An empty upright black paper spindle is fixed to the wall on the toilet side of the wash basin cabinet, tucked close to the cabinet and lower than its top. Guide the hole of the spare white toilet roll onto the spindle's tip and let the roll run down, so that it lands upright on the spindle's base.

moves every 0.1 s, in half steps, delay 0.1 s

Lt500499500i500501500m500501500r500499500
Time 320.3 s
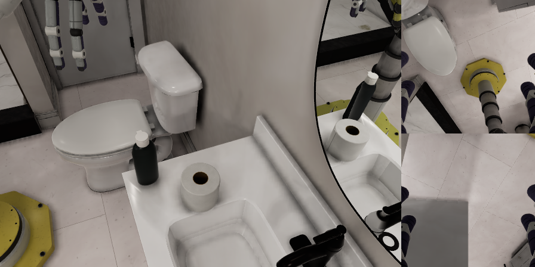C548 R216650202500600500566500575202t529383735i529616735m471616735r471384735e122573272 L420631460500600500494500400202t529617735i529383734m471383734r471617734e386576570

L504502499500504500500t500488500i500512500m500512500r500488500
L511504496500512500500i500512500m500512500r500488500
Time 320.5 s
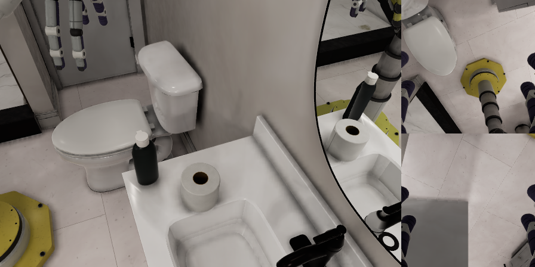C548 R216650202500600500566500575202t529383735i529616735m471616735r471384735e122573272 L420631460500600500494500400202t529616735i529384735m471384735r471616735e386576570

L522508490500522500500t500489500i500511500m500511500r500489500
L531510486500530500500t500494500i500511500m500511500r500489500
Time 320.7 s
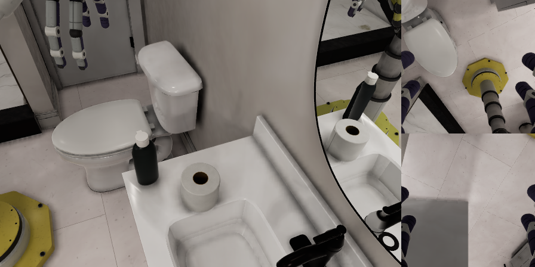C548 R216650202500600500566500575202t529383735i529616735m471616735r471384735e122573272 L422632459500600500485500401183t529605735i529396735m471396735r471604735e388577568

L537512484499534498500t500495500i500511500m500511500r500489500
L537512484497534492500t500495500i500511500m500511500r500489500
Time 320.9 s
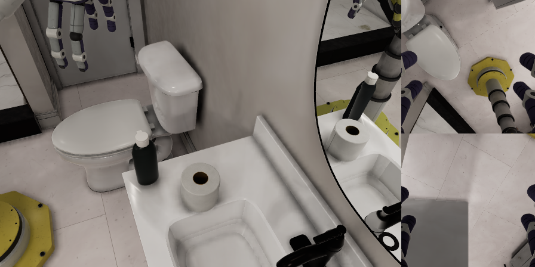C548 R216650202500600500566500575202t529383735i529616735m471616735r471384735e122573272 L425633458500600500476500403175t529602735i529400735m471400735r471600735e390577568

L537514484496534489500t500493500i500511500m500511500r500489500
L535514485494536485500t500492500i500504500m500504500r500496500
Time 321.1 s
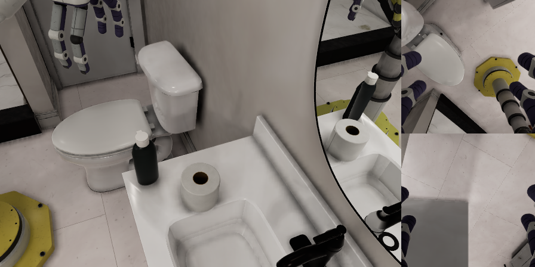C548 R216650202500600500566500575202t529383735i529616735m471616735r471384735e122573272 L429634456502600499464500407166t529598735i529407735m471407735r471593735e393579566

L536512487493536486500t500492500i500504500m500504500r500496500
L534512488490534484500t500498500i500501500m500501500r500499500
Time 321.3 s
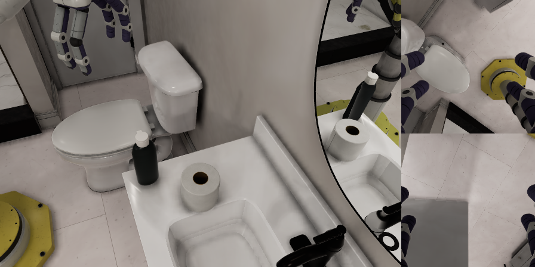C548 R216650202500600500566500575202t529383735i529616735m471616735r471384735e122573272 L433636455506600497451500413156t529593735i529411735m471411735r471589735e395582566

L534512488488534485500t500496501i500514501m500514501r500486501
L536514487491534486500t500497500i500502500m500502500r500498500
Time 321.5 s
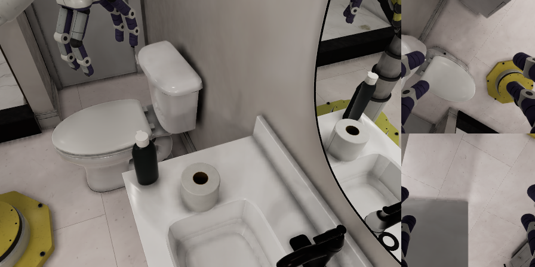C548 R216650202500600500566500575202t529383735i529616735m471616735r471384735e122573272 L436637453510599492440500420153t529591735i529412735m471412735r471588735e397587568

L536514487490534489500i500504500m500504500r500496500
L538512486490534489500t500498499i500494499m500494499r500506499
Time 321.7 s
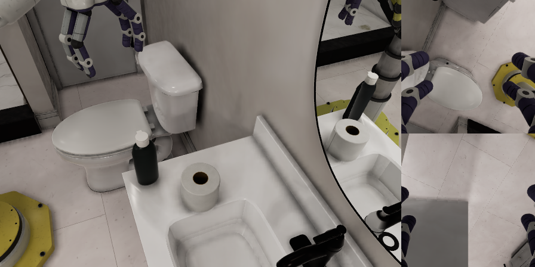C548 R216650202500600500566500575202t529383735i529616735m471616735r471384735e122573272 L440638452513598487430500428144t529588735i529418735m471418735r471582735e399594569

L536512489487532488500
L536514489488532490500
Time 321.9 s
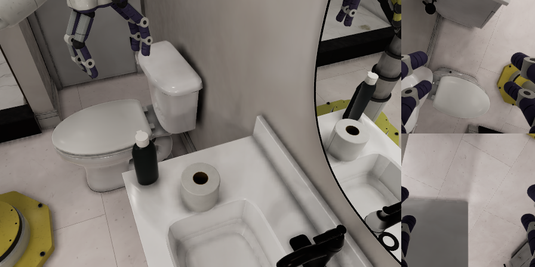C548 R216650202500600500566500575202t529383735i529616735m471616735r471384735e122573272 L444640450514597481422500438146t529587735i529416735m471416735r471584735e402601570

L538516486486534490500
L540514487486534492500
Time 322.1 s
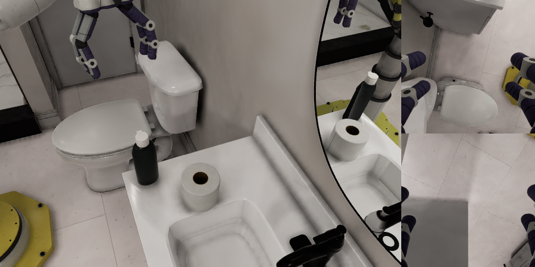C548 R216650202500600500566500575202t529383735i529616735m471616735r471384735e122573272 L448641448515596475415500448147t529587735i529414734m471414734r471586734e404609571

L538514488486534492500
L540514487486534492500
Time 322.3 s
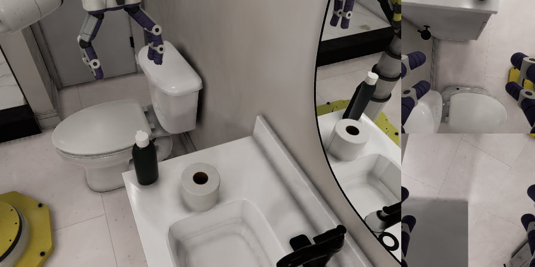C548 R216650202500600500566500575202t529383735i529616735m471616735r471384735e122573272 L453642446513593466407499463147t529587735i529413734m471413734r471587734e408622571

L553522481480524492500
L573528471473510491500e522622484
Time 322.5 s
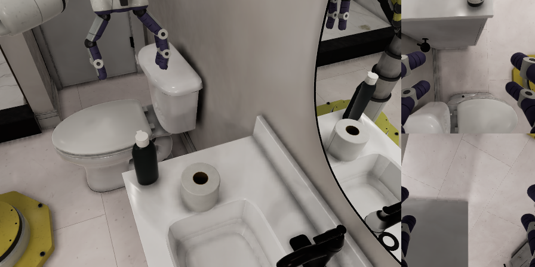C548 R216650202500600500566500575202t529383735i529616735m471616735r471384735e122573272 L456644445511591461404500472147t529587735i529413734m471413734r471587734e409626571

L588536468466500489500e515644482
L595538467464496488500e508650476
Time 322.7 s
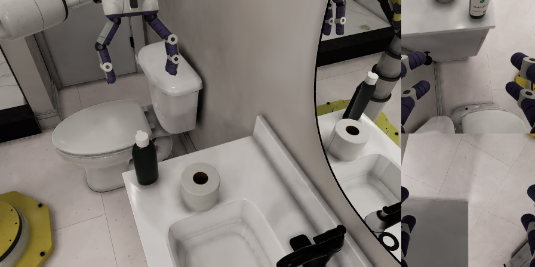C548 R216650202500600500566500575202t529383735i529616735m471616735r471384735e122573272 L465647441512586451403499475148t529587735i529413734m471413734r471587734e411638569

L593536468462496489500
L595536463461496487500
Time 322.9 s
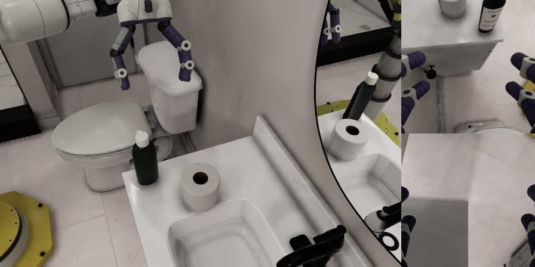C548 R216650202500600500566500575202t529383735i529616735m471616735r471384735e122573272 L477651436515576437403499475148t529587735i529413734m471413734r471587734e412660566

L597538462461496487500
L595538463461496487500
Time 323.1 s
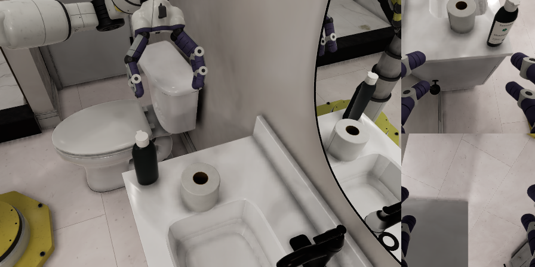C548 R216650202500600500566500575202t529383735i529616735m471616735r471384735e122573272 L485653433517569430403499475148t529587735i529413734m471413734r471587734e412667564

L595536463466496489500
L597538462473496491500
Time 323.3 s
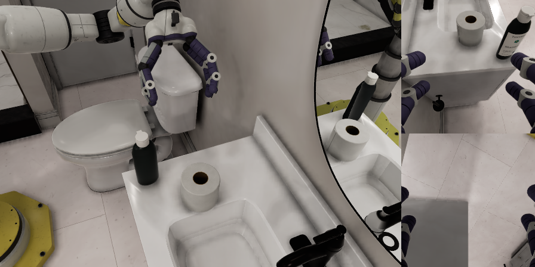C548 R216650202500600500566500575202t529383735i529616735m471616735r471384735e122573272 L494657429519559421403499475148t529587735i529413734m471413734r471587734e412679559

L588528466483494494500
L567522473
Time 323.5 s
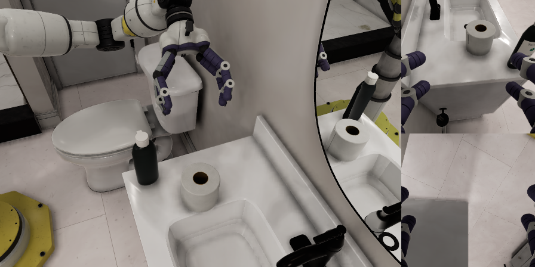C548 R216650202500600500566500575202t529383735i529616735m471616735r471384735e122573272 L504660425520552417403499476148t529587735i529413734m471413734r471587734e412685555

L542512482
L520504491
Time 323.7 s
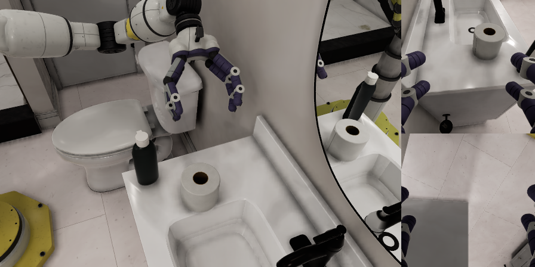C548 R216650202500600500566500575202t529383735i529616735m471616735r471384735e122572272 L511662422521550416403499475148t529587735i529413734m471413734r471587734e414686552

hold
hold
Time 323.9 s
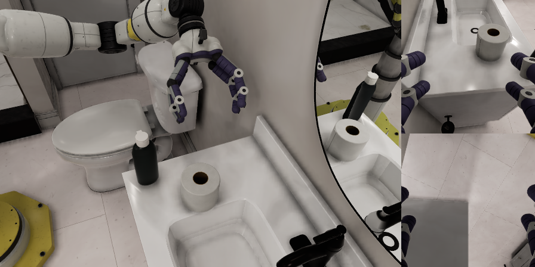C548 R216650202500600500566500575202t529383735i529616735m471616735r471384735e122573272 L512663421522550416403500474148t529587735i529413734m471413734r471587734e415686551

hold
L498508484495504498500t500487500i500512500m500512500r500488500
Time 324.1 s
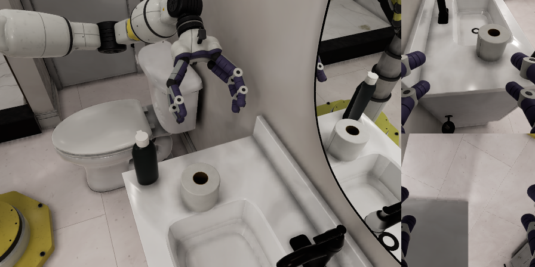C548 R216650202500600500566500575202t529383735i529616735m471616735r471384735e122573272 L512663421523550417404500473148t529587735i529413734m471413734r471587734e415686551

L497518463490510497500
L498530441484514497500t500494500i500501500m500501500r500499500
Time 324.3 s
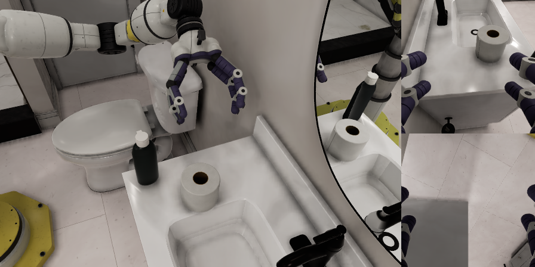C548 R216650202500600500566500575202t529383735i529616735m471616735r471384735e122573272 L512663419522548415403500476136t529580735i529419734m471419734r471581734e415687550

L496534431480516497500t500496500i500508501m500508501r500492501
L496534427479516495500t500504500i500504500m500504500r500496500
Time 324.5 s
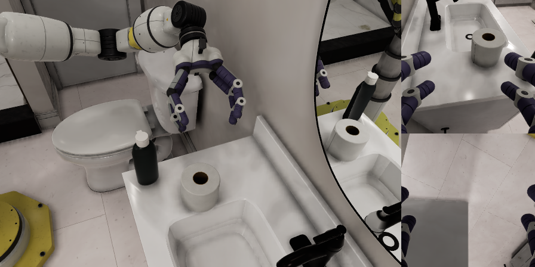C548 R216650202500600500566500575202t529383735i529616735m471616735r471384735e122573272 L511666413517543411402500481129t529576735i529421735m471421735r471579735e415692546

L496536425480516497500t500501500i500505500m500505500r500495500
L495534423480514499500t500498500i500501500m500501500r500499500
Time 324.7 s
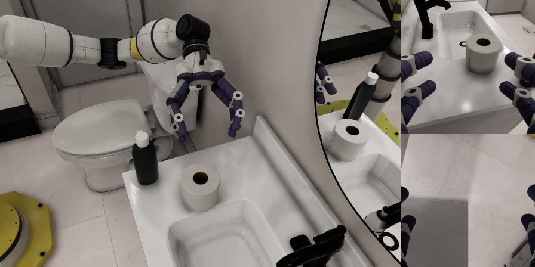C548 R216650202500600500566500575202t529383735i529616735m471616735r471384735e122572272 L511670405512536408401501487125t529577735i529426735m471426735r471574735e416698540

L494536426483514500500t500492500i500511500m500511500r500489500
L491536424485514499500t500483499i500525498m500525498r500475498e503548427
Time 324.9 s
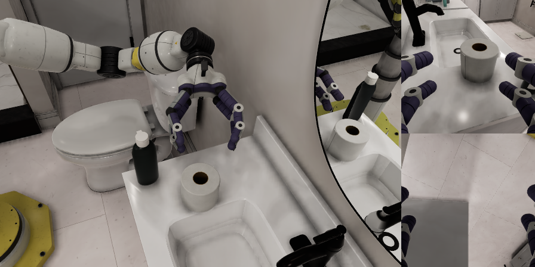C548 R216650202500600500566500575202t529383735i529616735m471616735r471384735e122572272 L510673397507530405400500493123t529575735i529426735m471426735r471574735e416704532

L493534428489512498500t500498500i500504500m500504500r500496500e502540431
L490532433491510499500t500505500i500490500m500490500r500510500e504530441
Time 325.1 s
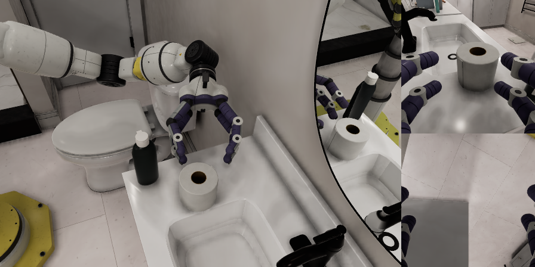C548 R216650202500600500566500575202t529383735i529616735m471616735r471384735e122572272 L509677389501525403400500499098t529565734i529442734m471442734r471558734e417709525

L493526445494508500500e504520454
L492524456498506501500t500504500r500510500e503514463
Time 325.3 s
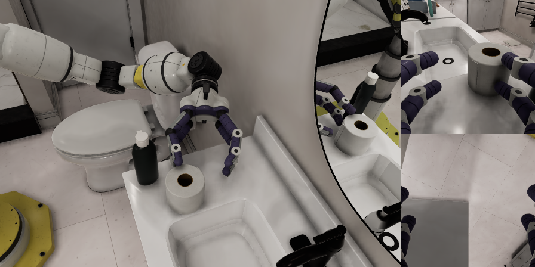C548 R216650202500600500566500575202t529383735i529616735m471616735r471384735e122572272 L508679382497522402400501503114t530572735i529432735m471432735r471568735e417712518

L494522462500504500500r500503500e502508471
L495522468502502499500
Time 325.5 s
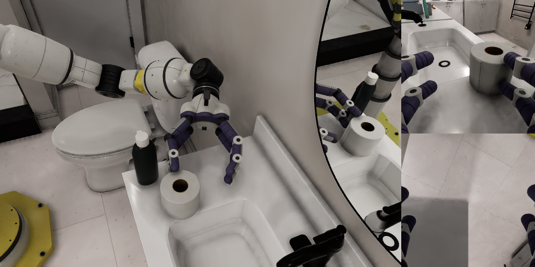C548 R216650202500600500566500575202t529383735i529616735m471616735r471384735e122572272 L507681378494520402400499506121t531574734i529427735m471427735r471573735e418713513

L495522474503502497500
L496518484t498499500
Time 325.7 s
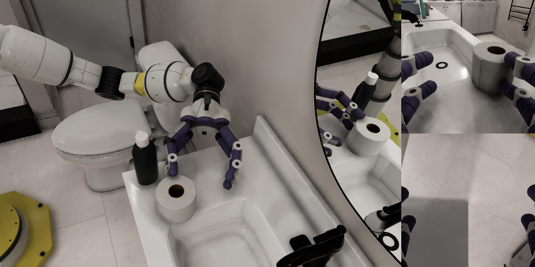C548 R216650202500600500566500575202t529383735i529616735m471616735r471384735e122572272 L506682375492519402400498507122t531574734i529427735m471427735r471574735e419714510

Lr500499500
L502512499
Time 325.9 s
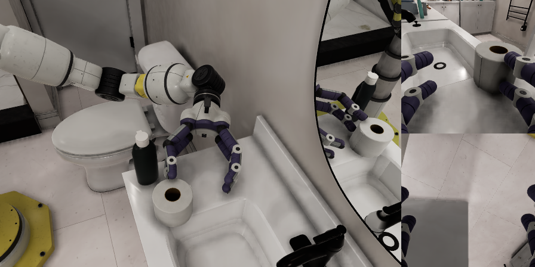C548 R216650202500600500566500575202t529383735i529616735m471616735r471384735e122573272 L505682373492519402400498508122t531575734i529427735m471427735r471574735e419714509

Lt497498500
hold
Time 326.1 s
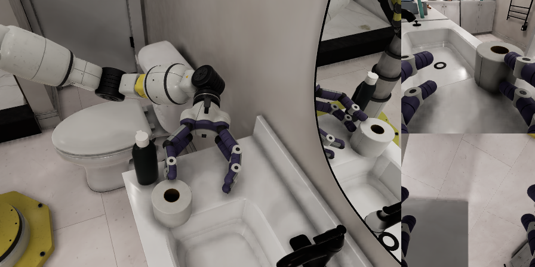C548 R216650202500600500566500575202t529383735i529616735m471616735r471384735e122573272 L506683373492519402400498508122t530575734i529427735m471427735r471574735e419714509

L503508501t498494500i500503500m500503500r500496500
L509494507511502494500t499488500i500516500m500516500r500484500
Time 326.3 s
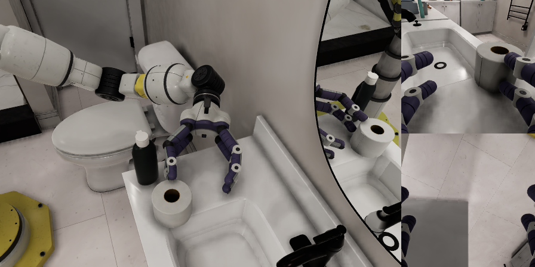C548 R216650202500600500566500575202t529383735i529616735m471616735r471384735e122573272 L506682373492520402400498508122t530574734i529427735m471427735r471573735e419714509

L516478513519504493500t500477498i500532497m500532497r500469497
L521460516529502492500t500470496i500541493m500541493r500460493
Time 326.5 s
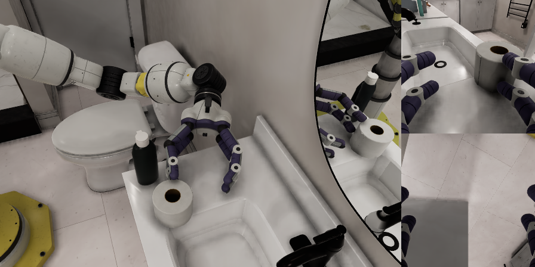C548 R216650202500600500566500575202t529383735i529616735m471616735r471384735e122573272 L507681374491525404400499509096t529563734i529441734m471441734r471559734e422709509

L520446514536498493500t500507500i500489500m500489500r500510500
L516452509532496495500t500517502
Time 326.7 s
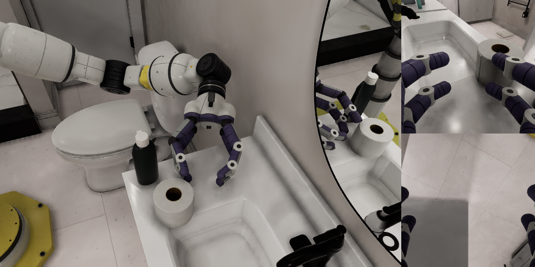C548 R216650202500600500566500575202t529383735i529616735m471616735r471384735e122572272 L509676376491536407400500509064t529550732i529460731m471460731r471541731e428700510

L508478504r500529504
L503498501506498498500
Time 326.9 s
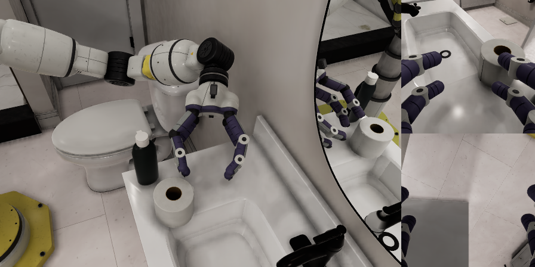C548 R216650202500600500566500575202t529383735i529616735m471616735r471384735e122572272 L510674376493543410400501508105t529567734i529436734m471436734r471564734e430695510

hold
hold
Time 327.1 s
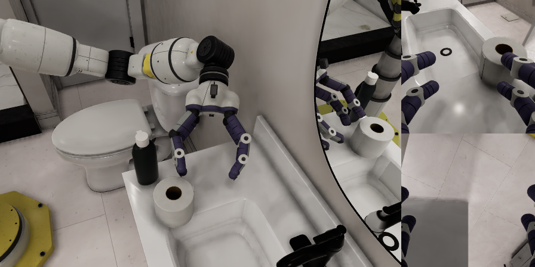C548 R216650202500600500566500575202t529383735i529616735m471616735r471384735e122573272 L510674376493544411400501508113t529569735i529431734m471431734r471569735e431694510

L500500500
hold
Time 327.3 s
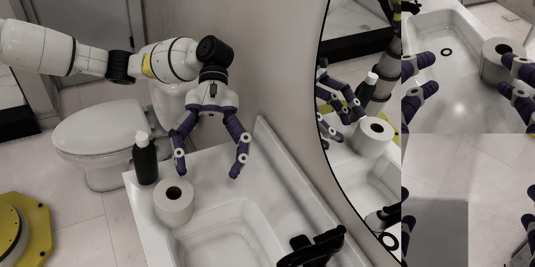C548 R216650202500600500566500575202t529383735i529616735m471616735r471384735e122573272 L510674376493544410400501508113t529569735i529431734m471430734r471569735e431694510

hold
L502494499506498500500
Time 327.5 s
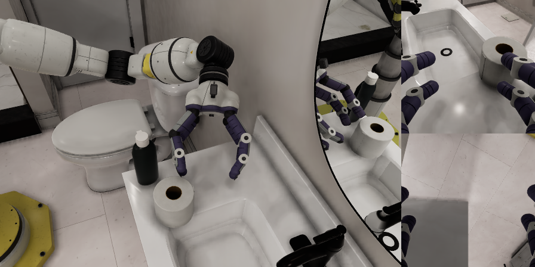C548 R216650202500600500566500575202t529383735i529616735m471616735r471384735e122573272 L510674376493544410400501508113t529569735i529430734m471430734r471569735e431694510

R500500500 L506488500515494499500
L508480499525488499500
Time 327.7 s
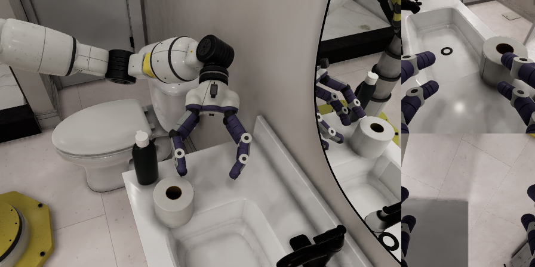C548 R216650202500600500566500575202t529383735i529616735m471616735r471384735e122573272 L511674376494546412400501507113t529569735i529430734m471430734r471569735e431693510

L508476499532486499500
L509472497534484500500
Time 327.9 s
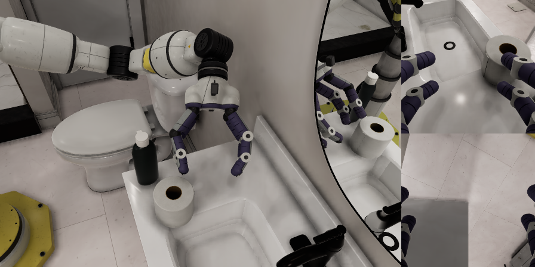C548 R216650202500600500566500575202t529383735i529616735m471616735r471384735e122572272 L512672376498554416400500502113t529569735i529430734m471430734r471569735e434689510

L508472497536484500500
L505472496535484502500
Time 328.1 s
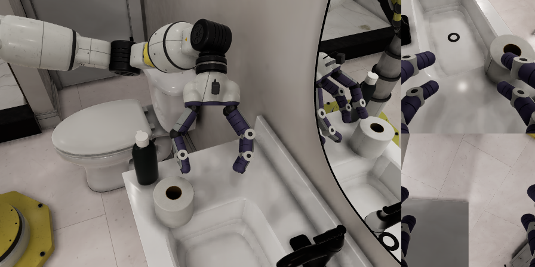C548 R216650202499600500566500575202t529383735i529616735m471616735r471384735e122572272 L513670376503564424400500497113t529569735i529430734m471430734r471569735e437681508

L504472492535484502500
L500476489536484504500
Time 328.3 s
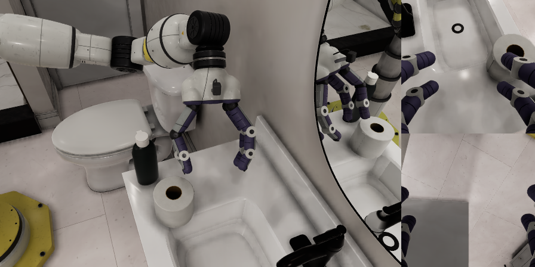C548 R216650202499600500566500575202t529383735i529616735m471616735r471384735e122572272 L514667376506574433400500491113t529569735i529430734m471430734r471569735e440674504

L494476485536484504500
L489476481534484505500
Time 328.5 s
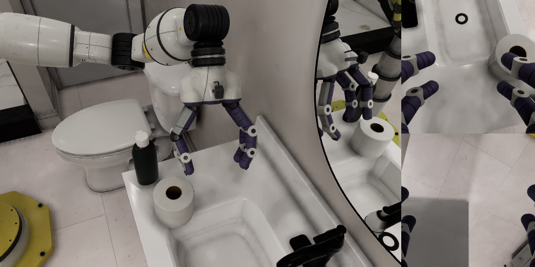C548 R216650202499600500566501575202t529383735i529616735m471616735r471384735e122572272 L514665375509583445401500483113t529569735i529430734m471430734r471569735e444664494

L484478478534482507500e517430425
L475482473534482507500e514424429
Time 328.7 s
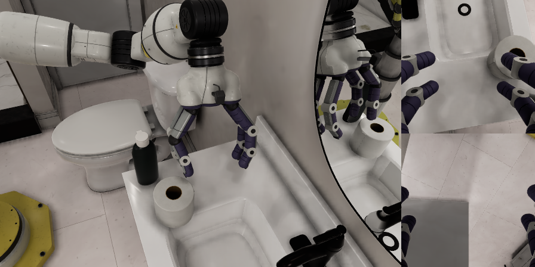C548 R216650202499600500566501575202t529383735i529616735m471616735r471384735e122572272 L513663374510588453402500479113t529569735i529430734m471430734r471569735e445661490

L464482466532484507500e511416432
L447488455531482510500e506414436
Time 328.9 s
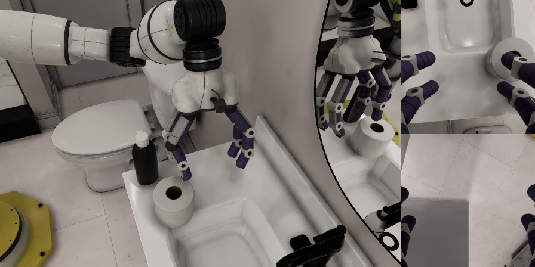C548 R216650202499600500566501575202t529383735i529616735m471616735r471384735e122572272 L510662372510593465404500472113t529569735i529430734m471430734r471569735e447653483

L434494448527482509500e502414448
L425506447519486506500e500430470
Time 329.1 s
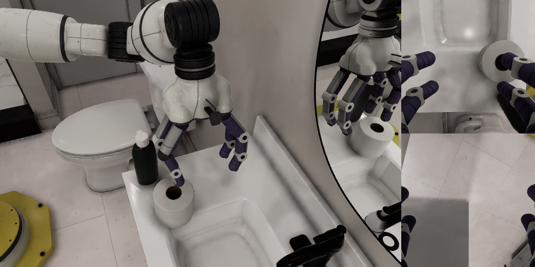C548 R216650202499600500566500575202t529383735i529616735m471616735r471384735e122572272 L504661368509597476406500465113t529569735i529430734m471430734r471569735e447645476

L428518454510490505500e500444494
L438534465e500470513
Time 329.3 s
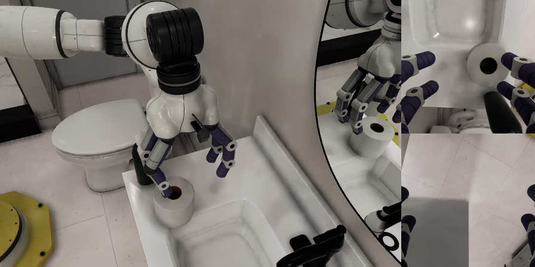C548 R216650202500600500566500575202t529383735i529616735m471616735r471384735e122572272 L496662363509598483408502460113t529569735i529430734m471430734r471569735e447637472

L456550474499498503500e501502515
L476556486
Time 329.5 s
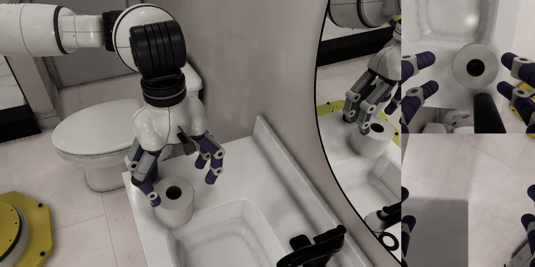C548 R216650202500600500566500575202t529383735i529616735m471616735r471384735e122573272 L490665360509598485409502459113t529569735i529430734m471430734r471569735e447632473

L492558495
L500552500
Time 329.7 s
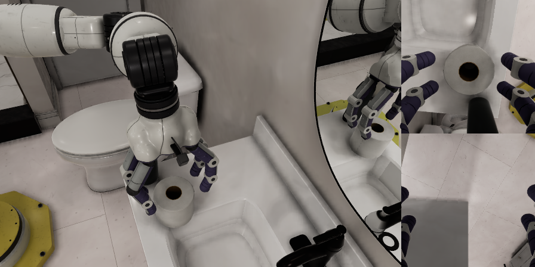C548 R216650202500600500566500575202t529383735i529616735m471616735r471384735e122573273 L488671358510598485409503458113t529569735i529430734m471430734r471569735e447634474

L500546500
L500538500
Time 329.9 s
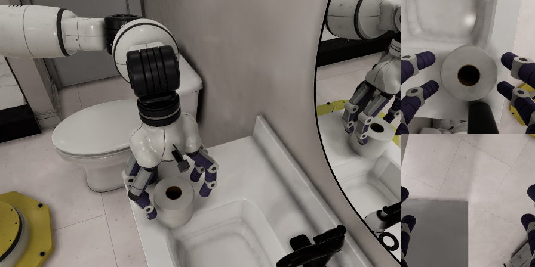C548 R216650202500600500566500575202t529383735i529616735m471616735r471384735e122573273 L488677358509598485409501458113t529569735i529430734m471430734r471569735e448637475

L500530500
L500518500
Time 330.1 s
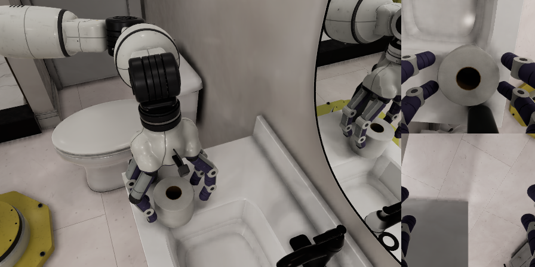C548 R216650202500600500566500575202t529383735i529616735m471616735r471384735e122573273 L488680358508598484409501459113t529569735i529430734m471430734r471569735e448639476

hold
L500498500498500501500
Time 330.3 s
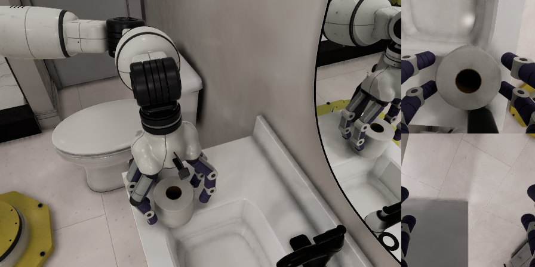C548 R216650202500600500566500575202t529383735i529616735m471616735r471384735e122573273 L488682358508598484409501459113t529569735i529430734m471430734r471569735e448640477

hold
Lt500495500i500505500m500505500r500495500
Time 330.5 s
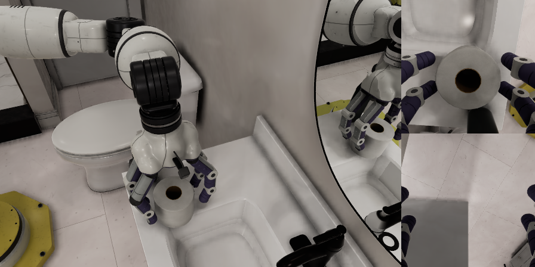C548 R216650202500600500566500575202t529383735i529616735m471616735r471384735e122573273 L488682358508598483409500459113t529569735i529430734m471430734r471569735e448640477

hold
Lt500495500i500505500m500505500
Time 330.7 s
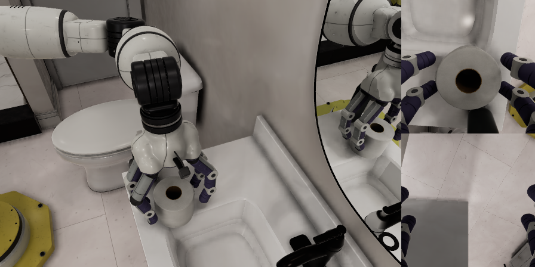C548 R216650202500600500566500575202t529383735i529616735m471616735r471384735e122573273 L488682358508598483409500459107t529566735i529433734m471433734r471566735e448641477

Lt500495500i500505500m500505500r500495500
Lt500495500i500505500m500505500r500495500
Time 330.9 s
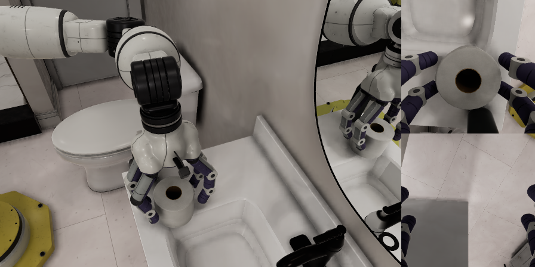C548 R216650202500600500566500575202t529383735i529616735m471616735r471384735e122573273 L488682358508598483409500459104t529564735i529435734m471435734r471565735e448641477

Lt500495500i500505500m500505500r500495500
Lt500495500i500505500m500505500r500495500
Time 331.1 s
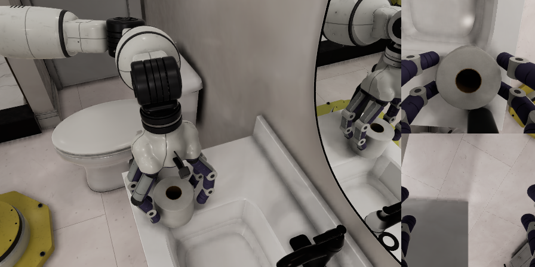C548 R216650202500600500566500575202t529383735i529616735m471616735r471384735e122573273 L488682358508598483409500459097t529561735i529438734m471438734r471562735e448641477

Lt500495500i500505500m500505500r500495500
Lt500495500i500505500m500505500r500495500
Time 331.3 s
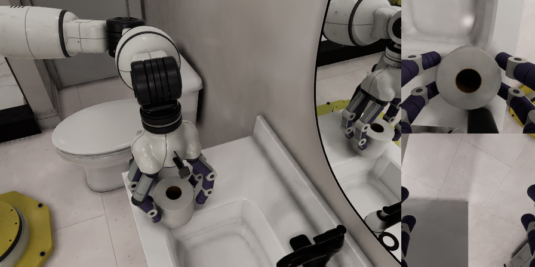C548 R216650202500600500566500575202t529383735i529616735m471616735r471384735e122573273 L488682358508598483409500459092t529558735i529441734m471441734r471559735e448641477

Lt500495500i500505500m500505500r500495500
Lt500495500i500505500m500505500r500495500
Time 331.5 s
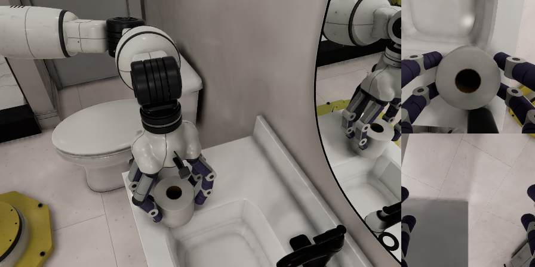C548 R216650202500600500566500575202t529383735i529616735m471616735r471384735e122573273 L488682358508598483409500459085t529555735i529444734m471444734r471556735e448641477

Lt500500499i500505500m500499500r500495500
Li500505500m500499500r500495499
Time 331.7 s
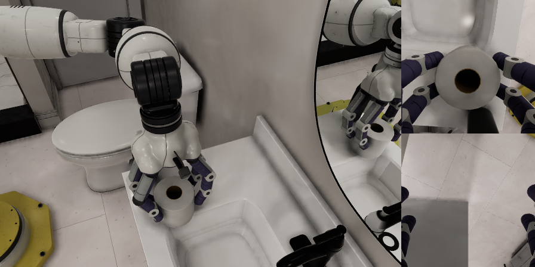C548 R216650202500600500566500575202t529383735i529616735m471616735r471384735e122573273 L488682358508598483409500459082t529554735i529446734m471444734r471554735e448641477

Lt500501500i500499500r500499500
Lt500495500i500503500m500505500r500496499
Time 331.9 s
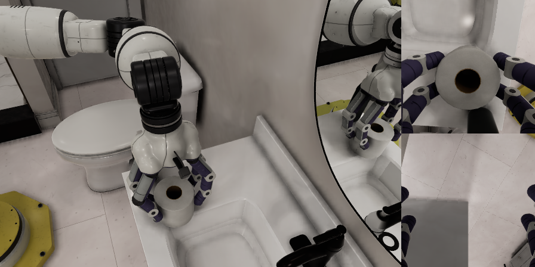C548 R216650202500600500566500575202t529383735i529616735m471616735r471384735e122573273 L488682358508598483409500459082t529555734i529447734m471443734r471552735e448641477

Lt500492500i500508499m500509499r500492499
L501498502t500491498i500512498m500513498r500488497
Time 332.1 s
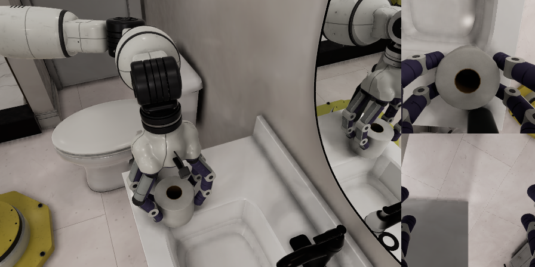C548 R216650202500600500566500575202t529383735i529616735m471616735r471384735e122573273 L488682358508598483409500459081t529554735i529447734m471444734r471552735e448641477

L508482504r500489498
L522468509
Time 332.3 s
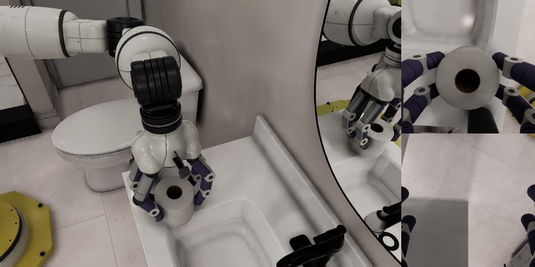C548 R216650202500600500566500575202t529383735i529616735m471616735r471384735e122573273 L488682358508598483409500459078t529552734i529449734m471446734r471550734e448641477

L553468521
L580484537
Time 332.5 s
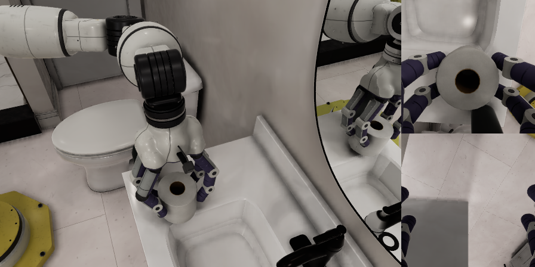C548 R216650202500600500566500575202t529383735i529616735m471616735r471384735e122573273 L491677359508598483409500459076t529551734i529450734m471447734r471549734e448639477

L590498552
L582498566
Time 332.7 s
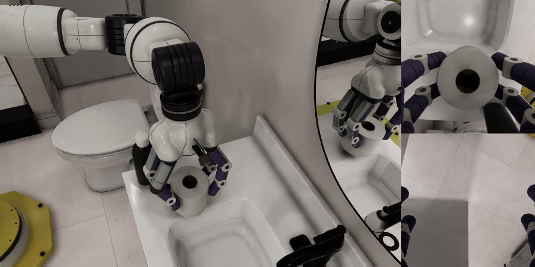C548 R216650202500600500566500575202t529383735i529616735m471616735r471384735e122573273 L501677364507598483409499459074t529551734i529451734m471448734r471549734e448637477

L559498568
L543502565
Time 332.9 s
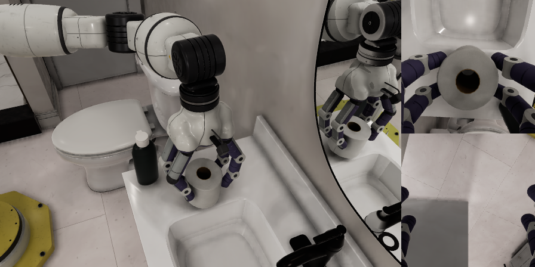C548 R216650202500600500566500575202t529383735i529616735m471616735r471384735e122573273 L508676371506598483409499459074t529551734i529451734m471448734r471548734e448637479

L527514550
L518520536
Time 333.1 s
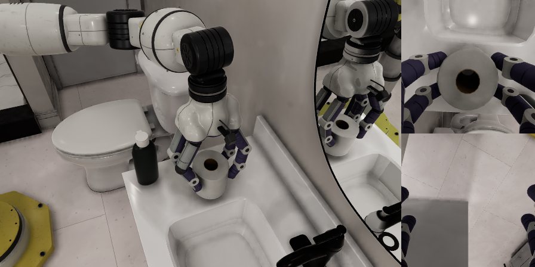C548 R216650202500600500566500575202t529383735i529616735m471616735r471384735e122573272 L513678378507598483409499459073t529551733i529452734m471448734r471548734e448637486

L507522519
L503522508
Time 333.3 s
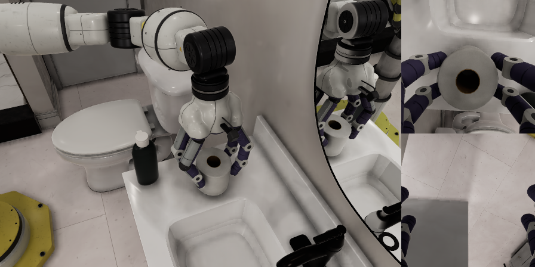C548 R216650202500600500566500575202t529383735i529616735m471616735r471384735e122573273 L514679380507598483409500459073t529550733i529452734m471449734r471548734e447638487

hold
L500506500
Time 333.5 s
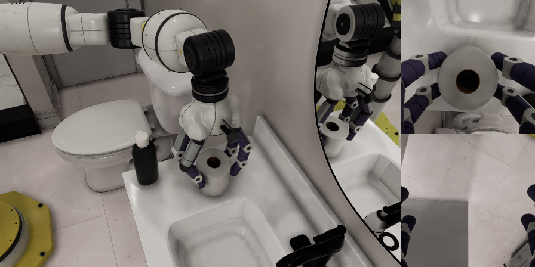C548 R216650202500600500566500575202t529383735i529616735m471616735r471384735e122573273 L514682381508598483409500459073t529550733i529452734m471449734r471548734e447639488

hold
hold
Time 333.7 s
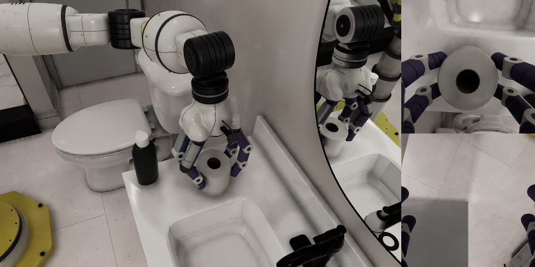C548 R216650202500600500566500575202t529383735i529616735m471616735r471384735e122573273 L514682381508598483409500459073t529550733i529452734m471449734r471548734e447639488

Lt500496500i500504499m500505499r500494499
Lt500499500i500501500m500502500r500498500
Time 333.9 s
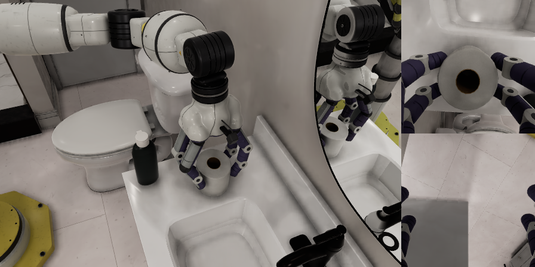C548 R216650202500600500566500575202t529383735i529616735m471616735r471384735e122573273 L514682381508598483409500459073t529550733i529452734m471449734r471548734e447639488

L500500500t500501500i500499500m500499500r500501500
Lt500503500i500497500m500497500r500503500
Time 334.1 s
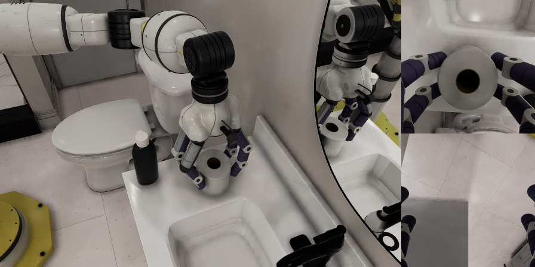C548 R216650202500600500566500575202t529383735i529616735m471616735r471384735e122573273 L514682381508598483409500459074t529551734i529451734m471448734r471548734e447639488

Lt500505500i500495500m500495500r500505500
Lt500518500i500480500m500482500r500520500
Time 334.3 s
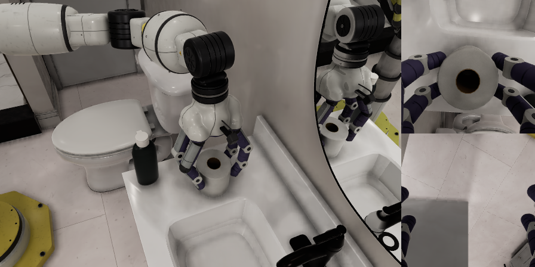C548 R216650202500600500566500575202t529383735i529616735m471616735r471384735e122573273 L514682381508598483409500459077t529553734i529450734m471447734r471550734e447639488

Lt500519500i500478500m500481500r500522500
Li500483500m500486500r500517500
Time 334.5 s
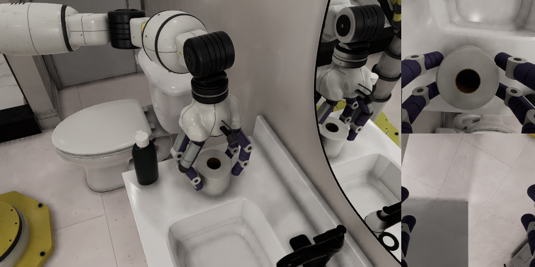C548 R216650202500600500566500575202t529383735i529616735m471616735r471384735e122573273 L514682381508598483409500459106t529567734i529435734m471434734r471565734e447639488

Lt500505500i500493500
hold
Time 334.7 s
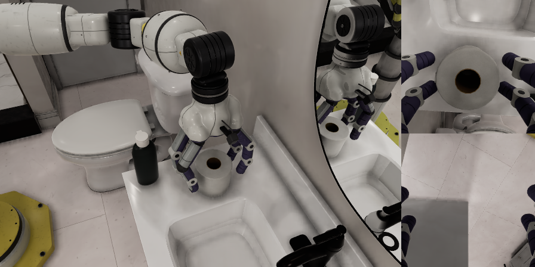C548 R216650202500600500566500575202t529383735i529616735m471616735r471384735e122573273 L514682381508598483409500459117t529572734i529429734m471429734r471571734e447639488

Lt500500501
L499500503493502498500
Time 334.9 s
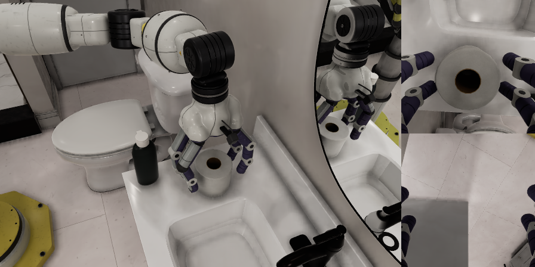C548 R216650202500600500566500575202t529383735i529616735m471616735r471384735e122573273 L514682381508598483409500459118t529572734i529428734m471429734r471571734e447639488

L500502504485504495500
L500504511477504489500
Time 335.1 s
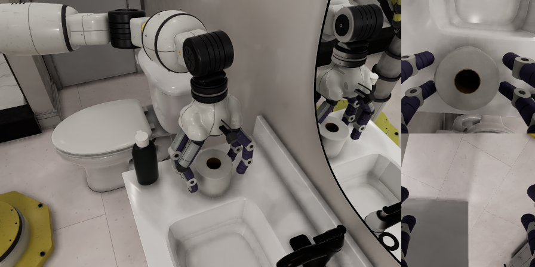C548 R216650202500600500566500575202t529383735i529616735m471616735r471384735e122573273 L514682381509597479408500460118t529572735i529428734m471428734r471572734e447641492

L499506509470506488500
L497504510465508487500
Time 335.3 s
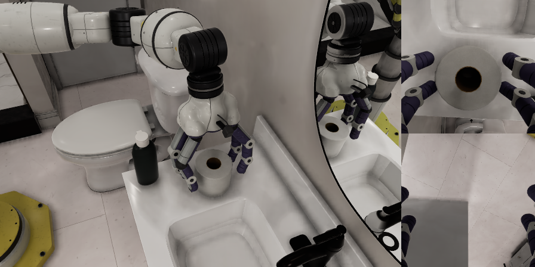C548 R216650202500600500566500575202t529383735i529616735m471616735r471384735e122573273 L514683381513595472408501461118t529572735i529428734m471428734r471572734e447642497

L498504511464510488500
L498504511462510489500
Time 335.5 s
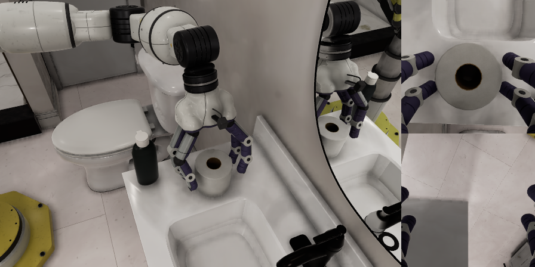C548 R216650202501600500566500575202t529383735i529616735m471616735r471384735e121573273 L514683382516591461407501464118t529572735i529428734m471428734r471572734e445646507

L500506511462510489500
L498508511462510490500
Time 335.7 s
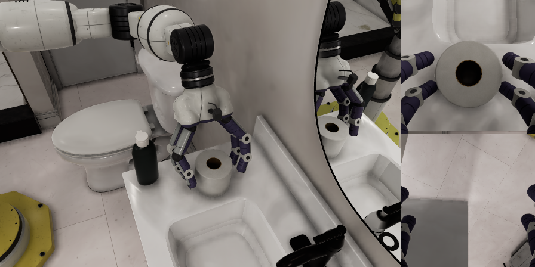C548 R216650202501600500566499575202t529383735i529616735m471616735r471384735e121573273 L514683382519583447406501467118t529572735i529428734m471428734r471572734e440650523

L497506510462510490500
L499506509460508491500
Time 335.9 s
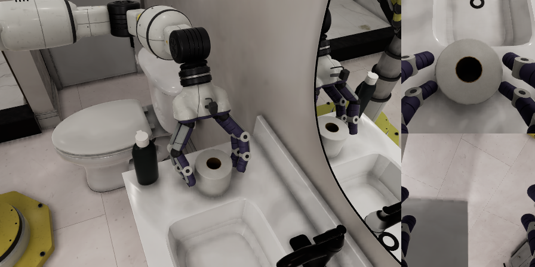C548 R216650202501600500566499575202t529383735i529616735m471616735r471384735e121573273 L514683382520577439405501470118t529572735i529428734m471428734r471572734e438651527

L499506509460508491500
L500508511462510490500
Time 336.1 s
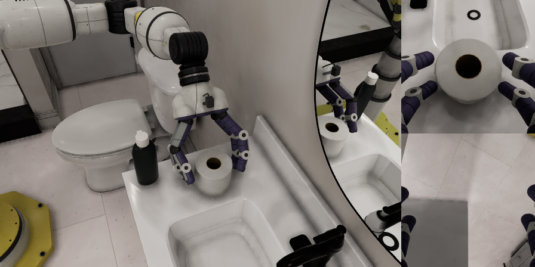C548 R216650202501600500566499575202t529383735i529616735m471616735r471384735e121573273 L514684383521568429404500472118t529572735i529428734m471428734r471572734e434653536

L500508511462510490500
L500508511460508491500
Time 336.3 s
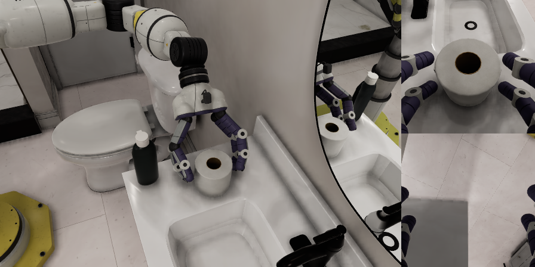C548 R216650202501600500566500575202t529383735i529616735m471616735r471384735e121573273 L514684383520558421403500476118t529572735i529428734m471428734r471572734e430654543

L501508508461508493500
L501508508463508492500e476512532
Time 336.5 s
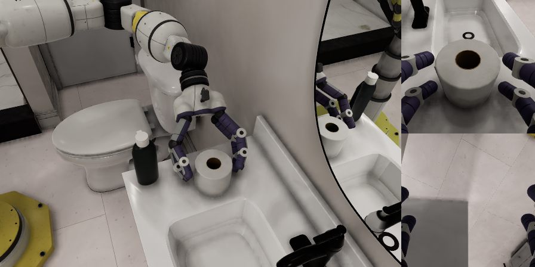C548 R216650202501600500566500575202t529383735i529616735m471616735r471384735e121573273 L513684384519546413402500478118t529572735i529428734m471428734r471572734e426655549

L503510508466506493500e482514521
L504508505471504496500
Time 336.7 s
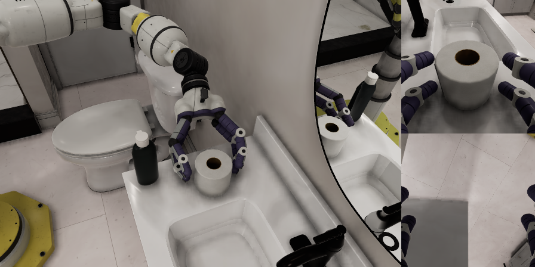C548 R216650202500600500566500575202t529383735i529616735m471616735r471384735e121573273 L513684384518534408402500481118t529572735i529428734m471428734r471572734e424657552

L503508503478504498500
L503504501486502497500
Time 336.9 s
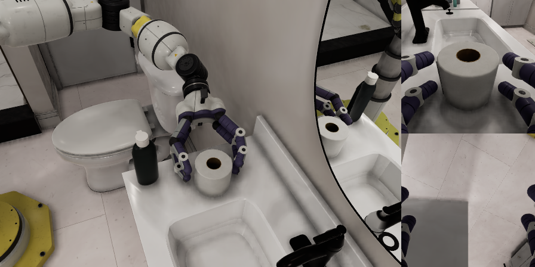C548 R216650202500600500566500575202t529383735i529616735m471616735r471384735e122573272 L514684384517525405402500483118t529572735i529428734m471428734r471572734e422659554

hold
hold
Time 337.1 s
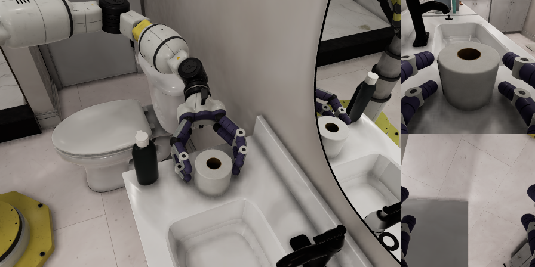C548 R216650202500600500566500575202t529383735i529616735m471616735r471384735e122573272 L514685385516521404401500483118t529572735i529428734m471428734r471572734e422662554

hold
Lt500496500i500505501m500505501r500495501
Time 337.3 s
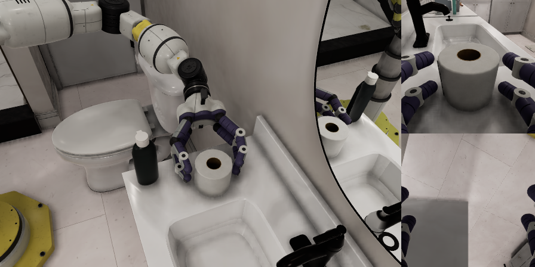C548 R216650202500600500566500575202t529383735i529616735m471616735r471384735e122573273 L514684384516521404401500483118t529572735i529428734m471428734r471572734e422662554

Lt500495500i500506501m500506501
Lr500495500
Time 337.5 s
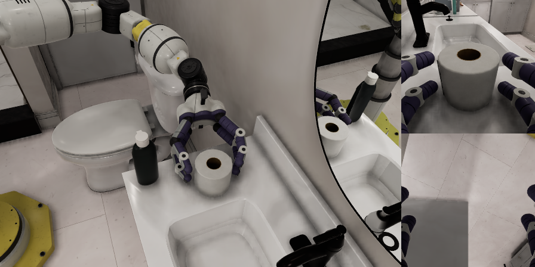C548 R216650202500600500566500575202t529383735i529616735m471616735r471384735e122573272 L514685384517521404401500483114t529570735i529430734m471430734r471570735e422662554

Lt500495500i500505500m500505500r500495500
Lt500495500i500505500m500505500r500495500
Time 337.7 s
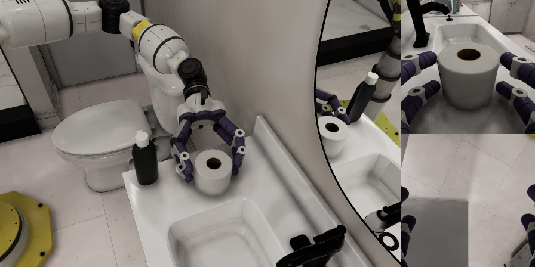C548 R216650202500600500566500575202t529383735i529616735m471616735r471384735e122573272 L514685384517521404401500483108t529567735i529434735m471434735r471567735e422662554

Lt500495500i500505500m500505500r500495500
Lt500495500i500505500m500505500r500495500
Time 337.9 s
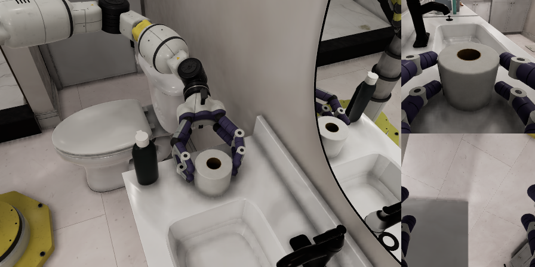C548 R216650202500600500566500575202t529383735i529616735m471616735r471384735e122573272 L514685384517521404401500483102t529564735i529437735m471437735r471564735e422662554

Lt500500499i500500499m500505500r500495500
Lt500501500m500500499r500495500
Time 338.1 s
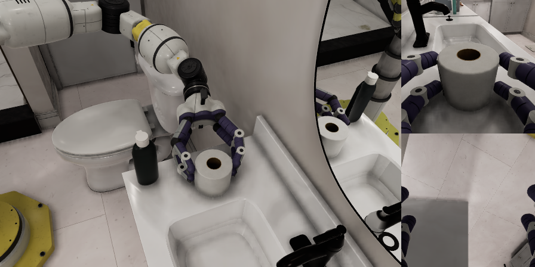C548 R216650202500600500566500575202t529383735i529616735m471616735r471384735e122573272 L514685384517521404401500483100t529563735i529438735m471438735r471561735e422662554

Li500499500r500499500
Lt500496500i500505500m500504499r500496499
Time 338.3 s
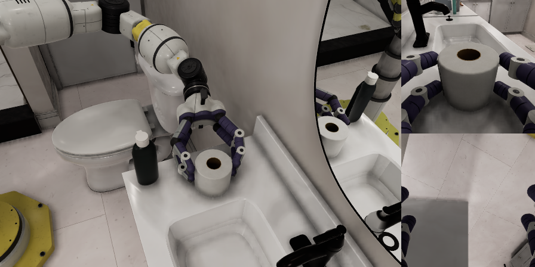C548 R216650202500600500566500575202t529383735i529616735m471616735r471384735e122573272 L514685384517521404401500483101t529564735i529437734m471438735r471560735e422662554

Lt500493499i500510499m500510499r500492498
Lt500491499i500513499m500513499r500489498
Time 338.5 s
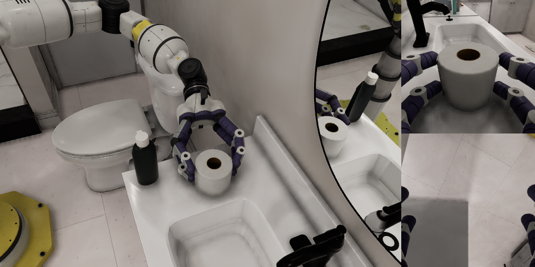C548 R216650202500600500566500575202t529383735i529616735m471616735r471384735e122573272 L514685384517521404401500483099t529563735i529438734m471439734r471559735e422662554

Lr500489499
L500498500
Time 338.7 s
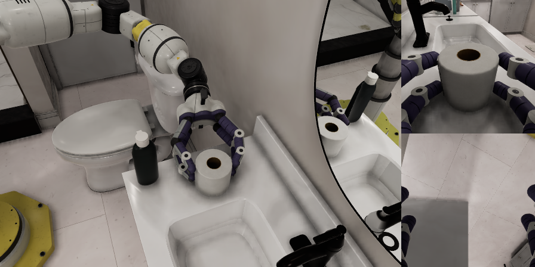C548 R216650202500600500566500575202t529383735i529616735m471616735r471384735e122573272 L514685384517521404401500483095t529561734i529441734m471441734r471558734e422662554

L500484504i500509499
L502468510
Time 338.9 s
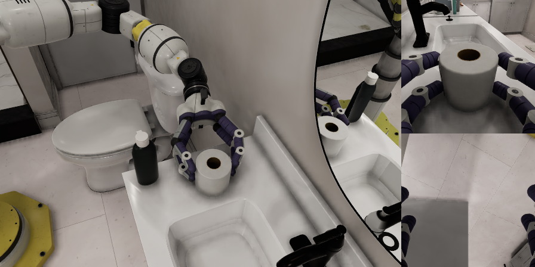C548 R216650202500600500566500575202t529383735i529616735m471616735r471384735e122573272 L514684384517521404401500483094t529561734i529441734m471442734r471557734e422662554

L504462528500490500500
L507470549500480500500
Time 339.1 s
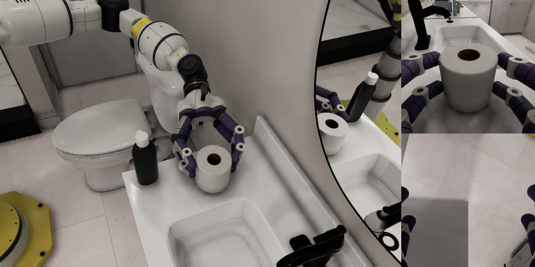C548 R216650202500600500566500575202t529383735i529616735m471616735r471384735e122573273 L514680387519521404402500481092t529560734i529442734m471442734r471556734e420658556

L505484564500470500500
L506494568500466500500
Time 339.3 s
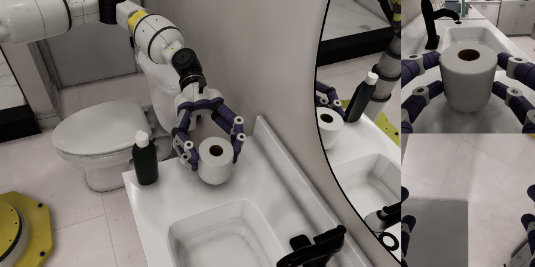C548 R216650202500600500566500575202t529383735i529616735m471616735r471384735e122573272 L515678392526521406404500473091t529560734i529443734m471442734r471556734e419655559

L507500570500464500500
L508500567500466500500
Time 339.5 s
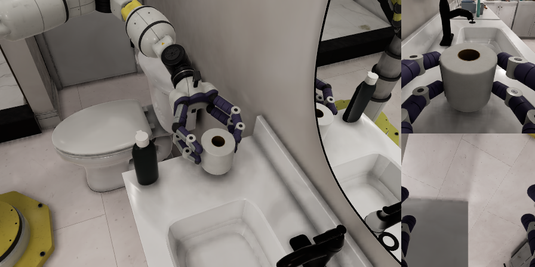C548 R216650202500600500566500575202t529383735i529616735m471616735r471384735e122573272 L517677399538521410408500461091t529560734i529443734m471443734r471556734e414646566

L507502572503466501500
L507500570500466500500
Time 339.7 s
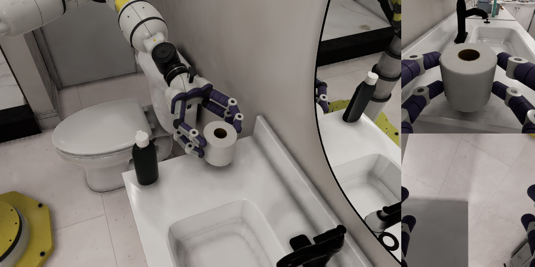C548 R216650202500600500566500575202t529383735i529616735m471616735r471384735e121573273 L518677406550521416414500449091t529559734i529443734m471443734r471556734e410637570

L509502571500466500500
L508502567500466500500e481434507
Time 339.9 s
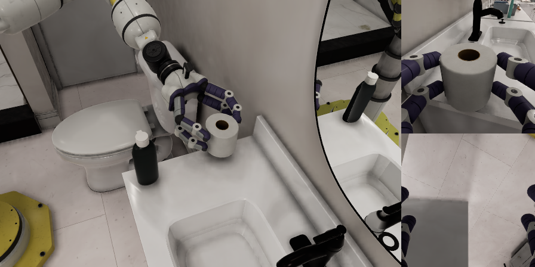C548 R216650202500600500566500575202t529383735i529616735m471616735r471384735e122573273 L520677416563520425423500436090t529559734i529443734m471443734r471556734e405627574

L510506569503466501500e485434501
L509506565503466501500
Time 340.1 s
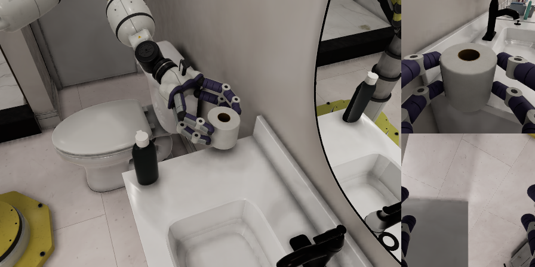C548 R216650202500600500566500575202t529383735i529616735m471616735r471384735e122573273 L521678422570521431430500429090t529559734i529443734m471443734r471556734e404624575

L510508562500466500500
L510512562500466500500
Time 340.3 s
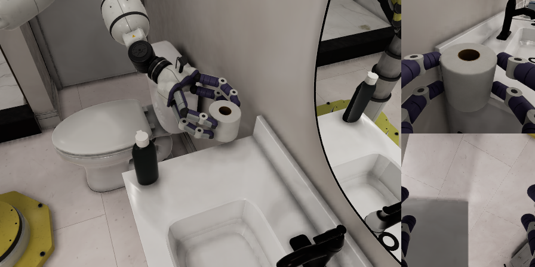C548 R216650202500600500566500575202t529383735i529616735m471616735r471384735e122573272 L522678429577521440439500421090t529559734i529443734m471443734r471556734e403618575

L509512554502476499500
L510508543502486499500
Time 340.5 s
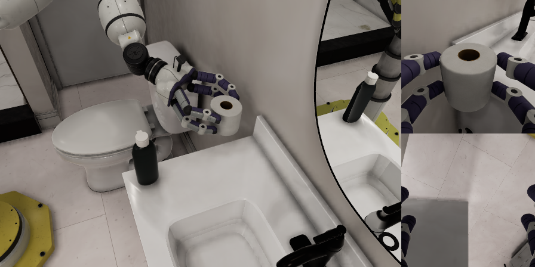C548 R216650202500600500566500575202t529383735i529616735m471616735r471384735e122573273 L523680436584521449448500414090t529559734i529443734m471443734r471556734e402616575

L507506525
L503502509
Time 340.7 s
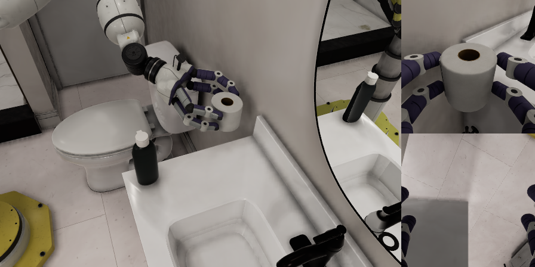C548 R216650202500600500566500575202t529383735i529616735m471616735r471384735e122573273 L524681441586521453452500413090t529559734i529443734m471443734r471556734e402614575

hold
hold
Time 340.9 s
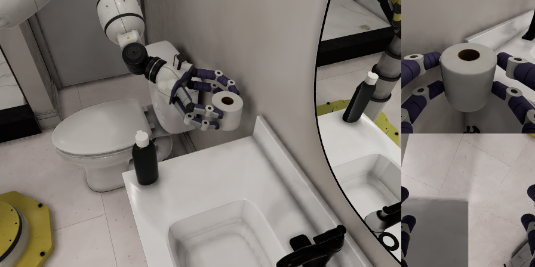C548 R216650202500600500566500575202t529383735i529616735m471616735r471384735e122573273 L524681441586521453451500413090t529559734i529443734m471443734r471556734e401614575

L501524497500498500500
L503550497
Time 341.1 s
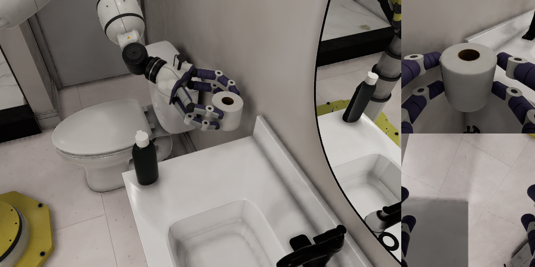C548 R216650202500600500566500575202t529383735i529616735m471616735r471384735e122573272 L524682441586521453452500412090t529559734i529443734m471443734r471555734e402615575

L507582495500498500500
L509598495498496501500
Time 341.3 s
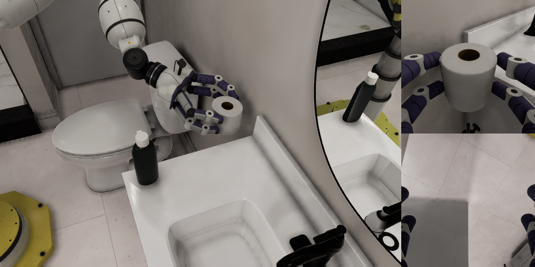C548 R216650202500600500566500575202t529383735i529616735m471616735r471384735e122573272 L525690441586521454452500412090t529559734i529443734m471443734r471555734e404620574

L507608491498496501500
L508612493500496500500
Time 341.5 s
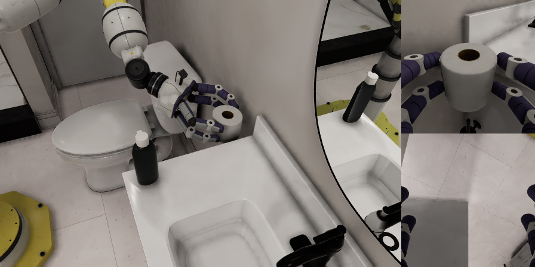C548 R216650202500600500566500575202t529383735i529616735m471616735r471384735e122573272 L526698440586521454453500412090t529559734i529443734m471443734r471556734e406625573

L506612493500496500500i500506500
L506602493
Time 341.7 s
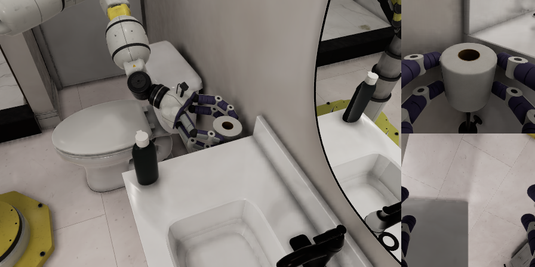C548 R216650202500600500566500575202t529383735i529616735m471616735r471384735e122573272 L527710439587521455454500411090t529559734i529443734m471443734r471555734e409634572

L504590494
L503580497500498500500
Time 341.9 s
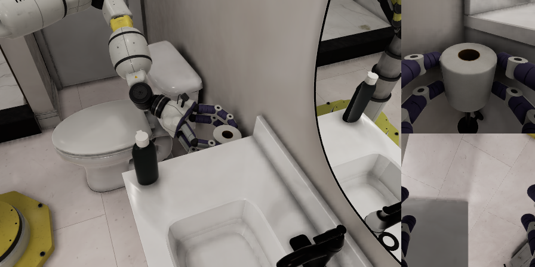C548 R216650202500600500566500575202t529383735i529616735m471616735r471384735e122573272 L528723438587521456455500411090t529559734i529443734m471443734r471555734e411647569

L502564499
L500554500
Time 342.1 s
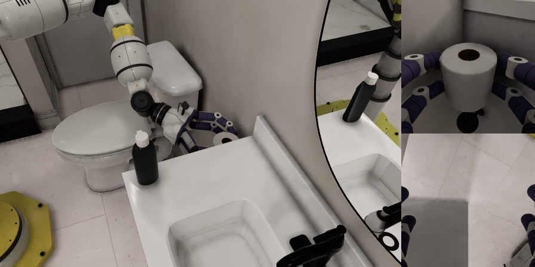C548 R216650202500600500566500575202t529383735i529616735m471616735r471384735e122573272 L528728438588520456455500410090t529559734i529443734m471443734r471555734e411651568

L500544500
L500540500
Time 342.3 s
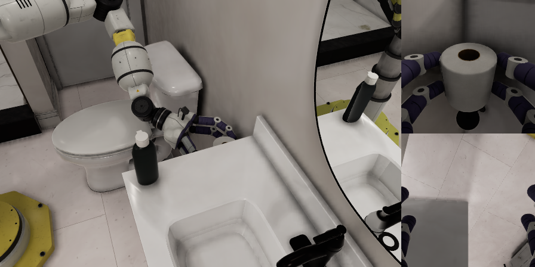C548 R216650202500600500566500575202t529383735i529616735m471616735r471384735e122573272 L528734438588520457456500410090t529559734i529443734m471443734r471555734e412655567

L498538501
L498538501
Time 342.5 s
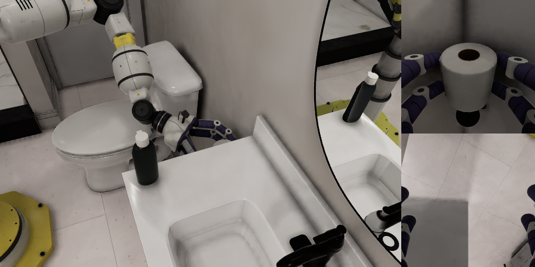C548 R216650202500600500566500575202t529383735i529616735m471616735r471384735e122573272 L528738438588520457456500410090t529559734i529443734m471443734r471555734e412658566

L500536500
L500536500
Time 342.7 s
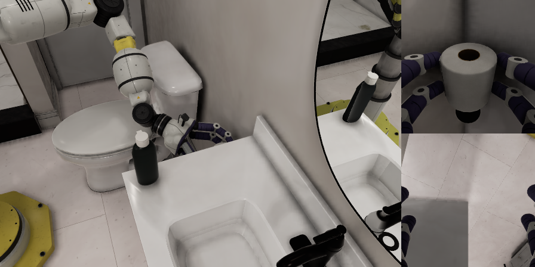C548 R216650202500600500566500575202t529383735i529616735m471616735r471384735e122573272 L528742438588521457456500410090t529559734i529443734m471443734r471555734e412661566

L500536500
L498532501
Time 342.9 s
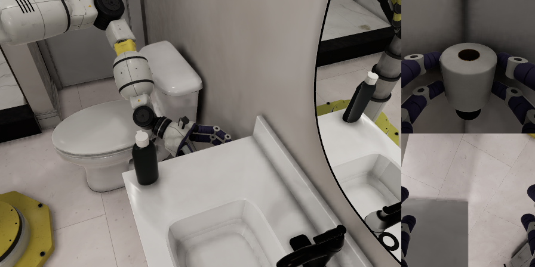C548 R216650202500600500566500575202t529383735i529616735m471616735r471384735e122573272 L528747438588521457456500410090t529559734i529443734m471443734r471555734e412666565

L500518500
L500506500
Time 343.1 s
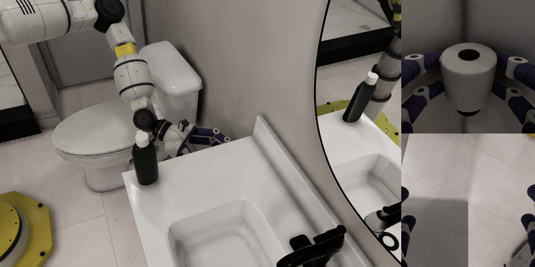C548 R216650202500600500566500575202t529383735i529616735m471616735r471384735e122573272 L528749438588521457456500410090t529559734i529443734m471443734r471555734e412667564

hold
L500500500501500502500
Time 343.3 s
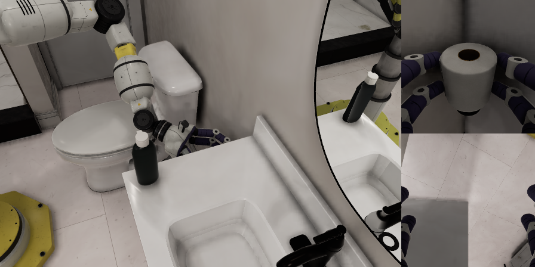C548 R216650202500600500566500575202t529383735i529616735m471616735r471384735e122573272 L528749438588521457456500410090t529559734i529443734m471443734r471555734e412668564

hold
L500498500
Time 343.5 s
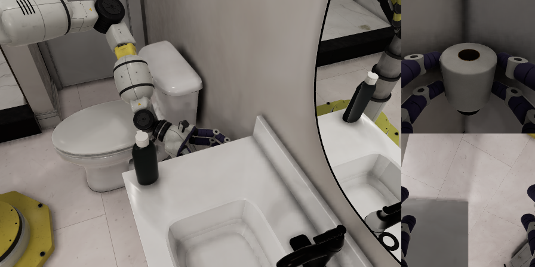C548 R216650202500600500566500575202t529383735i529616735m471616735r471384735e122573272 L528749438588521457456500410090t529559734i529443734m471443734r471555734e412667564

hold
hold
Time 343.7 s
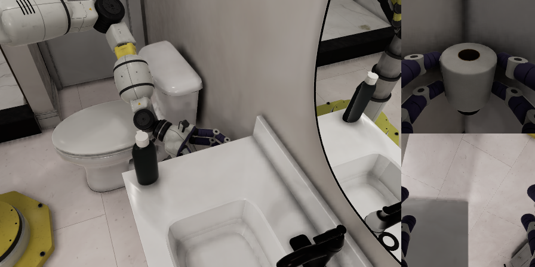C548 R216650202500600500566500575202t529383735i529616735m471616735r471384735e122573272 L528749438588521457456500410090t529559734i529443734m471443734r471555734e412667564

Lt500498500i500503500m500504500r500496500
Lt500501500i500501500m500501500r500499500
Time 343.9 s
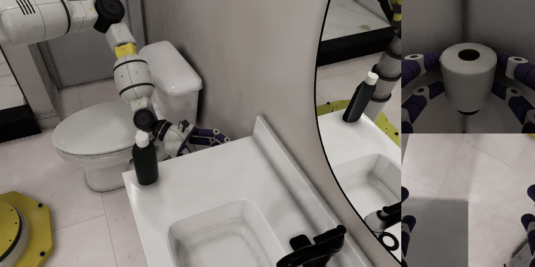C548 R216650202500600500566500575202t529383735i529616735m471616735r471384735e122573272 L528749438588521457456500410090t529559734i529443734m471443734r471555734e412667564

Lt500502500i500498500m500498500r500502500
Lt500504500i500496500m500496500r500504500
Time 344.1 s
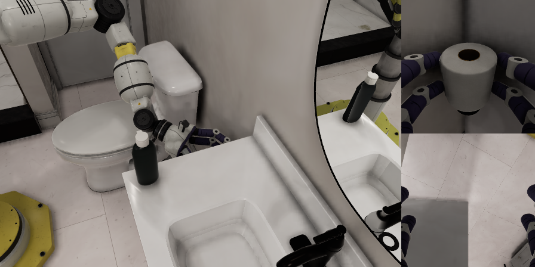C548 R216650202500600500566500575202t529383735i529616735m471616735r471384735e122573272 L528749438588521457456500410092t529560735i529443734m471443734r471556735e412667564

Lt500508500i500490500m500490500r500511500
Lm500490500r500511500
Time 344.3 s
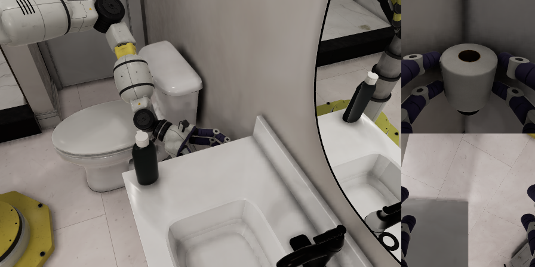C548 R216650202500600500566500575202t529383735i529616735m471616735r471384735e122573272 L528749438588521457456500410096t529562735i529441734m471441734r471558734e412667564

Lt500503500m500493500r500507500
Li500498500m500498500
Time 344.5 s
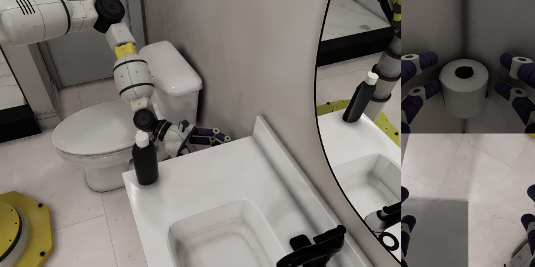C548 R216650202500600500566500575202t529383735i529616735m471616735r471384735e122573272 L528749438588521457456500410108t529568735i529434734m471434734r471566735e412667564

L491500505
L478496510
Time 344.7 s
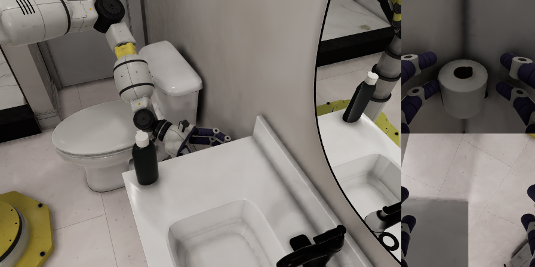C548 R216650202500600500566500575202t529383735i529616735m471616735r471384735e122573272 L528749438588521457456500410108t529567735i529433734m471433734r471567735e412667564

L459486522
L443476530
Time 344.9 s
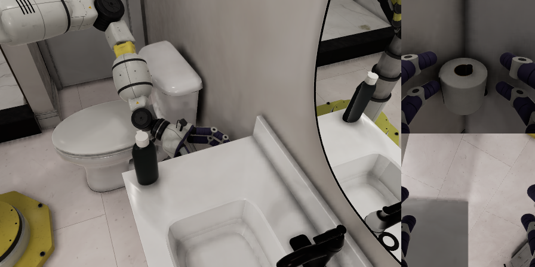C548 R216650202500600500566500575202t529383735i529616735m471616735r471384735e122573273 L525748440588521457456500410108t529567735i529433734m471433734r471567735e411665565

L432466536
L428454535
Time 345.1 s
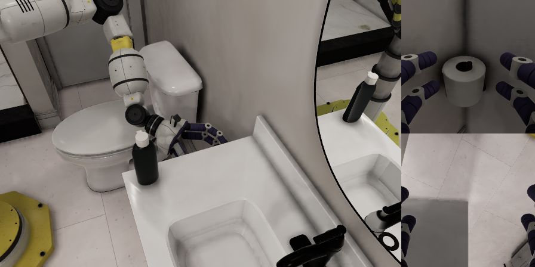C548 R216650202500600500566500575202t529383735i529616735m471616735r471384735e122573273 L518745443588521457456500410108t529567735i529433734m471433734r471567735e411659567

L430446534
L433444533
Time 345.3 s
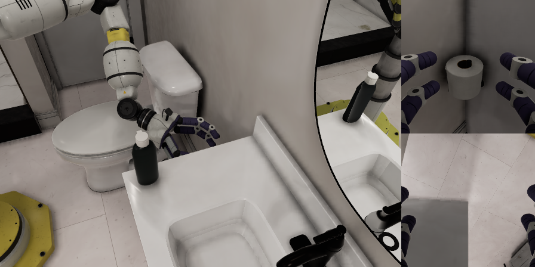C548 R216650202500600500566500575202t529383735i529616735m471616735r471384735e122573273 L510740447588522457456499410108t529567735i529433734m471433734r471567735e410650570

L443452530
L457466522
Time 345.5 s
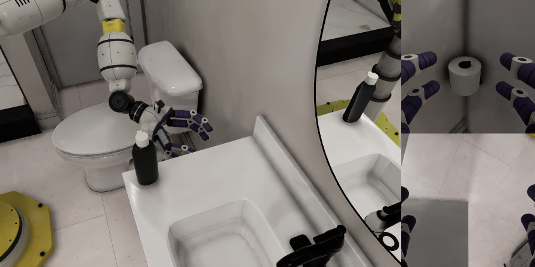C548 R216650202500600500566500575202t529383735i529616735m471616735r471384735e122573273 L503734450587522457456499410108t529567735i529433734m471433734r471567735e409639571

L473478512
hold
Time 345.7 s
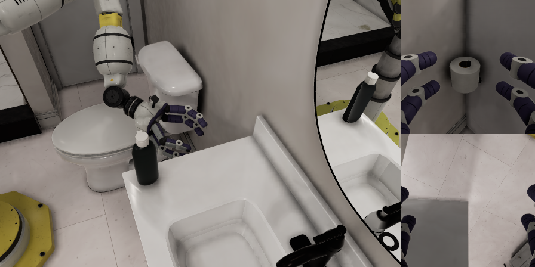C548 R216650202500600500566500575202t529383735i529616735m471616735r471384735e122573273 L499731452587522457456500410108t529567735i529433734m471433734r471567735e408632572

hold
hold
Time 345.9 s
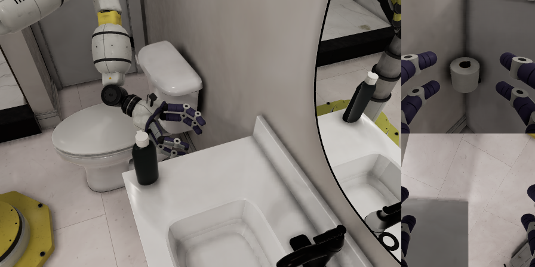C548 R216650202500600500566500575202t529383735i529616735m471616735r471384735e122573273 L498730453587522457456500410108t529567735i529433734m471433734r471567735e408630572

hold
hold
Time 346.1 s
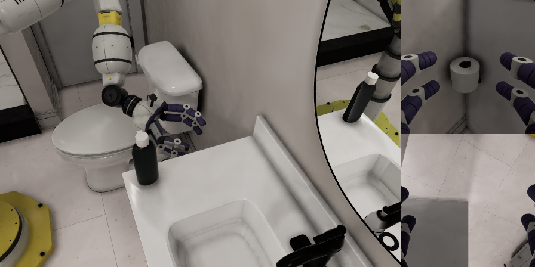C548 R216650202500600500566500575202t529383735i529616735m471616735r471384735e122573273 L499731453588521457456500410108t529567735i529433734m471433734r471567735e408630572

hold
L501500502
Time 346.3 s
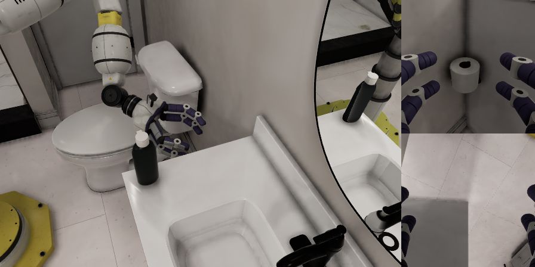C548 R216650202500600500566500575202t529383735i529616735m471616735r471384735e122573273 L499731453588521457456500410108t529567735i529433734m471433734r471567735e408630572

hold
hold
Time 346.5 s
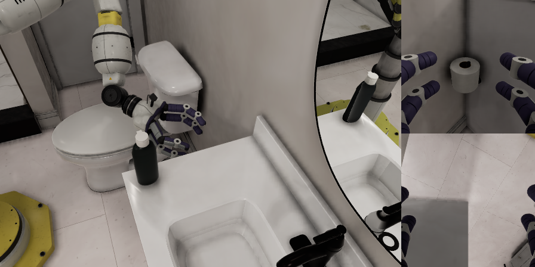C548 R216650202500600500566500575202t529383735i529616735m471616735r471384735e122573273 L499731453588521457456500410108t529567735i529433734m471433734r471567735e408630572

hold
hold
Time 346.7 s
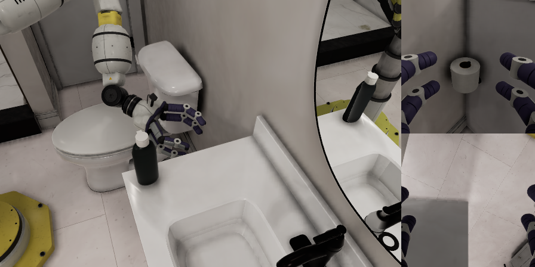C548 R216650202500600500566500575202t529383735i529616735m471616735r471384735e122573272 L499731453588521457456500410108t529567735i529433734m471433734r471567735e408630572

hold
hold
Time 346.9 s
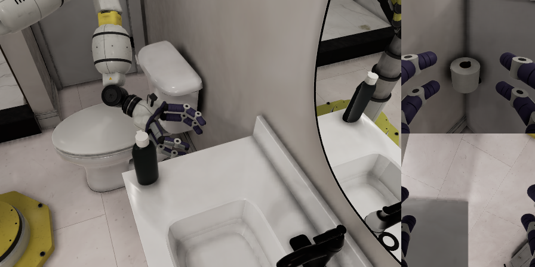C548 R216650202500600500566500575202t529383735i529616735m471616735r471384735e122573272 L499731453588521457456500410108t529567735i529433734m471433734r471567735e408630572

hold
hold
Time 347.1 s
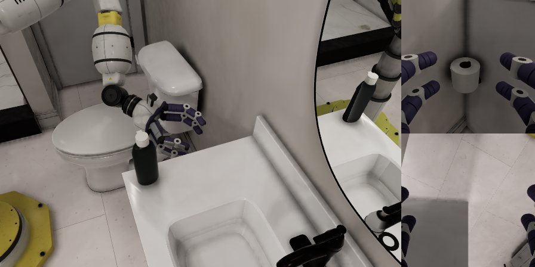C548 R216650202500600500566500575202t529383735i529616735m471616735r471384735e122573272 L499731453588521457456500410108t529567735i529433734m471433734r471567735e408630572

hold
hold
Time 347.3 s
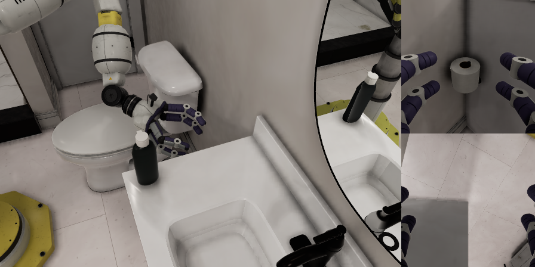C548 R216650202500600500566500575202t529383735i529616735m471616735r471384735e122573272 L499731453588521457456500410108t529567735i529433734m471433734r471567735e408630572

done
